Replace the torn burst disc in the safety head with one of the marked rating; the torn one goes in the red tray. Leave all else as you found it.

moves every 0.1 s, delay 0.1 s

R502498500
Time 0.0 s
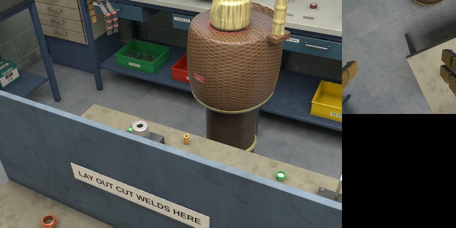C538 R420676624500600500562501422132e498536623

R505498494500498500500
R510498485500495500500
R518499472500491500500
R525499461500487500500
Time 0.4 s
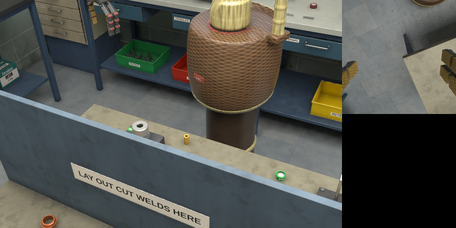C538 R423676618500600500568500427132e501534621

R529499455500485500500
R530498453499484500500
R529498453499484499500
R529498454499484499500
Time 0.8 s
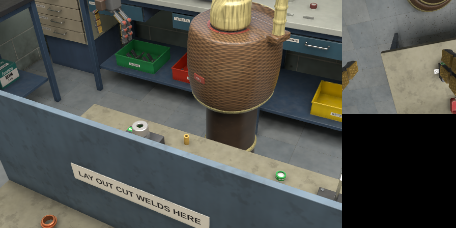C538 R435676598500600501583501444132e508532614

R529499454499483500500
R529499453499483500500
R529499453499483499500
R529499453499484499500
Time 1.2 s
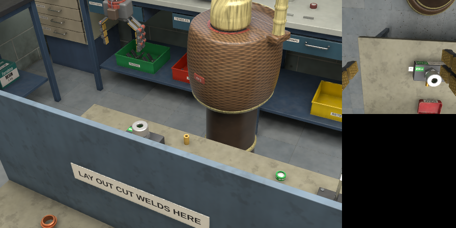C538 R447676577499600501594501466132e513531607

R528499454499484499500
R528499455498484499500
R524499461498486499500
R518498471499490499500
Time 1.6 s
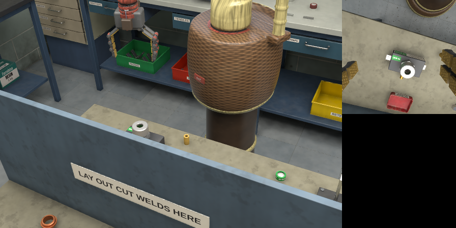C538 R459677556500600501599501490132e517531600

R511498483499494499500
hold
R500499500
R500499502499500500500
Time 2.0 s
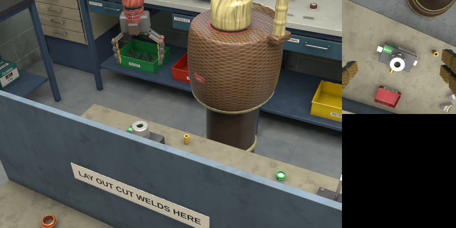C538 R461677553500600500600500493132e518531599

hold
R501498501500500500460
R500499500500505500460
R499502499499512500460
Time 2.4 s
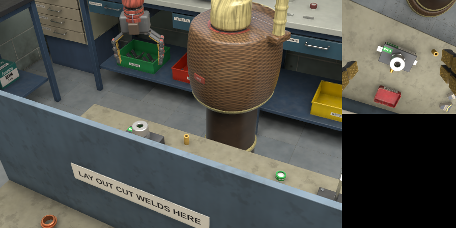C538 R461677553500600500600500491132e518531598

R499505498499524500500
R499507497500536500500
R499509495500542500460
R499511493500544500460
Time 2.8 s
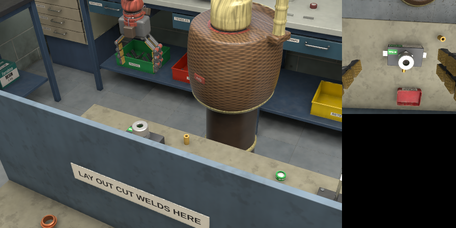C538 R460680551500600500584500446115e515533596

R499513492500545500465
R499516491500545500500
R499516490500545501500
R499516490500545501500
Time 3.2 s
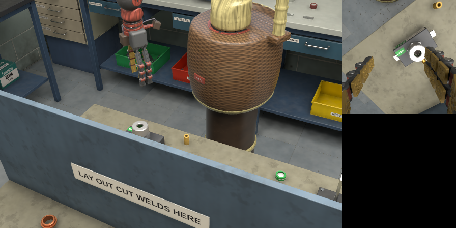C538 R460687546500600500532500405080e511537590

R499516490500545500500
R499517490500545500500
R498516490500545500500
R499516490499545500500
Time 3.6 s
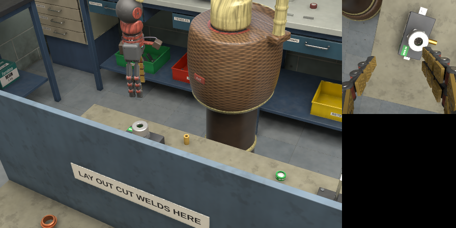C538 R459695541500600501466501406080e506542584

R499516490499545501500
R499516490500545501500
R499516490500545500500
R498516490500545500500
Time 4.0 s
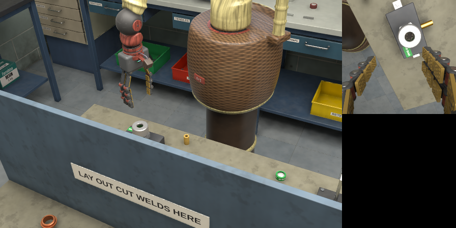C538 R458704535501600501411501454080e502548578

R498516491500545501500
R499514492500545501500
R500511493499545501500
R500509495499545501500
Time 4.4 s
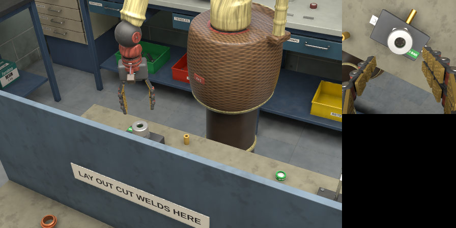C538 R457710532500600501401500511080e499553573

R499507496500538500500
R499505497500527500500
R499502498499516501500
hold
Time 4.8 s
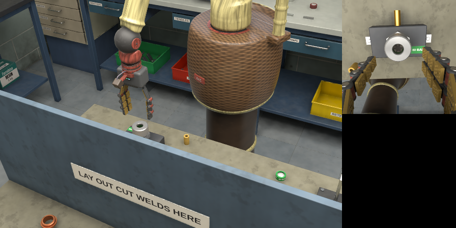C538 R457713530500600500415500552080e498555571

R501498502500501500500
R501498502
hold
hold
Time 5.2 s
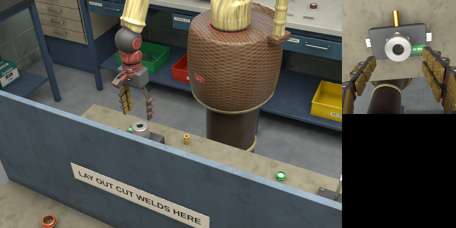C538 R457713530500600501415500553080e498555571

hold
hold
R500497503
hold
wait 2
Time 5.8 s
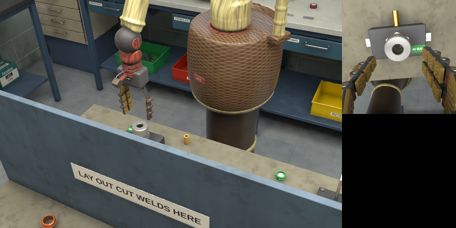C538 R457712530500600501415500553080e498555572

R501506500500500500490
R501515499
R501525499
R500529499
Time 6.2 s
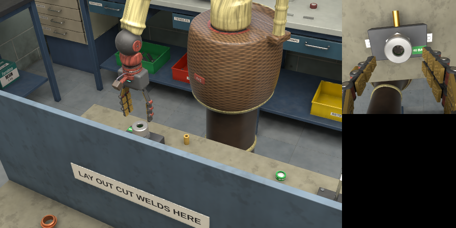C538 R457717530500600501415500553080e495559568

R500526500
R501519502499499501460
R501509502499499501460
R501502502499500500460
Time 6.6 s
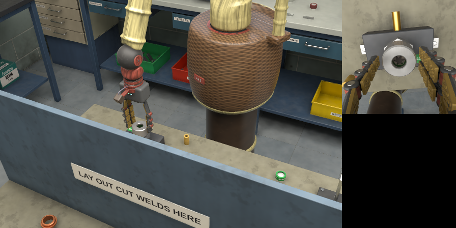C538 R457728529500600501415500552064e492565565

R500499501499500500460
R501499501500500500490
R501499501500500500490
R501499501500498500490
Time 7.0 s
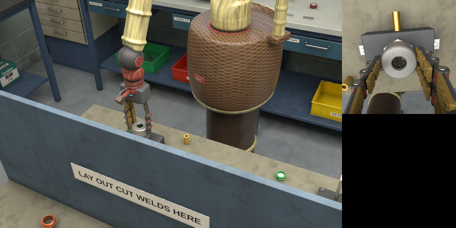C538 R457728529500600500415500552057e492566565

R501499501500489500500
R500499501500477500500
R501499501500461500500
R501499501499449500500
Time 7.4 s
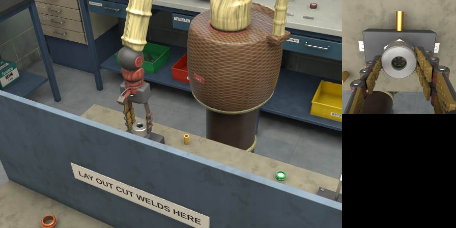C538 R457728529500600500405500530057e492566565

R501499501499444499500
R501499501500444499500
R501499501500444499500
R501499501500443499500
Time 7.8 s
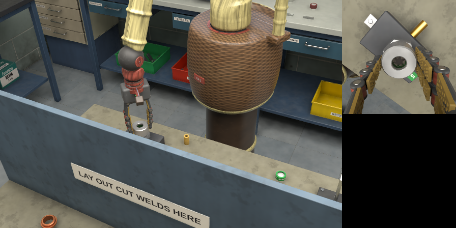C538 R457728529499600500412500452057e492566565

R501499501500443499500
R502499501500443499500
R502499501500443499500
R502499501500444499500
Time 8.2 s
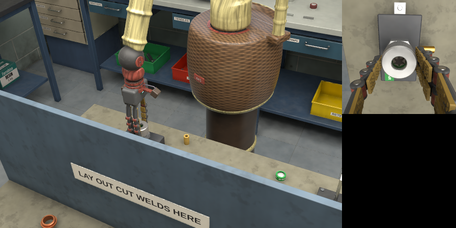C538 R457728529499600500477500403057e493565565

R502499502500444499500
R502499502500443499500
R502499502500443499500
R502499502500443499500
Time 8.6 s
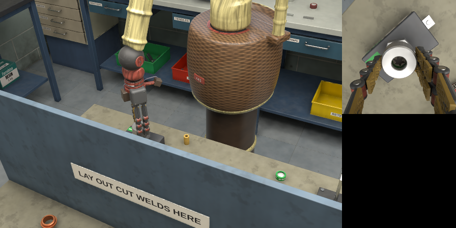C538 R457728529499600500557500418057e493565565

R502499502501443499500
R502499502501444499500
R502499502500444499500
R502499503500443499500
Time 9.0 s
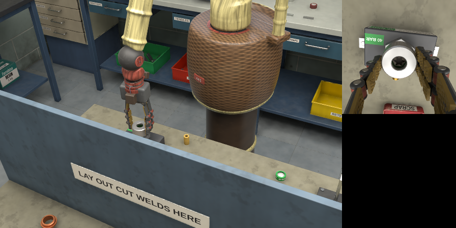C538 R457728529499600500599501486057e493565565

R501499503500443499500
R501499503500444499500
R501499503500444499500
R501499503500444499500
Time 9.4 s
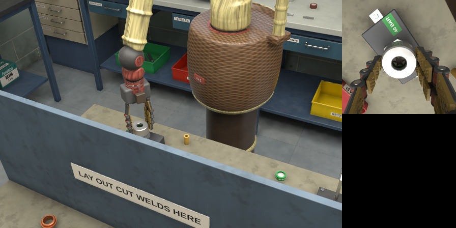C538 R457728529500600499577501564057e493565566

R501499502501443500500
R501499502501443500500
R501499502500444500500
R500499502500446500510
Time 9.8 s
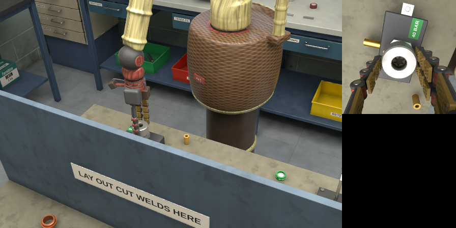C538 R457727529500600500504500600057e493565566

R500499502500455500500
R500499502500468500500
R500499502500483500500
R500498501500494500500
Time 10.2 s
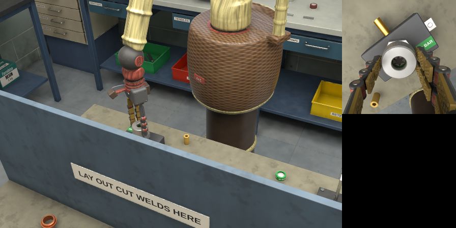C538 R457728529500600500448500585065e493566566

hold
hold
hold
hold
R500499501500512500500
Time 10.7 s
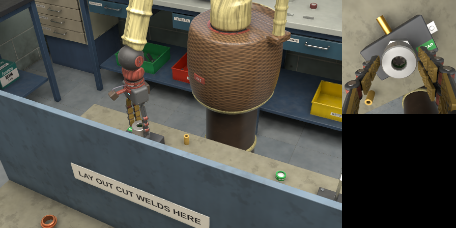C538 R457728529500600500446500584067e493566566

R500499501500525500500
R500498502500539500500
R500498502500550500500
R500498502500555500500
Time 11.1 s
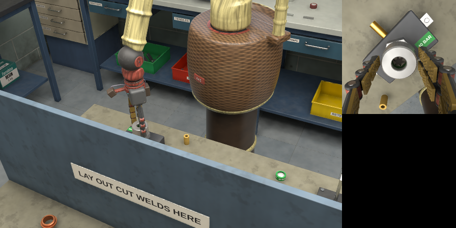C538 R457728529500600500497500600067e493566566

R500499501500556500500
R500498501500556500500
R501498501501556500500
R500498501501556500500
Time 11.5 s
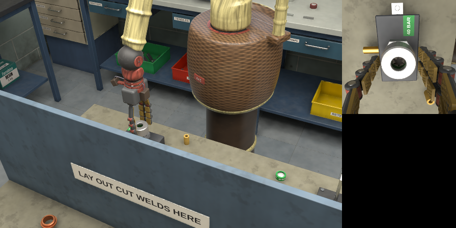C538 R457728529500600500564500577067e493566566

R500499501500556501500
R500499502500557501500
R501498502500557500500
R500498502500556500500
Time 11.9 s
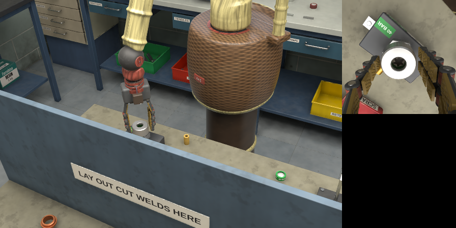C538 R457728529500600500600500504067e493566566

R500498501500556500500
R500499501500556500500
R500499501500556500500
R500498502500556500500
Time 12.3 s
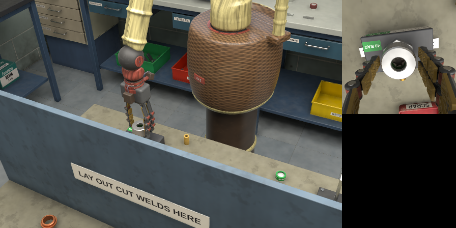C538 R457728529500600500570500429067e493566566

R501498502500556500500
R501498502500556500500
R500499501500556500500
R500498501500556500500
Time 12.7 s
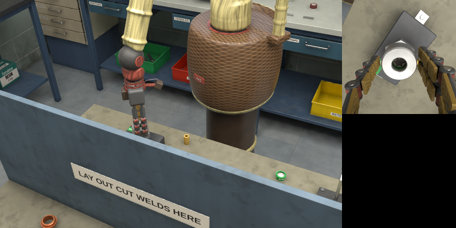C538 R457728529500600500495500400067e493566566

R500498501500556500500
R500498502500556500500
R501499502500556500500
R501499502500556500500
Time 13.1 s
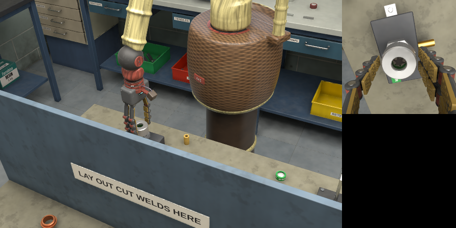C538 R457728529500600500416500445067e493566566

R500498501500556500500
R500498501500556500500
R500498501501555500485
R500499501501545500500
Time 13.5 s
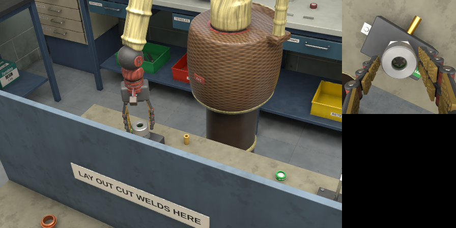C538 R457728529501600500403500524067e493566566

R500499501500530501500
R501498502500506501500
R501498502500482500500
R500498501499462500500
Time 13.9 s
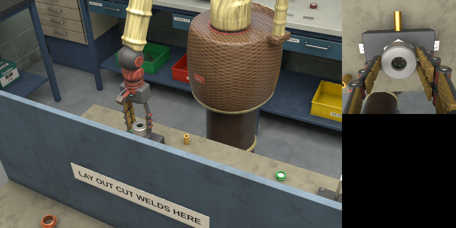C538 R457728529500600501409500542057e493566566

R501498501499449499492
R501498501500444499500
R501498501500444499500
R501498501500444499500
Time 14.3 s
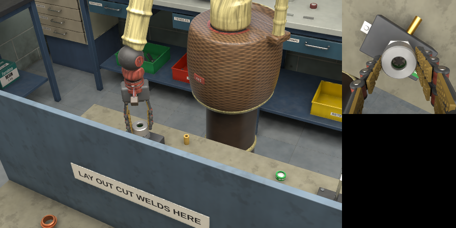C538 R457728529499600500404500470057e493566566

R501498501500444499500
R501498501500444499500
R501498501500444499500
R502498501500443499500
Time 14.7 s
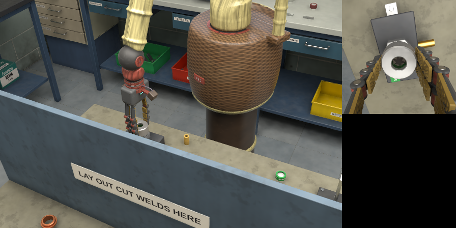C538 R457728529499600500457500410057e493566566

R502498502500443499500
R502498502500444499500
R502498502500444499500
R502498502500444499500
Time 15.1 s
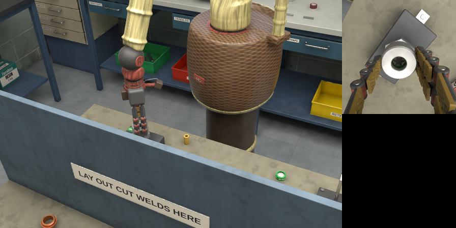C538 R457727529499600500538500408057e493565566

R502498502501444499500
R502498502501444499500
R501498502500444499500
R501498503500444499500
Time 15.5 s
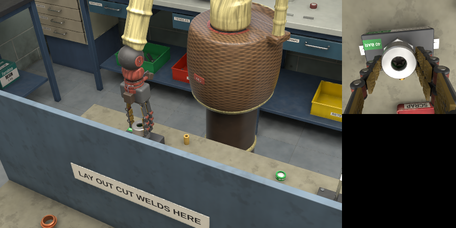C538 R457727529499600500594500466057e493566566

R501498503500444499500
R501498503500444499500
R501498502500444499500
R501498502500444499500
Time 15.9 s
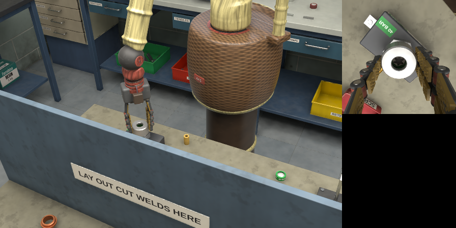C538 R457727529500600500588501547057e493566566

R500498502500444499500
R500498502500444500500
R500498502500443500500
R500498502500443500500
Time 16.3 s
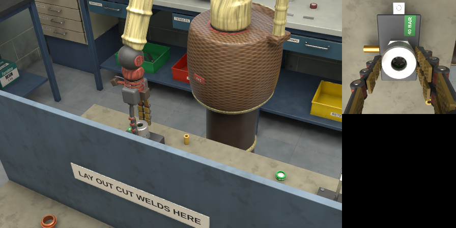C538 R457727529500600500525500597057e493566566

R500498502500446500510
R500498502500456500500
R500498501500468500500
R500498501500482500500
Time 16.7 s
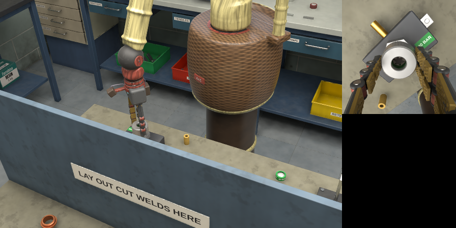C538 R457727529500600500455500589058e493566566

hold
hold
hold
hold
hold
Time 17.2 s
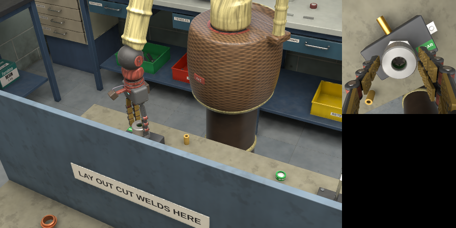C538 R457727529500600500446500584067e493566566

R500498502500512500500
R500498502500525500500
R500499501500539500500
R501499501500550500500
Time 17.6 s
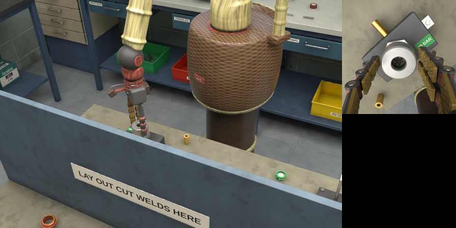C538 R457727529500600500477500597067e493566566

R501498502500555500500
R500498502500556501500
R500498501500556501500
R500499501500556500500
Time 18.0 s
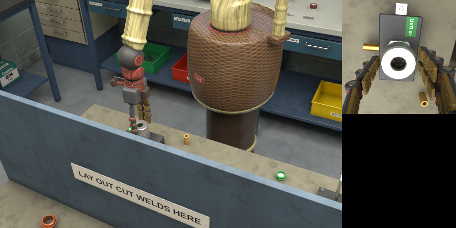C538 R457727529500600500556500583067e493566566

R500499501500556500500
R500498502500556500500
R500498502500556500500
R500498502500557500500
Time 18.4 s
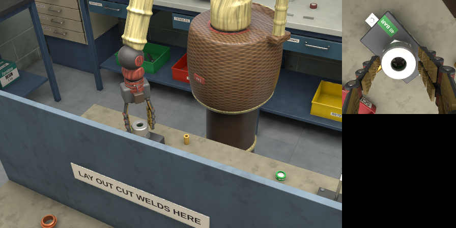C538 R457727529500600500599500515067e493566567

R500499501500556500500
R501498501500556500500
R501498501500556500500
R500498502500556500500
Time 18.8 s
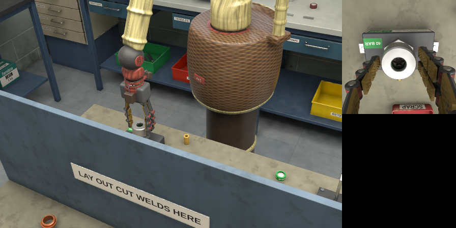C538 R457727529500600500577500437067e493566566

R500499502500556500500
R500499502500556500500
R500498501500556500500
R500498501500557500500
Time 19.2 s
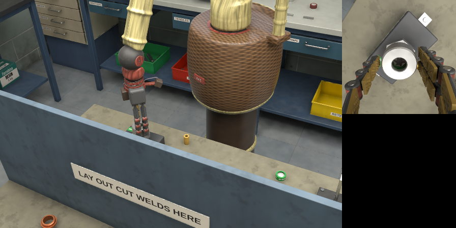C538 R457727529500600500505500400067e493566566

R501498501500556500500
R501498502500556500500
R500498502500556500500
R500499502500556500500
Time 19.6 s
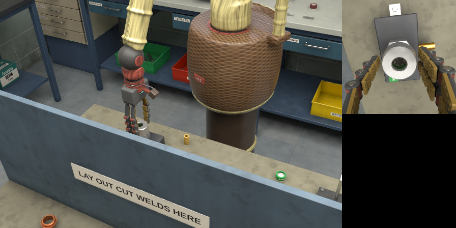C538 R457727529500600500430500429067e493566567

R500499501500556500500
R501498501500556500500
R501498501500556500500
R500498501500554500485
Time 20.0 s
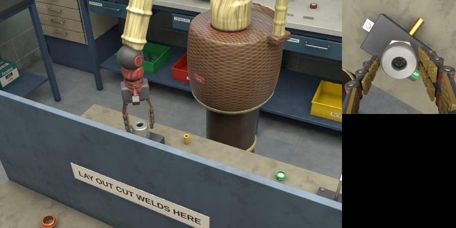C538 R457727529500600500400500504067e493566567

R500499501500545500500
R500498501500531500500
R500498502500506500500
R500498502500482500500
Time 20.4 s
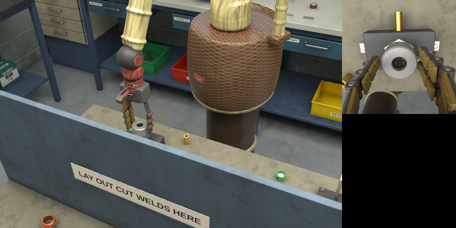C538 R457727529500600500411500546064e493566567

R501499502500462500500
R501499501500449500500
R501499501500444500491
R501499501499444500500
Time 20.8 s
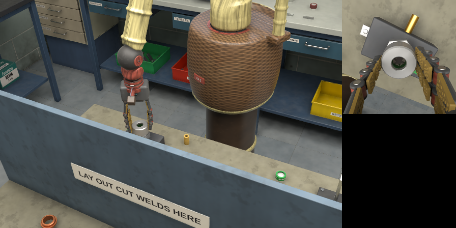C538 R457727529500600501402500480057e493566566

R501499501499444500500
R501499501499444500500
R501499501500444500500
R501499501500444500500
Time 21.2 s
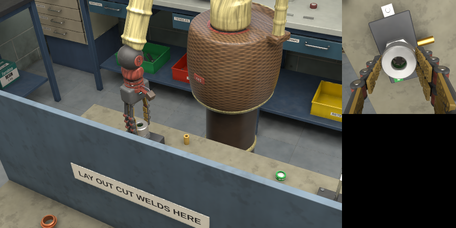C538 R457727529500600500448500414057e494566566

R501499502499444499500
R501499502499444499500
R502499502500444499500
R502499502499443500500
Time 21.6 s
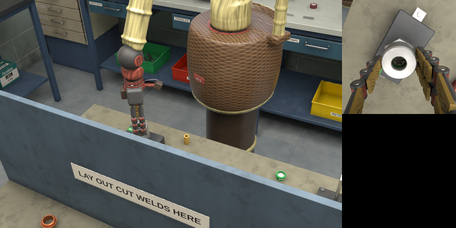C538 R457727529500600500528500404057e494566566

R502499502499443499500
R502499502500444499500
R501499502500444499500
R501499502500444499500
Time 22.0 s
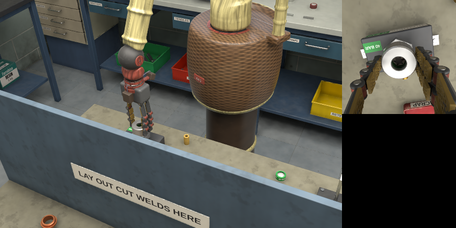C538 R457727529499600500590501457057e494566566

R501499502500444499500
R501499503500444499500
R501499503500444499500
R501499502500444499500
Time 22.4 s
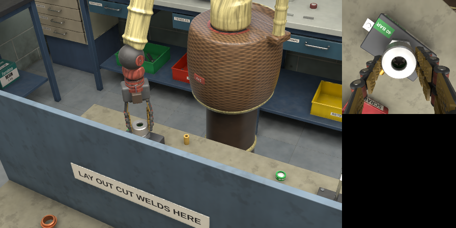C538 R457727529499600500593501538057e494565567

R501499502500444499500
R500499502500444499500
R500499502501444499500
R500499502501444499500
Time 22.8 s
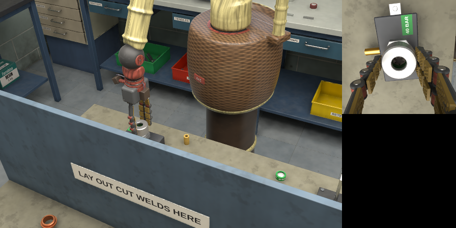C538 R457727529499600499525501597057e494565567

R500499502501443499500
R500499502501445499510
R500499502501455500500
R500499502501468500500
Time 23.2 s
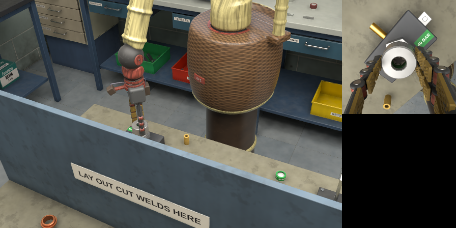C538 R457727529500600499460501592057e494565567

R500499501501483500500
R500498501500494500500
R500497501500499500500
hold
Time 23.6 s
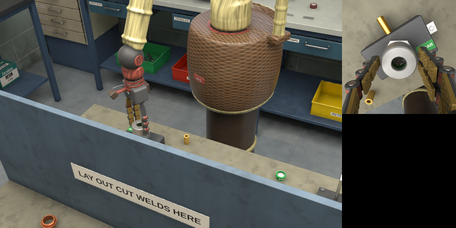C538 R457727529500600500446500584067e494565567

hold
hold
R500499501500512500500
R500499501500525500500
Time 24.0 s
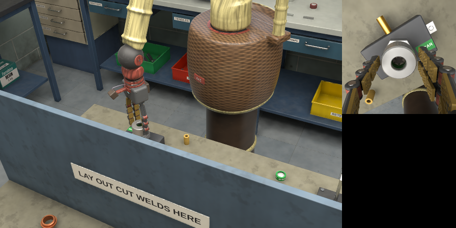C538 R457727529500600500452500588067e494566567

R500498501500539500500
R500498501500550500500
R500498502500555500500
R501499502500556500500
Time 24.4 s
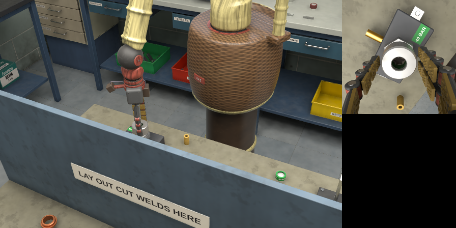C538 R457727529500600500517500598067e493566567

R500498501500556501500
R500498501501556500500
R500498501500556500500
R500499502500557500500
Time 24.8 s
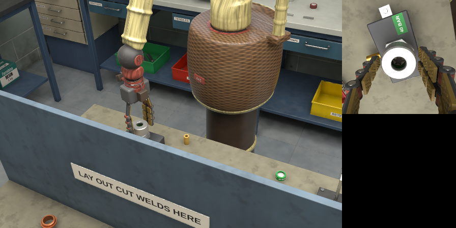C538 R457727529500600500584500554067e494566567

R501499502500557500500
R501498502500556500500
R500498501501556500500
R500498501501556500500
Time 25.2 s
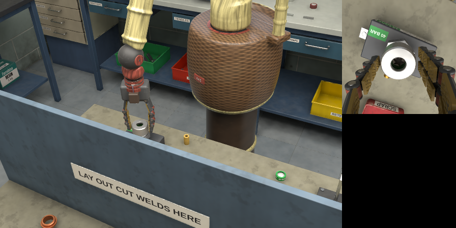C538 R457727529500600500596500473067e494565567

R500499501500556500500
R500499502500556500500
R500498502500556500500
R500498502500556500500
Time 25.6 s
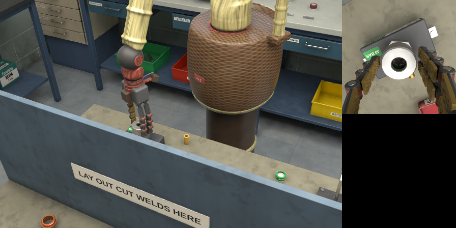C538 R457727529500600500545500411067e493566567

R501498501500556501500
R501499501500556500500
R501498501500556500500
R500498502500556500500
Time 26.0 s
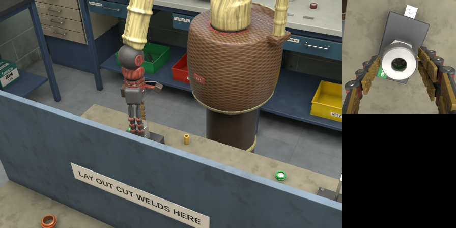C538 R457727529500600500464500407067e494566567

R500498502500556500500
R500499502500556500500
R500499501500556500500
R500498501500556500500
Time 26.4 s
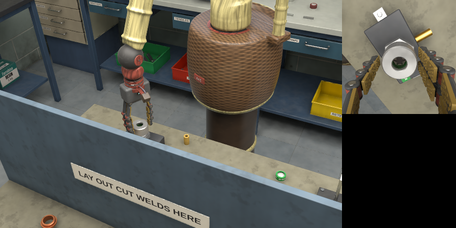C538 R457727529500600500407500463067e493566567

R501498501501556500500
R501498502501555500485
R500499501500545501500
R500498501500530501500
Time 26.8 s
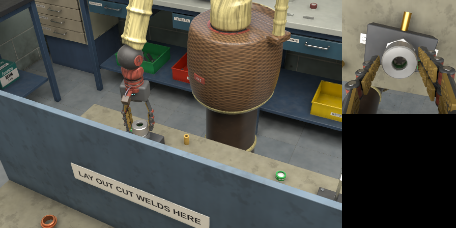C538 R457727529500600500408500539067e494566567

R500498501500506500500
R500498501499482500500
R500499502499462500500
R501498502500450500500
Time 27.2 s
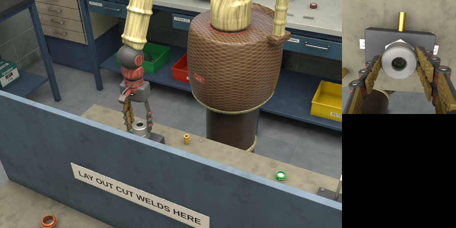C538 R457727529500600500402500521058e494565567

R501498502500445500500
R501498502500443499500
R501498502500443499500
R501498502500444500490
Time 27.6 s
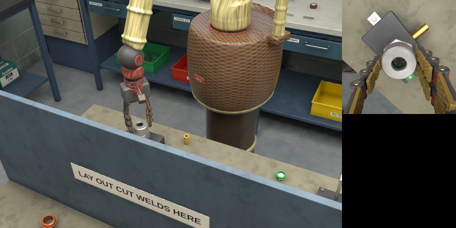C538 R457727529500600500418500442057e494565567

R501498502500444499500
R501498502500444499500
R500498502500444499500
R501498502500444499500
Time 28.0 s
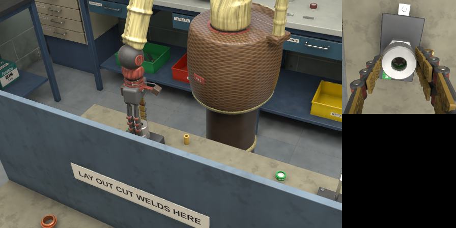C538 R457726529500600500487500401057e494565567

R501498502500444499500
R501498502500444500500
R501498502500444500500
R501499502500443499500
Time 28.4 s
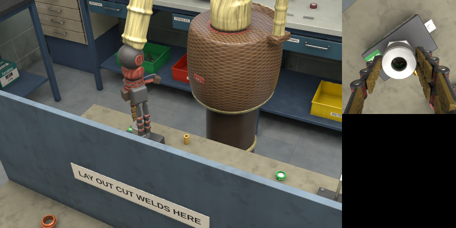C538 R457726529499600500565500424057e494565567

R501499502500443499500
R501499502500444499500
R501499502500444499500
R501498502500444499500
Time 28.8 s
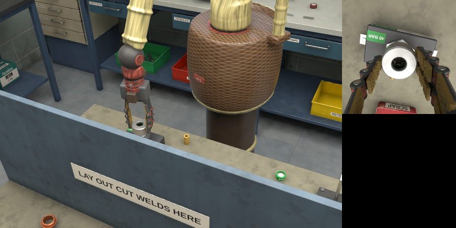C538 R457726529499600500600501507057e494565567

R501498502500444499500
R501499502500444499500
R501499502500444499500
R501499502500444499500
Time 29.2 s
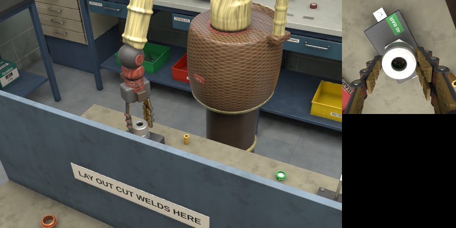C538 R457726529499600500570501572057e494565567

R501499502500444499500
R501499502500444499500
R501499502500444499500
R501499502500445499510
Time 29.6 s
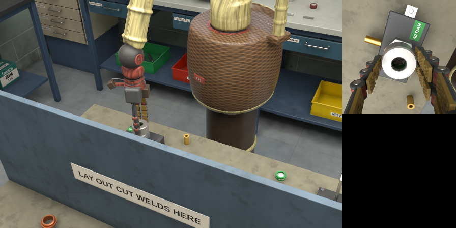C538 R457726529500600499494501600057e494565567

R501499502501455499500
R501499502501468500500
R501499502500483500500
R500498501500494500500
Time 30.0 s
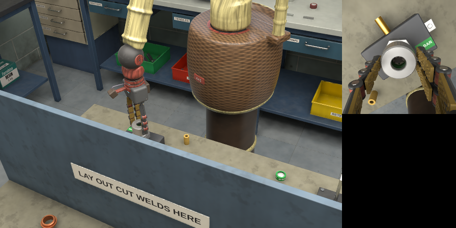C538 R457726529500600500447500585067e494565567

hold
hold
hold
R500498501
hold
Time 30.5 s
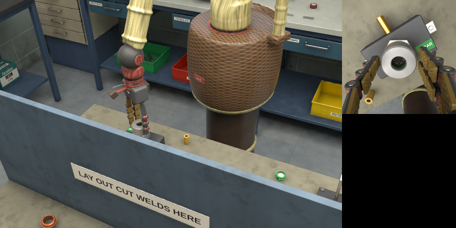C538 R457726529500600500446500584067e494565567

R500498501
hold
R500498501500502500500
R500498501500512500500
R500498501500524500500
R500499502500538500500
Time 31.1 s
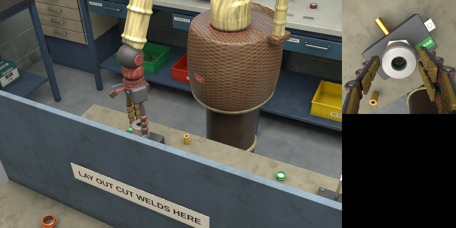C538 R457726529500600500462500592067e494565567

R500499502500550500500
R500499501500555500500
R500498501500556501500
R500498501500556501500
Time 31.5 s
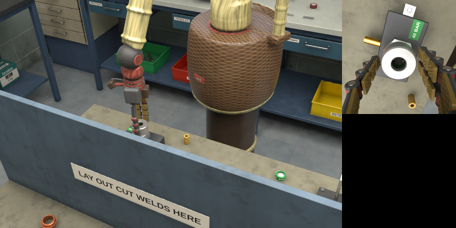C538 R457726529500600500538500593067e494565567

R501498502500556500500
R501498502500556500500
R500498502500556500500
R500499501500556500500
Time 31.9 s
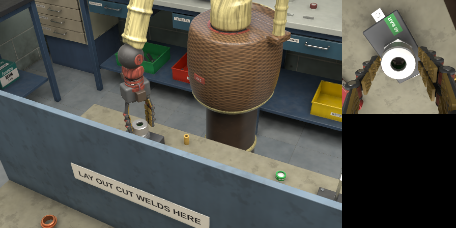C538 R457726529500600500594500535067e494565567

R500499501500556500500
R500498501500556500500
R500498501500557500500
R500498502500557500500
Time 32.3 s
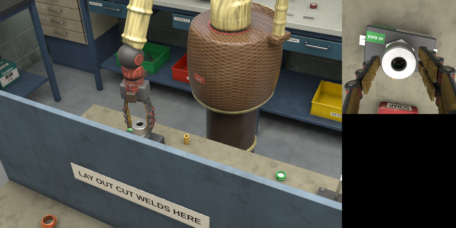C538 R457726529500600500589500454067e494565567

R501498502501556500500
R501498502500556500500
R500499501500556500500
R500499502500556500500
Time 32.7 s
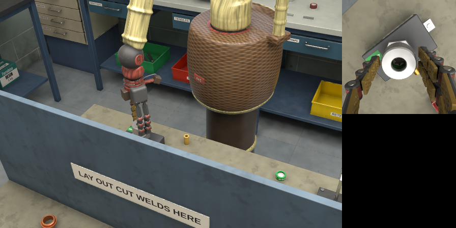C538 R457726529500600500525500403067e494565567

R500498501500556500500
R500498501500556500500
R500498501500556500500
R501499502500556500500
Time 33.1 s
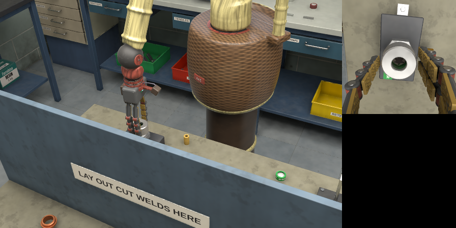C538 R457726529500600500446500416067e494565567

R501498502500556500500
R500498501500556500500
R500498501501556500500
R500499501501556500500
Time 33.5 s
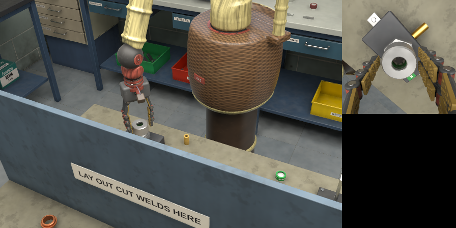C538 R457726529501600500401501484067e494565567

R500499501500554501460
R500498501500545501460
R501498502500531500460
R501498502500506500500
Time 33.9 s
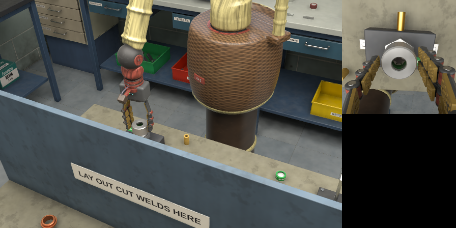C538 R457726529500600500412500547067e494565567

R500499502500482500500
R500498501499462500500
R500498501499450500500
R500498501500445500460
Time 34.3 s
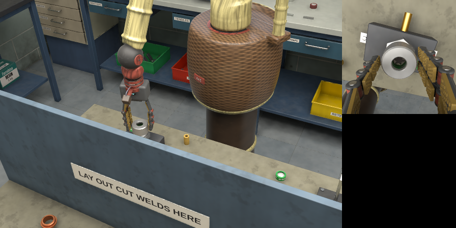C538 R457726529500600500400500491058e494565567

R501498502500444500460
R501498502500444499490
R500497502500444499490
R500497501499444500490
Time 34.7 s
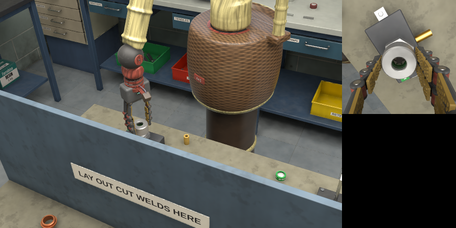C538 R457726529500600501440501420057e494565567

R501497501499443500500
R500497502500443500500
R500497502500444499500
R500497501500444499500
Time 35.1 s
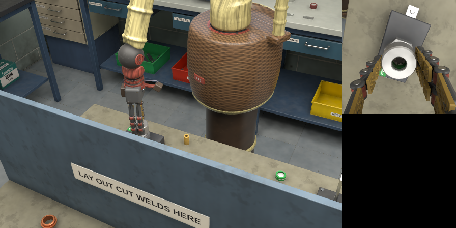C538 R457726529500600500509500400057e494565567

R501497501500444500500
R501497501499444500500
R501497502499444499500
R500497502500444499500
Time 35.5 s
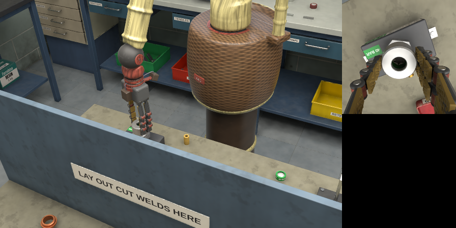C538 R457726529500600500579500439057e494565567

R501497502500444500500
R501497501500444500500
R501497502500444500500
R501496502500444499500
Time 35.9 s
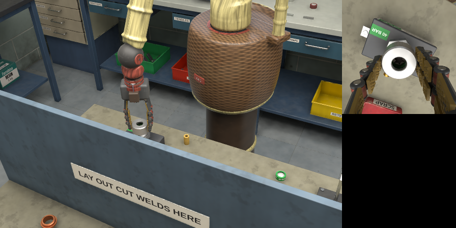C538 R457725529500600500598500518057e494565567

R500497502499444500500
R500497501499444500500
R501497501500444500500
R500496501500443500500
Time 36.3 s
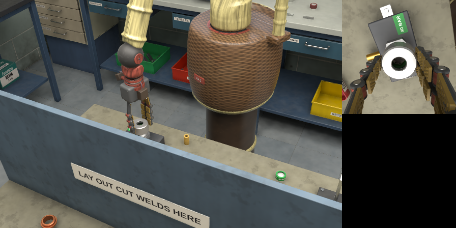C538 R457725529500600500553500585057e494565568

R500497501499444500500
R500497501499444500500
R500497502500446500500
R500497502500455500500
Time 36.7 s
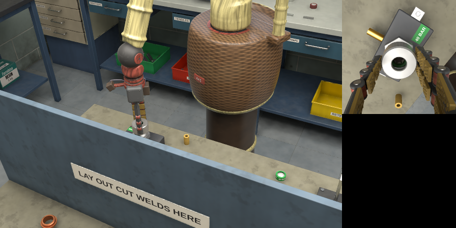C538 R457725529500600500474500597057e495564568

R500497501499468500500
R500497501499483500500
R500498501500494500500
hold
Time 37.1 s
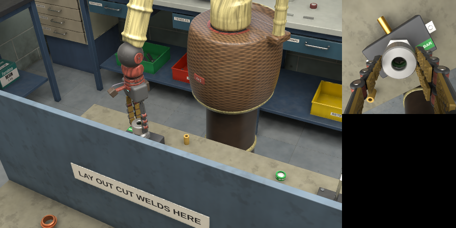C538 R457725529500600500446500584057e495564568

hold
R500491502
R500485502
R495480505
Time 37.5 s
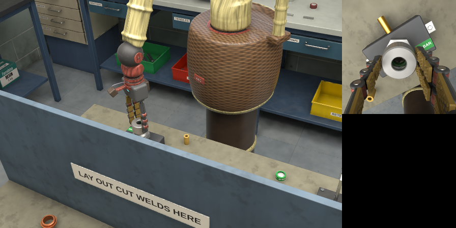C538 R457722529500600500446500584057e496563569

R489480511
R476484519500502499500
R465490526500504500500
R460496529500505500500
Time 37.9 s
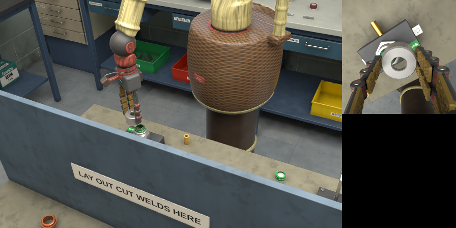C538 R448717536500600500449500586057e492560575

R460498529500506500500
R465502526500507501500
R472508522501507501500
R478516517501507501500
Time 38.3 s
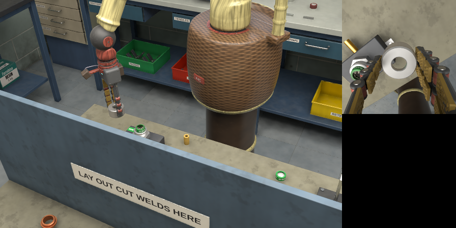C538 R432719547501600500457501590057e484563581

R482523513500507501500
R488532509500507501500
R494538506500507501500
R499539503500506501500
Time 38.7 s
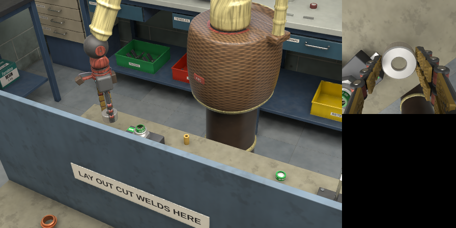C538 R426735551501600500468500595057e475574580

R501535501500504501500
R502525501500502500500
R502514501
R501504501
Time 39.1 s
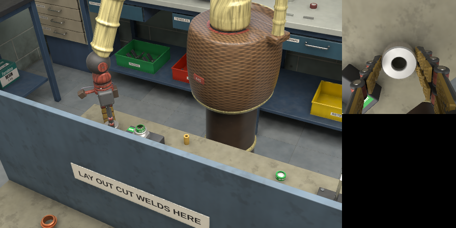C538 R426744551501600500470500596057e471583578

hold
hold
R501500501500500501515
hold
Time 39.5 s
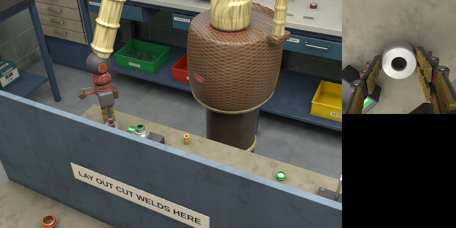C538 R426744551500600500470500596057e471583578

hold
hold
hold
R501496500
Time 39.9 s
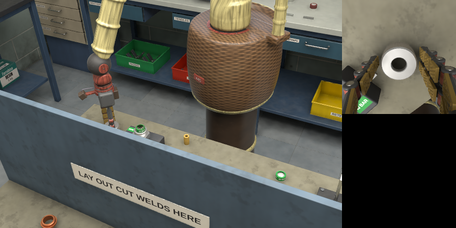C538 R426745551500600500470500596072e471583578

R501487500
R501476501
R501463500
R504456500500501499500
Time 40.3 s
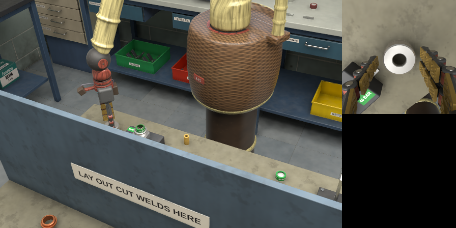C538 R427736551500600500470500596072e474576579

R507457496500505499500
R512465492500511500477
R519473487500520500500
R525480483500529500500
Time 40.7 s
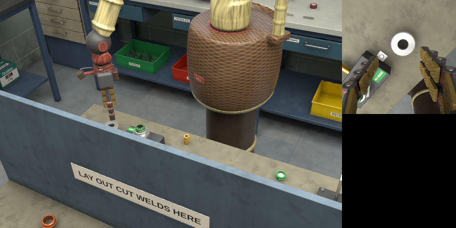C538 R431721548499600500487500599072e482564581

R532489479500533499500
R537496476500534499500
R540500473500535500500
R541502472500533500500
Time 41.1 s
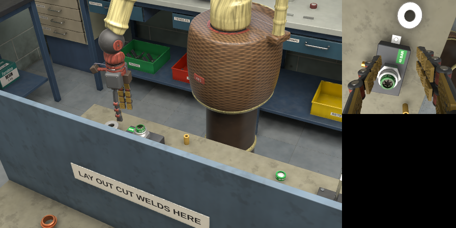C538 R446719537499600500536500593053e491561575

R535502477500526499500
R525501484500518499500
R513500493499509499500
hold
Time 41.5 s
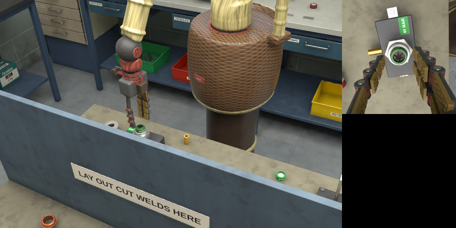C538 R457720529500600501561500579049e497561570

hold
R499499502500500500500
hold
hold
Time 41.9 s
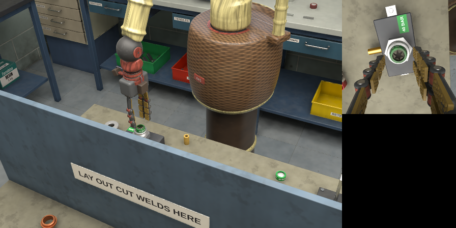C538 R457720529500600500561500579049e496561569

R501504501
R500510501
R500514501
R499512501499500500478
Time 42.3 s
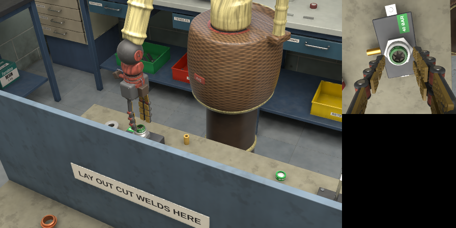C538 R457725529500600500561500579049e495564568

R500507501
R500502501
hold
R501499502
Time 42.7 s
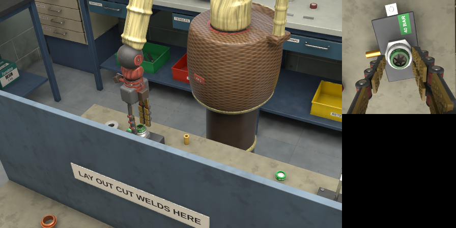C538 R457726529500600500561500579040e494566567

hold
hold
R500493502500500500492
R500486501500501500500
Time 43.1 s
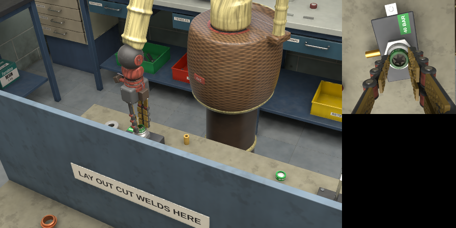C538 R457726529500600500561500579032e494565567

R498480494500503500500
R495479486500506500500
R490485473500513500500
R486493461500520500500
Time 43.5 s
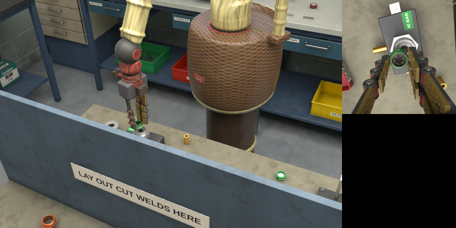C538 R455719523500600500569500572032e496563567

R484499453500523500500
R484503451500524500500
R484504451499525500500
R484503452499525501500
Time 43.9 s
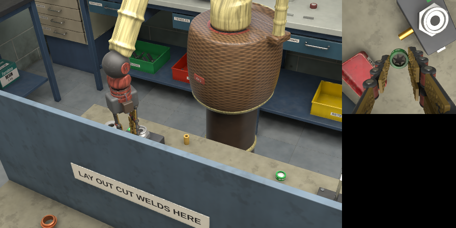C538 R448720501501600501590499543032e493572556

R483505452499525501500
R484508453499524501500
R486512458499523501500
R488514466499521501500
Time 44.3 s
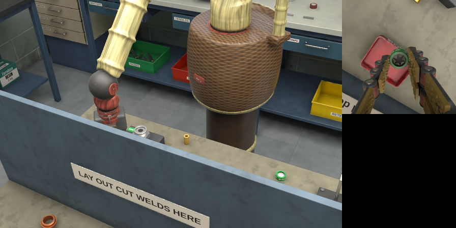C538 R440725479500600501600500505032e490586545

R492516478498514500500
R495515488498507500500
R499509497
R500501501
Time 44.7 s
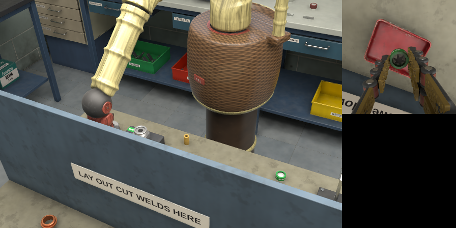C538 R438731474500600500600500495032e488595541

hold
hold
R498507500
R496516499
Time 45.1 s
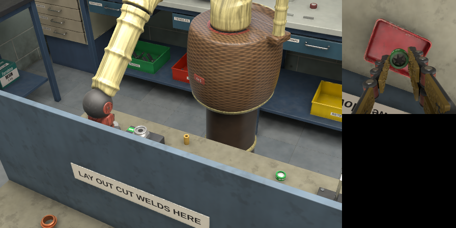C538 R438732474500600500600500495032e488597541

R497524500
R498524500
R500520502
R501511502
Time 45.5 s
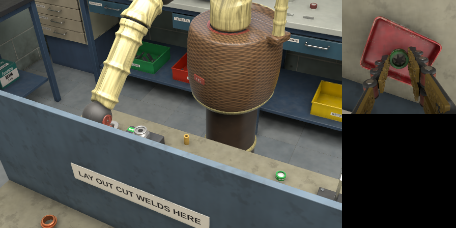C538 R437743473500600500600500495032e486605539

R501504503
hold
hold
hold
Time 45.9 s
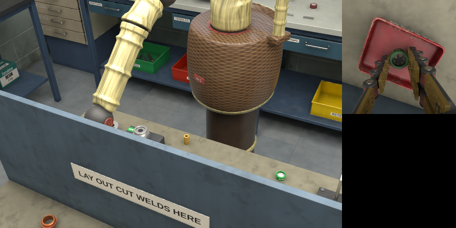C538 R437744473500600500600500495032e486606539

R500499501500500500514
hold
hold
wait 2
R501495501
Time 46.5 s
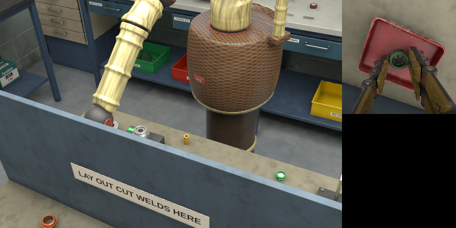C538 R437744473500600500600500495041e486606539

R501486502
R501475502
R504468502
R511467503
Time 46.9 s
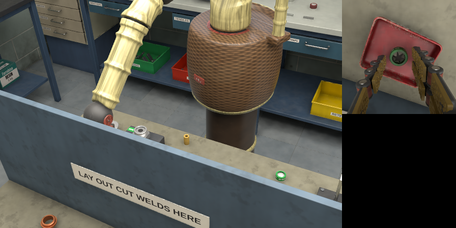C538 R437738473500600500600500495046e487599540

R523474504
R535481504
R546490505
R552494505
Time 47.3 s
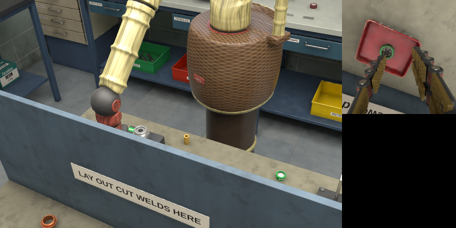C538 R449728474500600500600500495046e495588541

R555498507500499500500
R555498507500497500500
R555498507501495499500
R555498506501494499500
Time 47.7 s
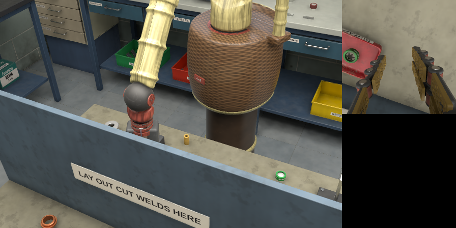C538 R472728476499600500600501498046e507580541

R555499506500494499500
R555499507500494499500
R555498507500494499500
R555498506500494499500
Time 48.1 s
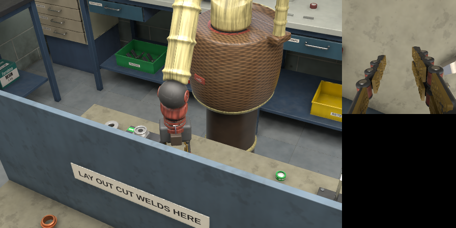C538 R496728478499600500600501507046e520575540

R555498506500494499500
R554498506500494499500
R554498506500494499500
R554498506500494499500
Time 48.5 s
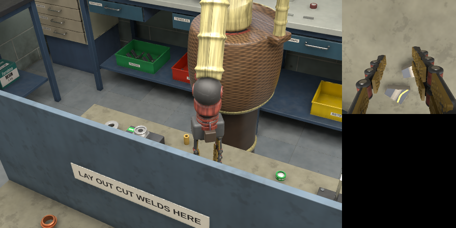C538 R519728479499600500599501516046e533572540

R555498507500494499500
R555498506500494499500
R555498506500493500500
R554498506500494500500
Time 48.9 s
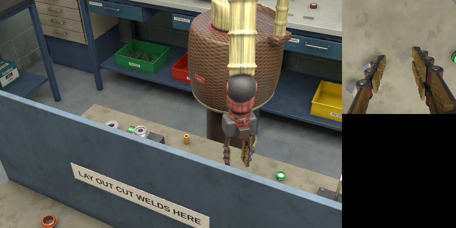C538 R543728481499600500597501525046e547570540

R554499506500494499500
R553501506500494499500
R549505505500494499500
R541510504500494499500
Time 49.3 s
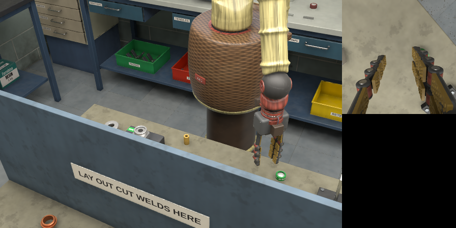C538 R567729483499600500594501534046e561571540

R526516503500495499500
R513518502500497499500
R504511502
hold
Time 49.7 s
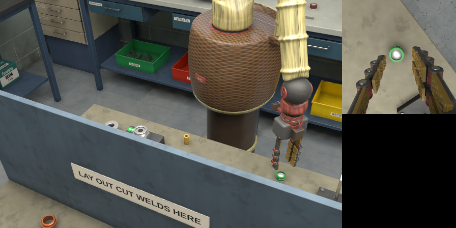C538 R577736483499600501592501539046e566577538

hold
hold
R498506499
R496514496
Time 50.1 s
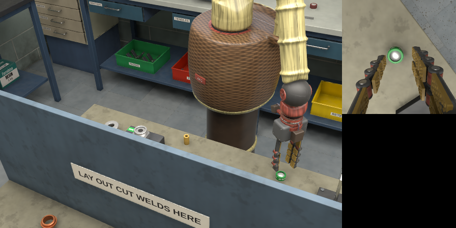C538 R577736483500600500592500539046e566577537

R496519497
R498517498499500500482
R500510500
R501502502
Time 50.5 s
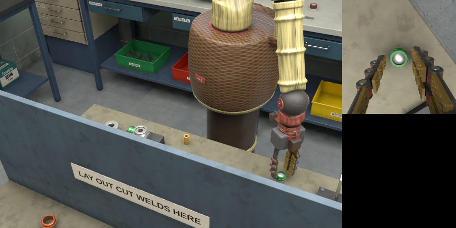C538 R575744481500600500592500539046e565583534

hold
R500499502
hold
hold
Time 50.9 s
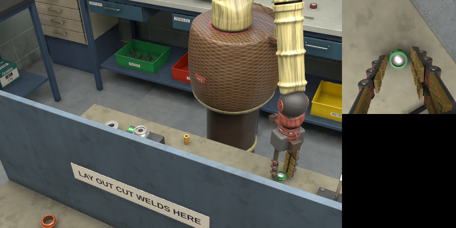C538 R575745482500600499592500539034e565584534

R500498501500500500492
hold
hold
R500498502500500500504
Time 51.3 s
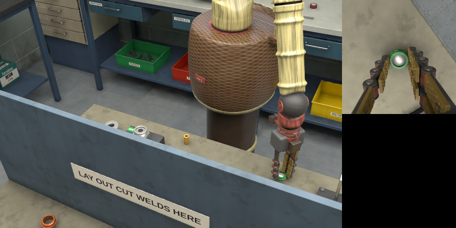C538 R575745481500600500592500539032e565584534

hold
hold
R500490501
R500480501
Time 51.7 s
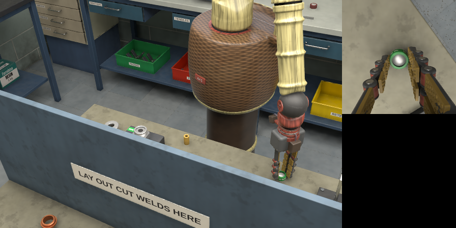C538 R575744482500600500592500539032e565583534

R498466502
R496457504
R491455505
R486460506
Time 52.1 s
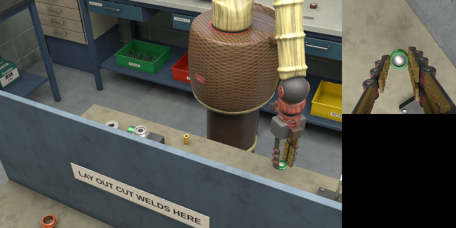C538 R573726483500600499592500539032e563570541

R479467508
R474474511
R468483514
R463491516
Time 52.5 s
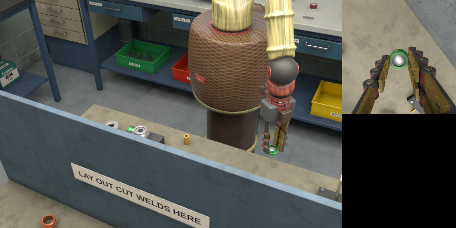C538 R562717487500600499592500539032e556561548

R457496518
R452498520
R450498522
R450498522
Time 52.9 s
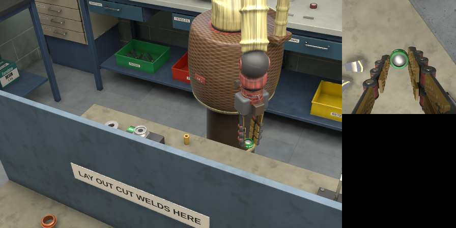C538 R542717495500600500592500539032e545558552

R450498521
R450498521
R449499521
R449499521
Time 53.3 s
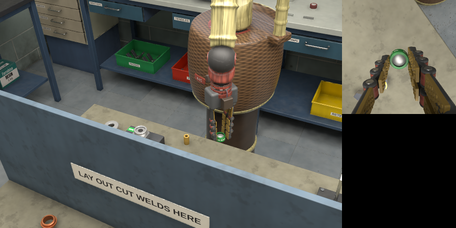C538 R518717505500600500592500539032e533556556

R449498521
R450498521
R450498521
R449498521
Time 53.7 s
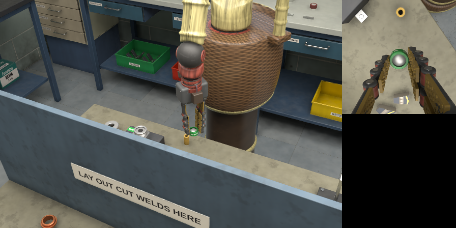C538 R499717512500600500592500539032e520556561

R449498520
R449498520
R449498520
R449499520500500500500
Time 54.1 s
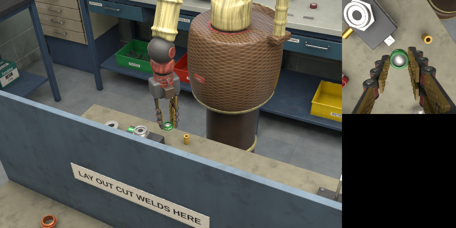C538 R477717521500600500592500539032e508557566

R451501520
R455505519
R468510513
R483514507
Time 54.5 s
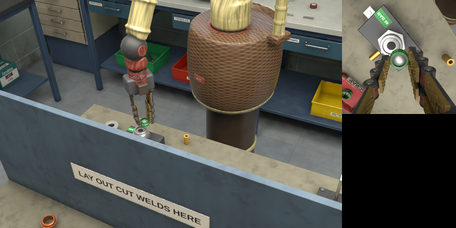C538 R459719529501600500592499539032e497561570

R494509502
hold
hold
hold
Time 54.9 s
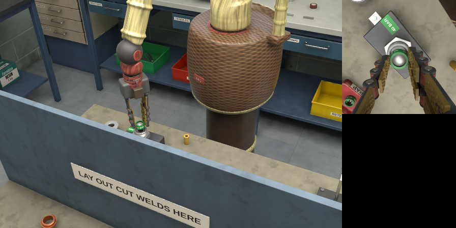C538 R457722529500600500592500539032e496563569

R499505502
R499510502
R500511501
R500507500
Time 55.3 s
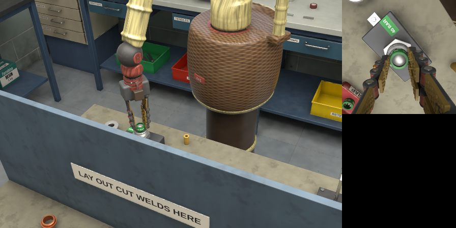C538 R457726529501600500592500539032e494565568

R501503502
hold
hold
R500500502500500500513
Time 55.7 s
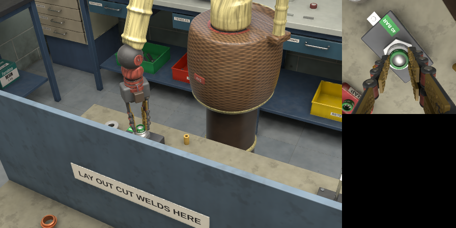C538 R457727529500600500592500539032e494566567

hold
R501499502
hold
hold
R500498501
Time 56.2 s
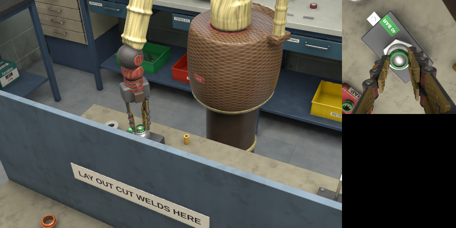C538 R457727529500600500592500539038e494566567

R500490501
R498483503
R490480509
R481483515500498500530
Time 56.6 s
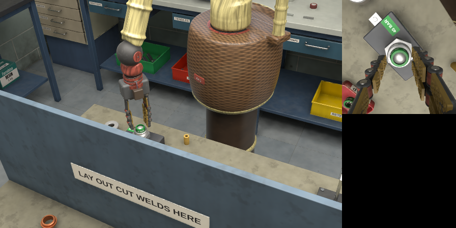C538 R455722530500600500592500539045e495562570

R470490522500493500500
R462496527500487500500
R460499529500480500500
R463500528500476500500
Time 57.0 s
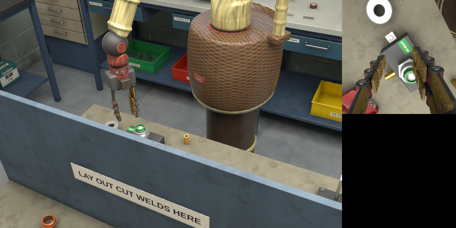C538 R441719541500600499583500556053e488562577

R468505525500474501500
R473510521500474501500
R480518516500474501500
R485522511500476501500
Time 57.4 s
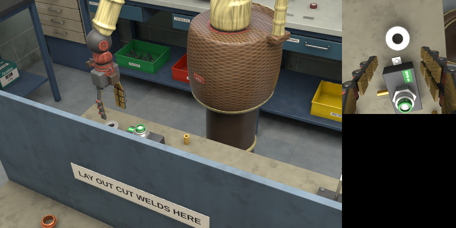C538 R428724550500600499556500583075e479568581

R493524506500481501500
R498521503500487501500
R501512501500493501500
hold
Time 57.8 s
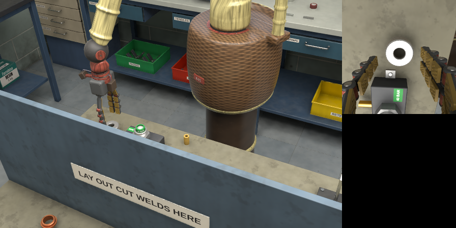C538 R426733551500600500537500593075e475574580

hold
hold
hold
hold
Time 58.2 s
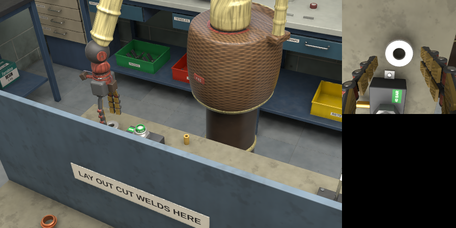C538 R426733551500600500537500593075e475574580

hold
R501499500
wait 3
R500509501
R500519502
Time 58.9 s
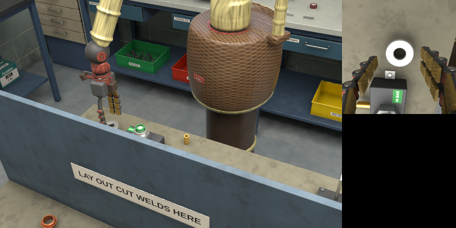C538 R426735551500600500537501593075e474575580

R501525502
R500522500500500500460
R501514501500500500460
R500504501500500500460
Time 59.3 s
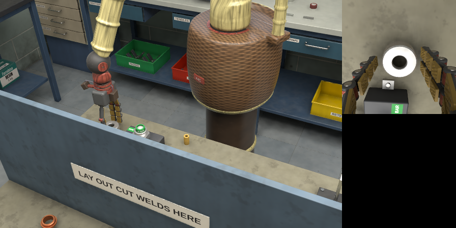C538 R426745551501600500537500593075e471583578

hold
R501498501
R501499501500500501460
R501499500500500500460
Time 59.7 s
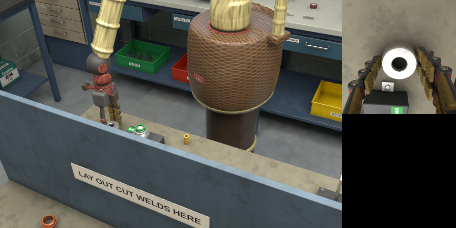C538 R426745551500600500537500593057e471583578

R501499500500500500490
R500499501500500500490
R500499501500500500490
hold
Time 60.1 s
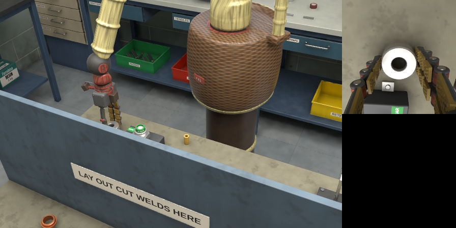C538 R426745551500600500537500593057e471583578

R501499501
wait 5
R501492501
R501483501
R500468500500497500500
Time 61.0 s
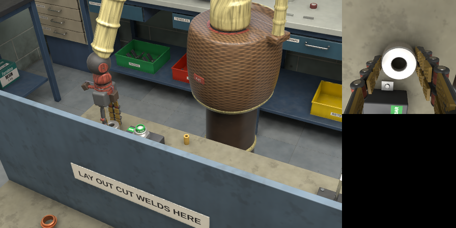C538 R426742551500600500537500593057e472581578

R501457500500494500500
R503453499499487500500
R507456497500480500500
R512463492500476500500
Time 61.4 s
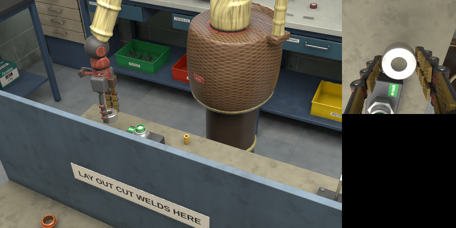C538 R428724551500600500520500598057e479568582

R517471488500476500500
R524482483500476499500
R530490479500475499500
R536495475500475500500
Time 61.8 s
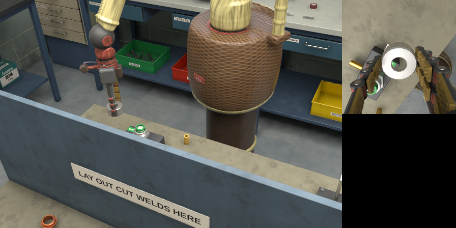C538 R437716543500600500483500599057e487561579

R540497473500476500500
R540499474499477499500
R536502477499480499500
R525507484499486499500
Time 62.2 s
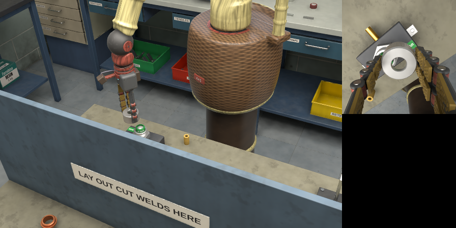C538 R453717531500600500451500587057e496560572

R514510492500493499500
R506507498
R501501500499500500500
hold
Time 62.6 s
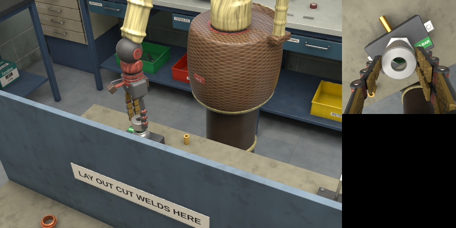C538 R457720529500600500446500584057e496562569

hold
R501497502
hold
hold
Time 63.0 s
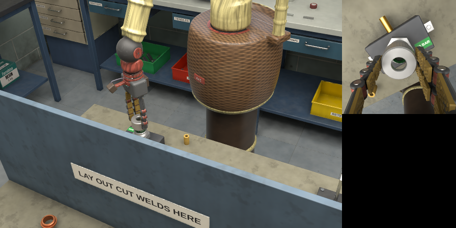C538 R457720529500600500446500584057e496561570

R500497502
hold
hold
hold
hold
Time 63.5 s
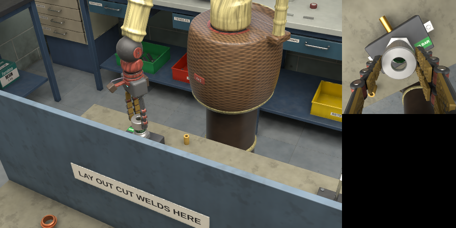C538 R457720529500600500446500584057e497561570

R500507502
R500514502
R500515502
R500508501
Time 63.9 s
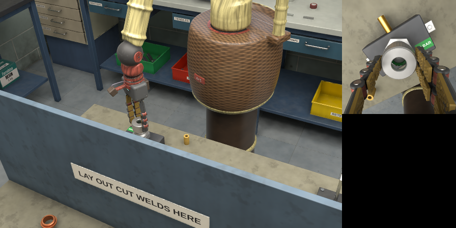C538 R457725529500600500446500584057e494565568

R501503502
hold
hold
R501499502500511500500
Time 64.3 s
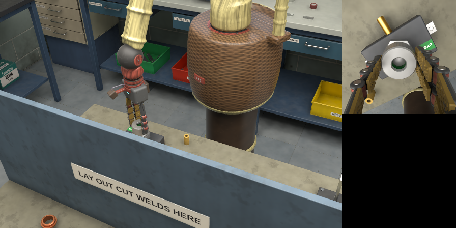C538 R457726529500600500446500584057e494566567

R501499502500525500500
R501499502500540500500
R501499502500550500500
R501499502500555500500
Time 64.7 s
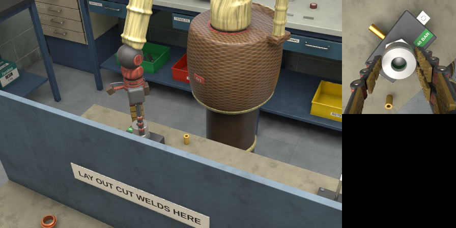C538 R457726529500600500497500600057e494566568

R501499502501556500500
R501499502501556500500
R501499502501556500500
R501499501501556500500
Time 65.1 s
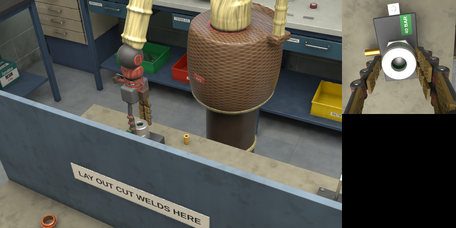C538 R457726529500600499572501570057e494566568

R501499501501556500500
R500499502501556500500
R500499502501556500500
R500499502501556499500
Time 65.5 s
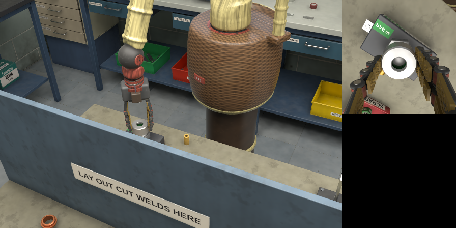C538 R457726529499600500600501494057e494566567

R501499502500556499500
R501499502500557500500
R501499502500557500500
R501499502500556500500
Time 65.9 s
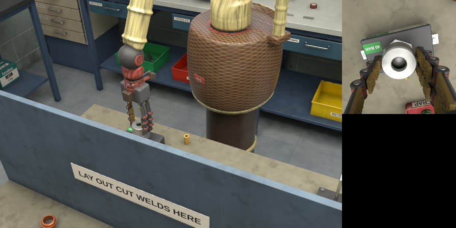C538 R457727529500600500563500422057e494566567

R501499502500556500500
R501499502500557500500
R501499502500557500500
R501499502500556500500
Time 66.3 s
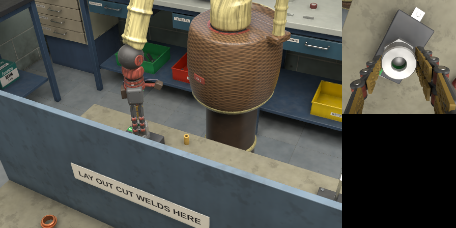C538 R457727529500600500484500401057e494566567

R501499502501556500500
R501499502501556500500
R501499502501556500500
R501499502501556500500
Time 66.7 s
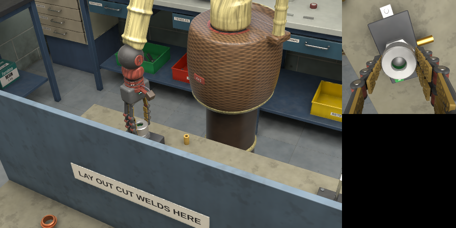C538 R457727529500600500417500445057e494566567

R501499502501557500500
R501499502501557500500
R501500502500554500510
R501500502500544500500
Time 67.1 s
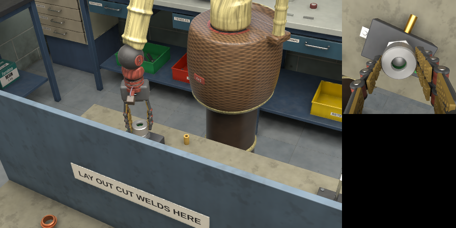C538 R457727529500600500403500524057e494566567

R501500502501533499500
R501500501501518499500
hold
R499498501
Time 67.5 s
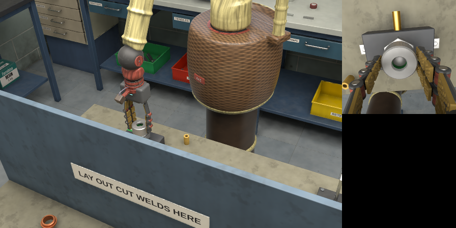C538 R457727529500600500415500552067e494566567

hold
hold
hold
R500499501499489500500
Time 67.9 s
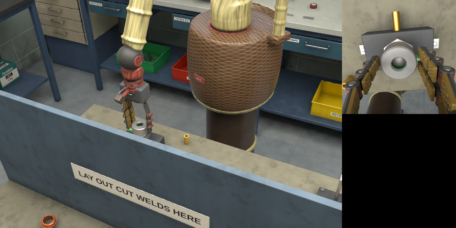C538 R457727529500600500415500552067e494566567

R500499501499475500500
R501498502500460500500
R501498501500450500500
R500498501500445500500
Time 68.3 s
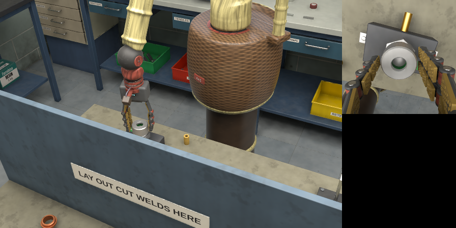C538 R457727529500600500400500501067e494566567

R500498501499444500500
R500498502499444500500
R500498502500444500500
R500498502500444500500
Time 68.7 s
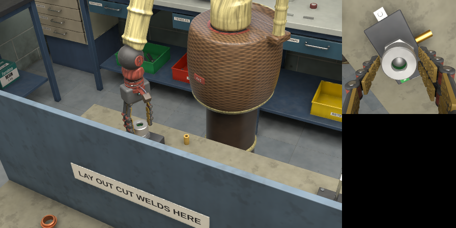C538 R457727529500600500432500427067e494566567

R500498501500444499500
R500498502500444499500
R500498501499444500500
R501499501499444500500
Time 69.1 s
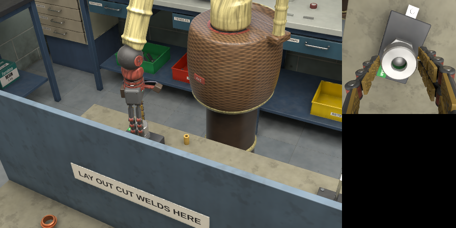C538 R457727529500600500508500400067e494566567

R501499502500444500500
R500498502500443500500
R500498501500443500500
R500498501499444500500
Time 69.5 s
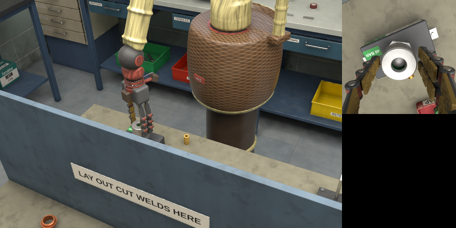C538 R457727529500600500580500439067e494566567

R500498501499444499500
R500498502500444500500
R500498501500444500500
R501499501500444500500
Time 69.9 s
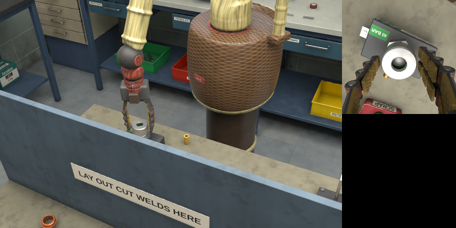C538 R457727529500600500598500518067e494566567

R500498501499444500500
R500499502499444500500
R500498502499444500500
R500498502500444500500
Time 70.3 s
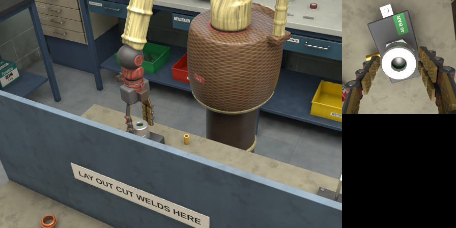C538 R457727529500600500544500590067e494566567

R500498501500444500500
R501498501500444500500
R501498501499446500485
R500498501499455500500
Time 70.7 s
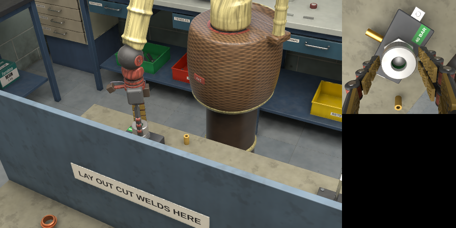C538 R457727529500600500474500597067e494566567

R500498502500469500500
R500498502500494500500
R500499501500518500500
R500499501500538500500
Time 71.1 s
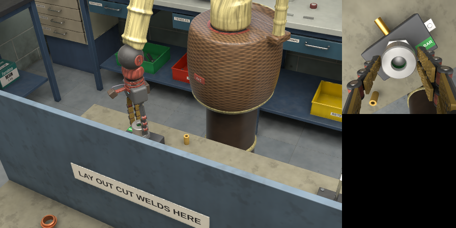C538 R457727529500600500461500592058e494566567

R500499502500551500500
R500499502500556500500
R500499502500556500492
R500499502501556500500
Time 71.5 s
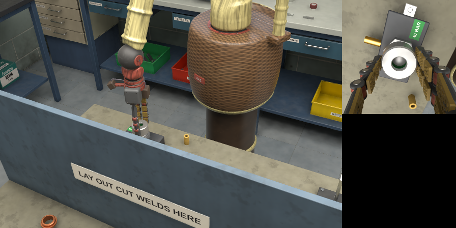C538 R457727529500600500538500593057e494566567

R500499502501556500500
R501499502501556500500
R501499502501556500500
R501499502501556500500
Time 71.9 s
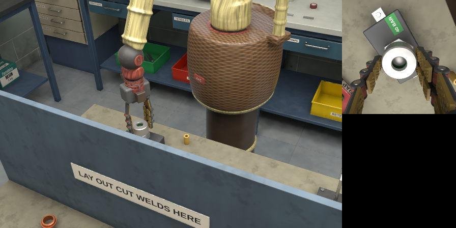C538 R457727529500600500594500535057e494566567

R501499502500557500500
R501499502500557500500
R501499502500556500500
R501499502500556500500
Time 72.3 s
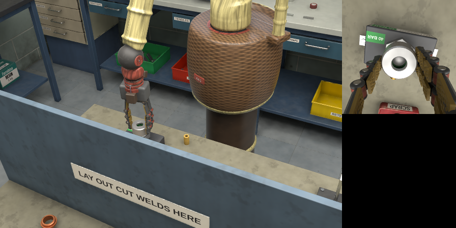C538 R457727529500600500589500454057e494566567

R501499502500556500500
R501499502500556500500
R501499502500556500500
R501499502501557500500
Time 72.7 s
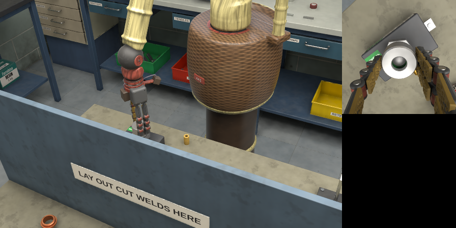C538 R457727529500600500516500401057e494566567

R501499501501557500500
R501499501501556500500
R501499501501556500500
R501499501501556500500
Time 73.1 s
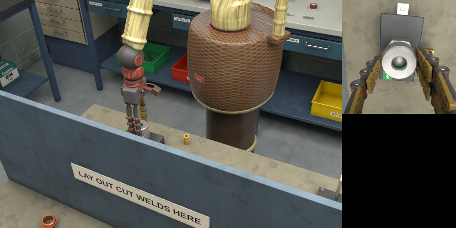C538 R457727529500600500446499416057e494566567

R501499501501556500500
R501499501501556499500
R501499501500556499500
R501499501500557499500
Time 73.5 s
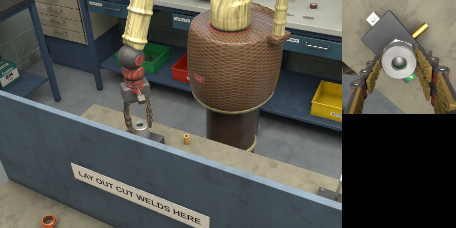C538 R457727529499600500401499483057e494566567

R501499501500555499510
R500499501500545499500
R500499501500532499500
R500499501500517499500
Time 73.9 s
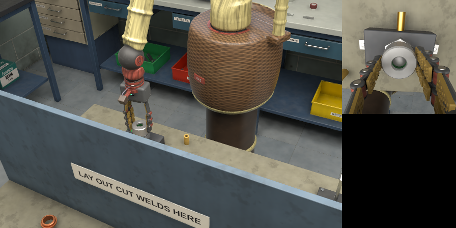C538 R457727529500600500412500548058e494566567

R500499501500506499500
R500498501500501500500
hold
hold
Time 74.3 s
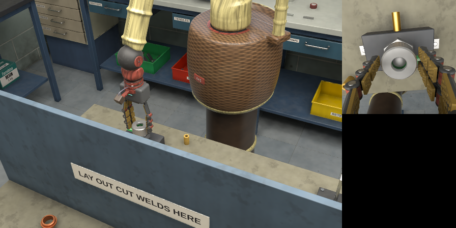C538 R457727529500600500415500553067e494566567

hold
R500499502500488500500
R500499502500475500500
R500498501499461500500
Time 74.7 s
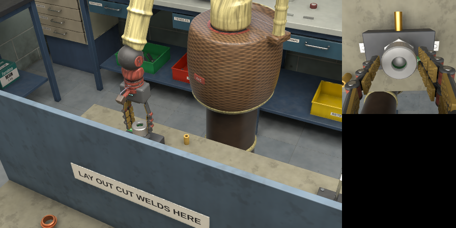C538 R457727529500600501407500537067e494566567

R500498501499450500500
R501498502500445500500
R501498502500444500500
R500498501500444499500
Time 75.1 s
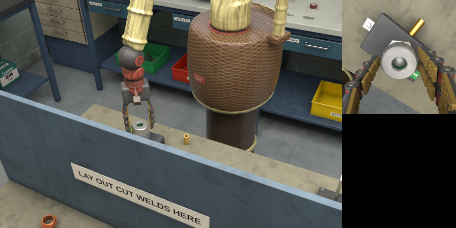C538 R457727529500600500408500461067e494566567

R500499501500444499500
R500499502499443500500
R500498502499443500500
R500498502500444500500
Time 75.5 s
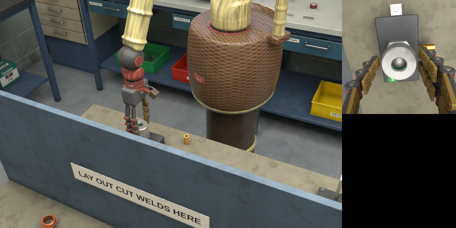C538 R457727529500600500477500403067e494566567

R500498501500444500500
R500499501500444500500
R500498501500444500500
R500498502500444499500
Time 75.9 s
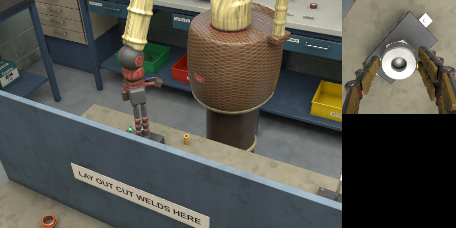C538 R457727529500600500548500412067e494566567

R500498502500444499500
R500499501499444500500
R501499501499444500500
R501498502500444500500
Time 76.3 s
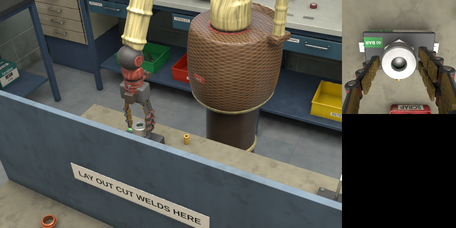C538 R457727529500600500597500476067e494566567

R500498502500444500500
R500498501499444500500
R500499501499444500500
R500499501500444500500
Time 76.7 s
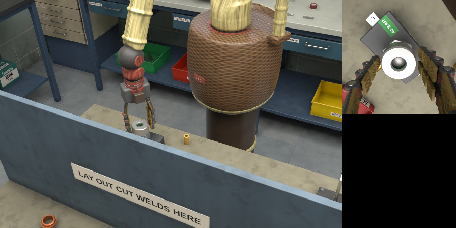C538 R457727529500600500583500556067e494566567

R500498502500444500500
R500498501500444500500
R501498501499444500500
R501499501499443499500
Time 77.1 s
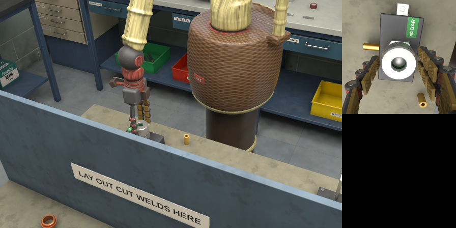C538 R457727529500600500515500599067e494566567

R500498502500445500485
R500498502500455500500
R500498501500470500500
R500499501500495500500
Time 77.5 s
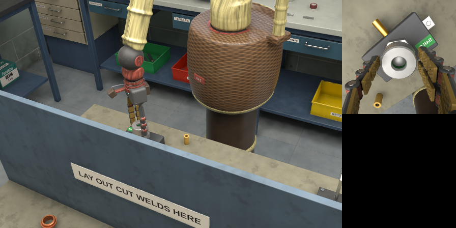C538 R457727529500600500451500587062e494566567

R500499501500518500500
R501499502500538500500
R501499502500551500500
R501499502500556500492
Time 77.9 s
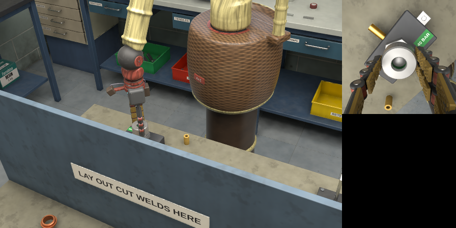C538 R457727529500600500497500600057e494566567

R501499502500556500500
R501499502500556500500
R501499502500556500500
R501499502501556500500
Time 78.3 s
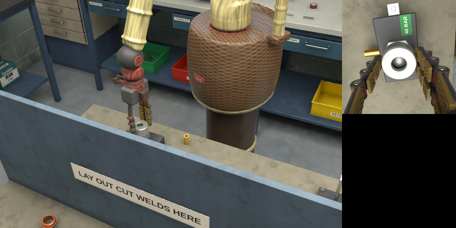C538 R457727529500600500572500569057e494566567

R501499502501556500500
R501499502501556500500
R501499502500556500500
R501499502500556500500
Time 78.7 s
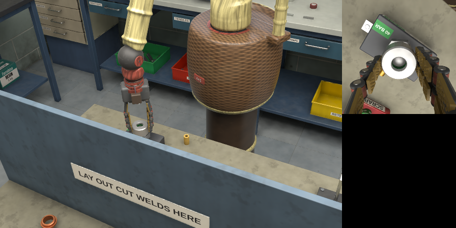C538 R457727529500600500600500494057e494566567

R501499502500557500500
R501499502500557500500
R501499502501556500500
R501499502501556500500
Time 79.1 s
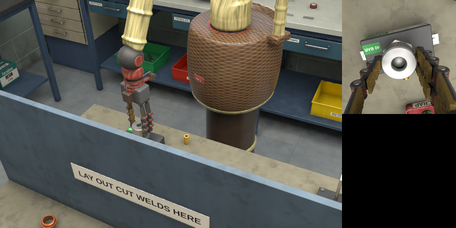C538 R457727529500600500562500422057e494566567

R501499502501556500500
R501499502501556500500
R501499502501556500500
R501499502501556500500
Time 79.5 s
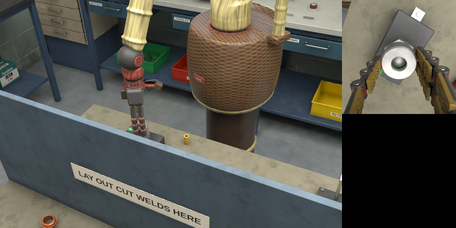C538 R457727529500600499484499401057e494566567

R501499502501556500500
R501499502501556500500
R501499502501556500500
R501499502501556500500
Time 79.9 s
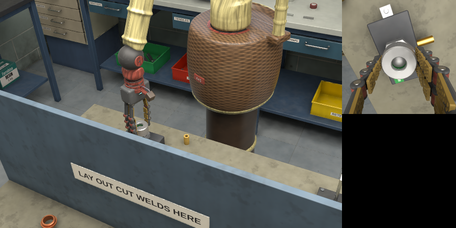C538 R457728529499600499416499445057e494566567

R501499502501556499500
R501499502501557499500
R501499502501555499510
R501499502500545499500
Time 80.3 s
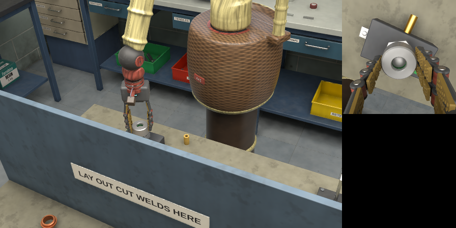C538 R457728529499600500403499524057e494566567

R501499502500532499500
R501499502500517499500
R501499501501506499500
R500498501
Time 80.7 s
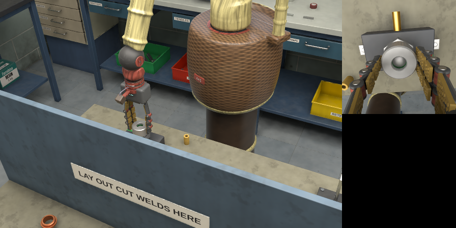C538 R457728529500600500415500552064e494567567

hold
hold
hold
R500498501499488500500
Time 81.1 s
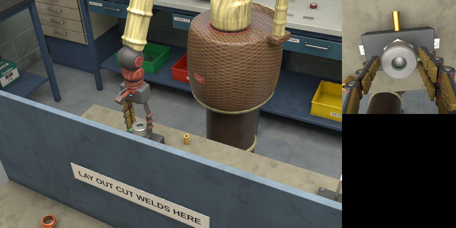C538 R457728529500600501415500552067e494567567

R500498501499475500500
R500499501499461500500
R500499502500450500500
R500498502500445500500
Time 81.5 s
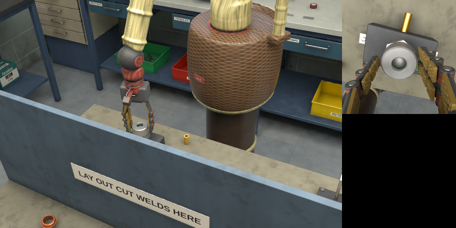C538 R457728529500600500400500501067e494567567

R501498501500444500500
R501498501500444499500
R500499502500444499500
R499498502499444500500
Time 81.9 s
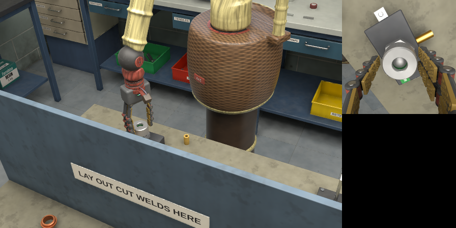C538 R457728529500600501432501427067e494567567

R500498502499444500500
R501498501500444500500
R501499501500443500500
R500499501500443499500
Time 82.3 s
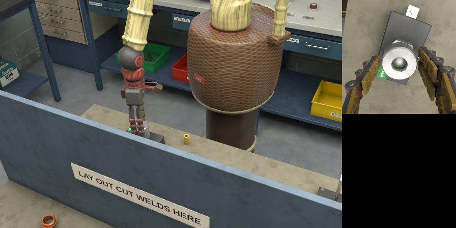C538 R457728529500600500508500400067e494567567

R499498502500444499500
R499498501499444500500
R500498501499444500500
R501499502500444500500
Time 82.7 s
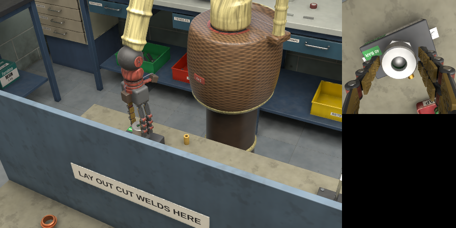C538 R457728529500600500579500439067e494567567

R501498502500444500500
R500499501499444500500
R500498501499444500500
R500499502500444500500
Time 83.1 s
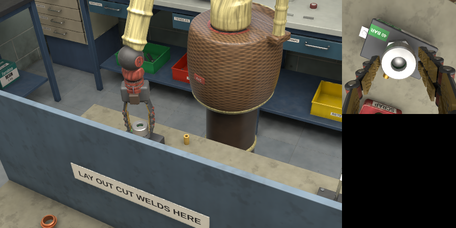C538 R457728529500600500598500518067e494567567

R500498501500444500500
R501498501500444500500
R501498501500444500500
R500499502500444500500
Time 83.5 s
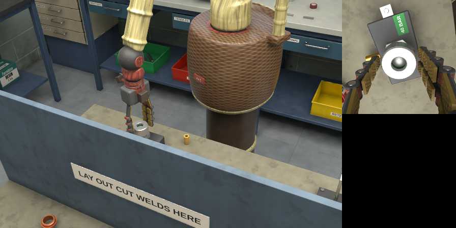C538 R457728529500600500553500585067e494567567

R500499502499444499500
R500498502499444499500
R500498501499446500485
R500498501500455500500
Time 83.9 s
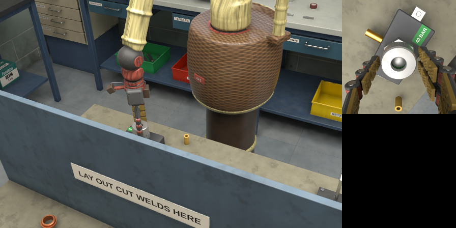C538 R457728529500600500474500597067e494567567

R501498501500469500500
R501498501500494500500
R500499502500518500500
R500499502500538500500
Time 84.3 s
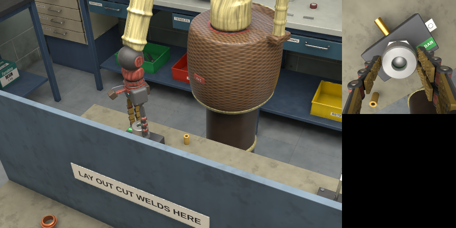C538 R457728529500600500461500592058e494567567

R500499502500550500500
R500499502500556500500
R500499502500557500492
R500499502500556501500
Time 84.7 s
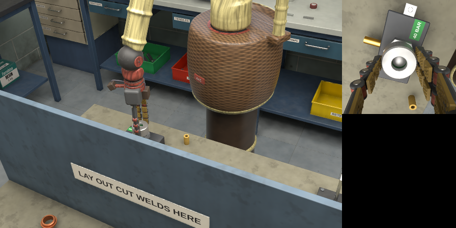C538 R457728529500600500538500593057e494567567

R500499502501556500500
R500499502500556500500
R500499502500556500500
R501499502500556500500
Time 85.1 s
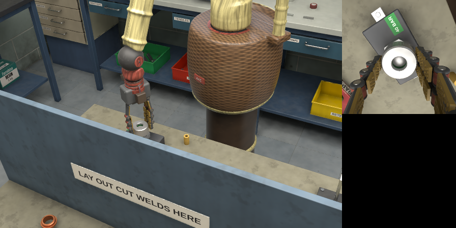C538 R457728529500600500594500535057e494567567

R501499502501557500500
R501499502501557500500
R501499502500556500500
R501499502500556500500
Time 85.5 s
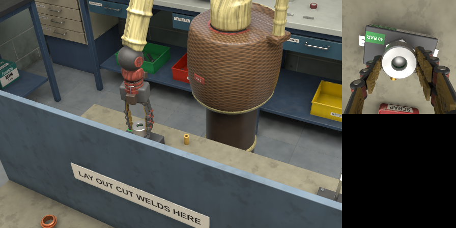C538 R457728529500600500589500454057e494567567

R501499502500556500500
R501499502500556500500
R501499502501556500500
R502499502501556500500
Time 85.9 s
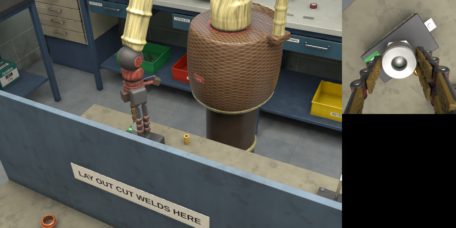C538 R457728529500600500526500403057e493567567

R502499502501556500500
R502499501501556500500
R501499501501556500500
R501499501501556500500
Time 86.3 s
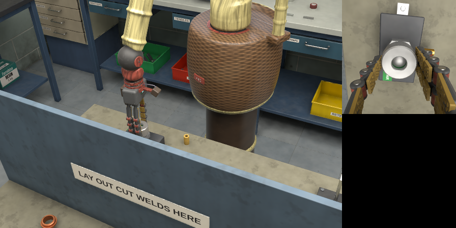C538 R457728529500600499446499416057e494567567

R501499501501556500500
R501499501501556499500
R501499501501557499500
R501499501500557499500
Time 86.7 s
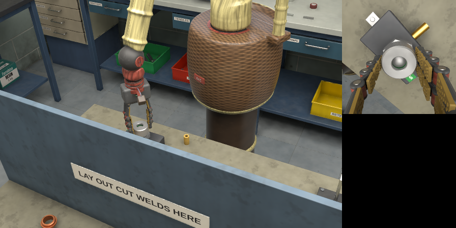C538 R457728529499600500401499484057e494567567

R500499501500554499510
R500499501500544499500
R500499501500533499500
R500499501500518499500
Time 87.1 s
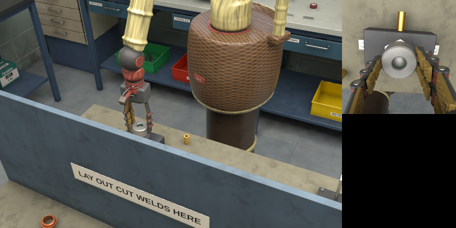C538 R457728529500600500412500547058e494567567

R500499502500507500500
hold
hold
R501498501
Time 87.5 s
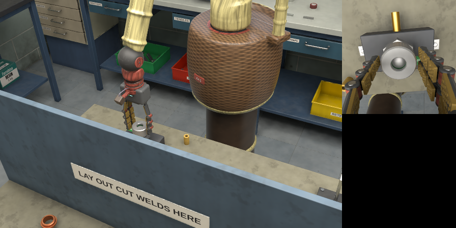C538 R457728529500600500415500552067e493567567

hold
hold
hold
R500498502500489499500
R500498502500475499500
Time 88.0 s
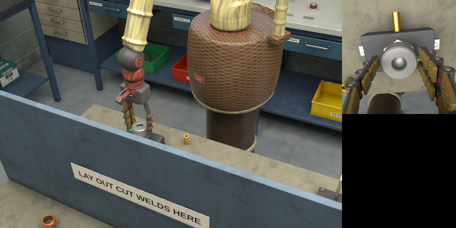C538 R457728529500600500414500551067e493567567

R500498501499460500500
R500499501499450500500
R501498502500445500500
R501498502500444500500
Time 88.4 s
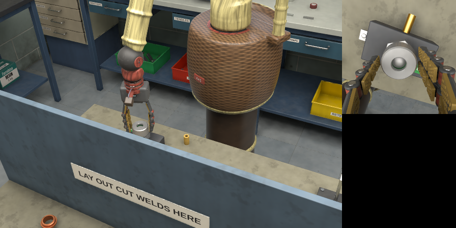C538 R457728529500600500400500491067e493567567

R500498501499444500500
R500499501500444500500
R500499502500444500500
R500499502500444499500
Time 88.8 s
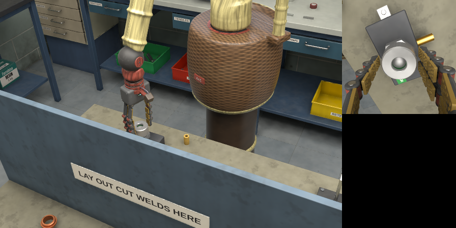C538 R457728529500600500440500420067e494567566

R500498502500444499500
R500498501499444500500
R500498501499444500500
R501498502500444500500
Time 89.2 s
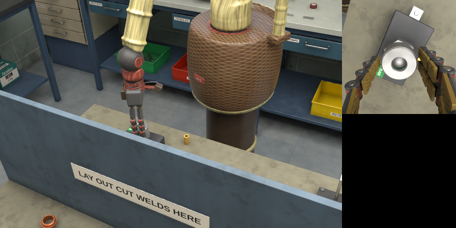C538 R457728529500600500518500402067e494567567

R500498501500443500500
R500499501500443500500
R500499501500444500500
R500499502499444499500
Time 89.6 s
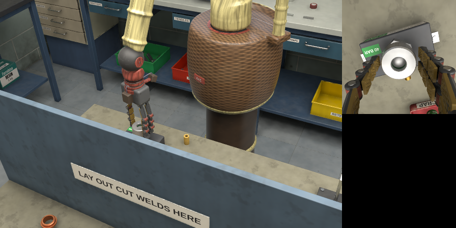C538 R457728529500600500585501448067e494567566

R500498502499444499500
R500498502500444500500
R501498501500444500500
R501498501499444500500
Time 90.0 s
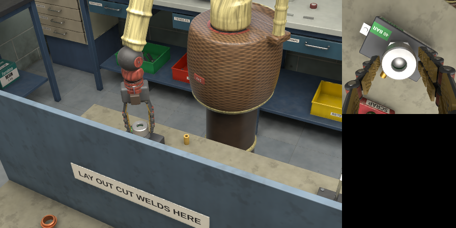C538 R457728529500600500596500528067e493567567

R500499501499444500500
R500499502499444500500
R500498501500444500500
R500498501500444500500
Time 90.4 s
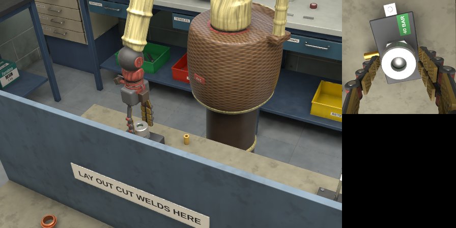C538 R457728529500600500544500590067e493567567

R500498501500444500500
R501499502499446500460
R500498501499455500460
R500498502500467500460
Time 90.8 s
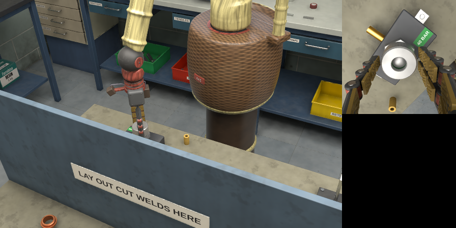C538 R457728529500600500460500592067e494567567

R500498501500483500500
hold
R500499501500499500460
R501498502500500500460
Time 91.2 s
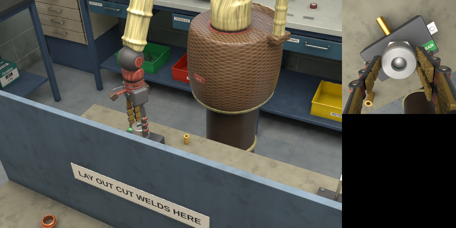C538 R457728529500600500446500584057e494567567

R501498502500500500490
R501498502500500500490
R501499502500500500490
hold
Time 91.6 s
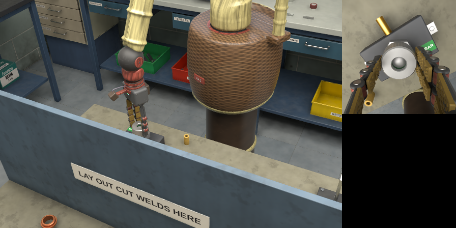C538 R457728529500600500446500584057e494567567

hold
R501499501500511500500
R501499501500524500500
R500498501500499500500
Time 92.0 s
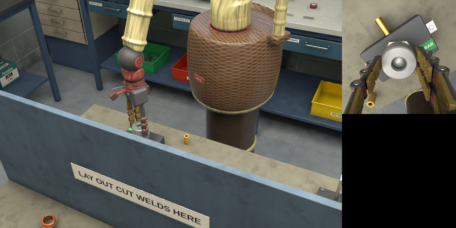C538 R457728529500600500457500590058e494567567

hold
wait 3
R499498501499501500500
R499498501499504500500
R499498501499508500500
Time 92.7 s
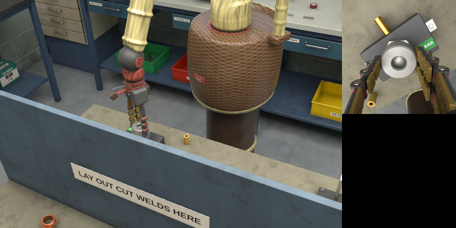C538 R457728529500600500451500587057e494567567

R499498500499510500500
R499498501499509500500
hold
hold
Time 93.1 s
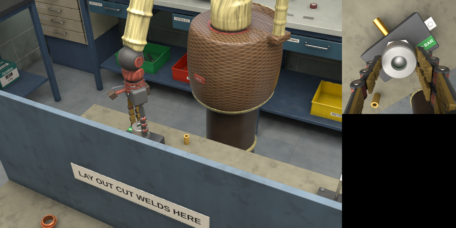C538 R457728529500600500456500590057e493567567

R499498501500504501523
hold
hold
R499497501
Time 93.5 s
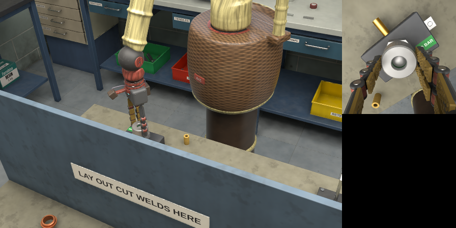C538 R457728529500600500458500591062e493567567

hold
R501496501
R501489502
R500478502
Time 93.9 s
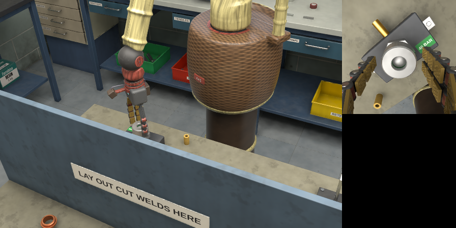C538 R457725529500600500460500591080e494566567

R500464501
R500456501
R500460501
R500470501
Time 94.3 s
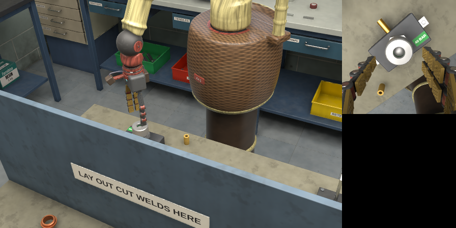C538 R457710529499600500460500592080e500555573

R500484501500500499500
hold
hold
hold
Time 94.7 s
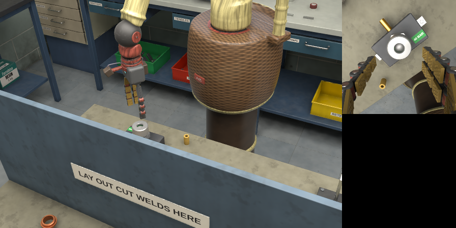C538 R457707529500600500460500592080e501553575

hold
hold
hold
hold
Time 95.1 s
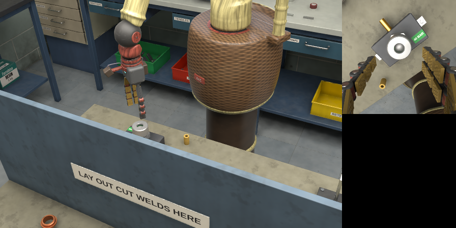C538 R457707529500600500460500592080e502553575

hold
hold
hold
hold
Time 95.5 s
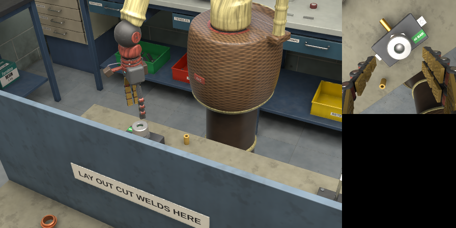C538 R457707529500600500460500592080e502553575

hold
hold
hold
hold
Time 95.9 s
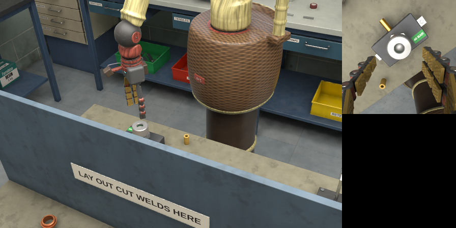C538 R457707529500600500460500592080e502553575

done
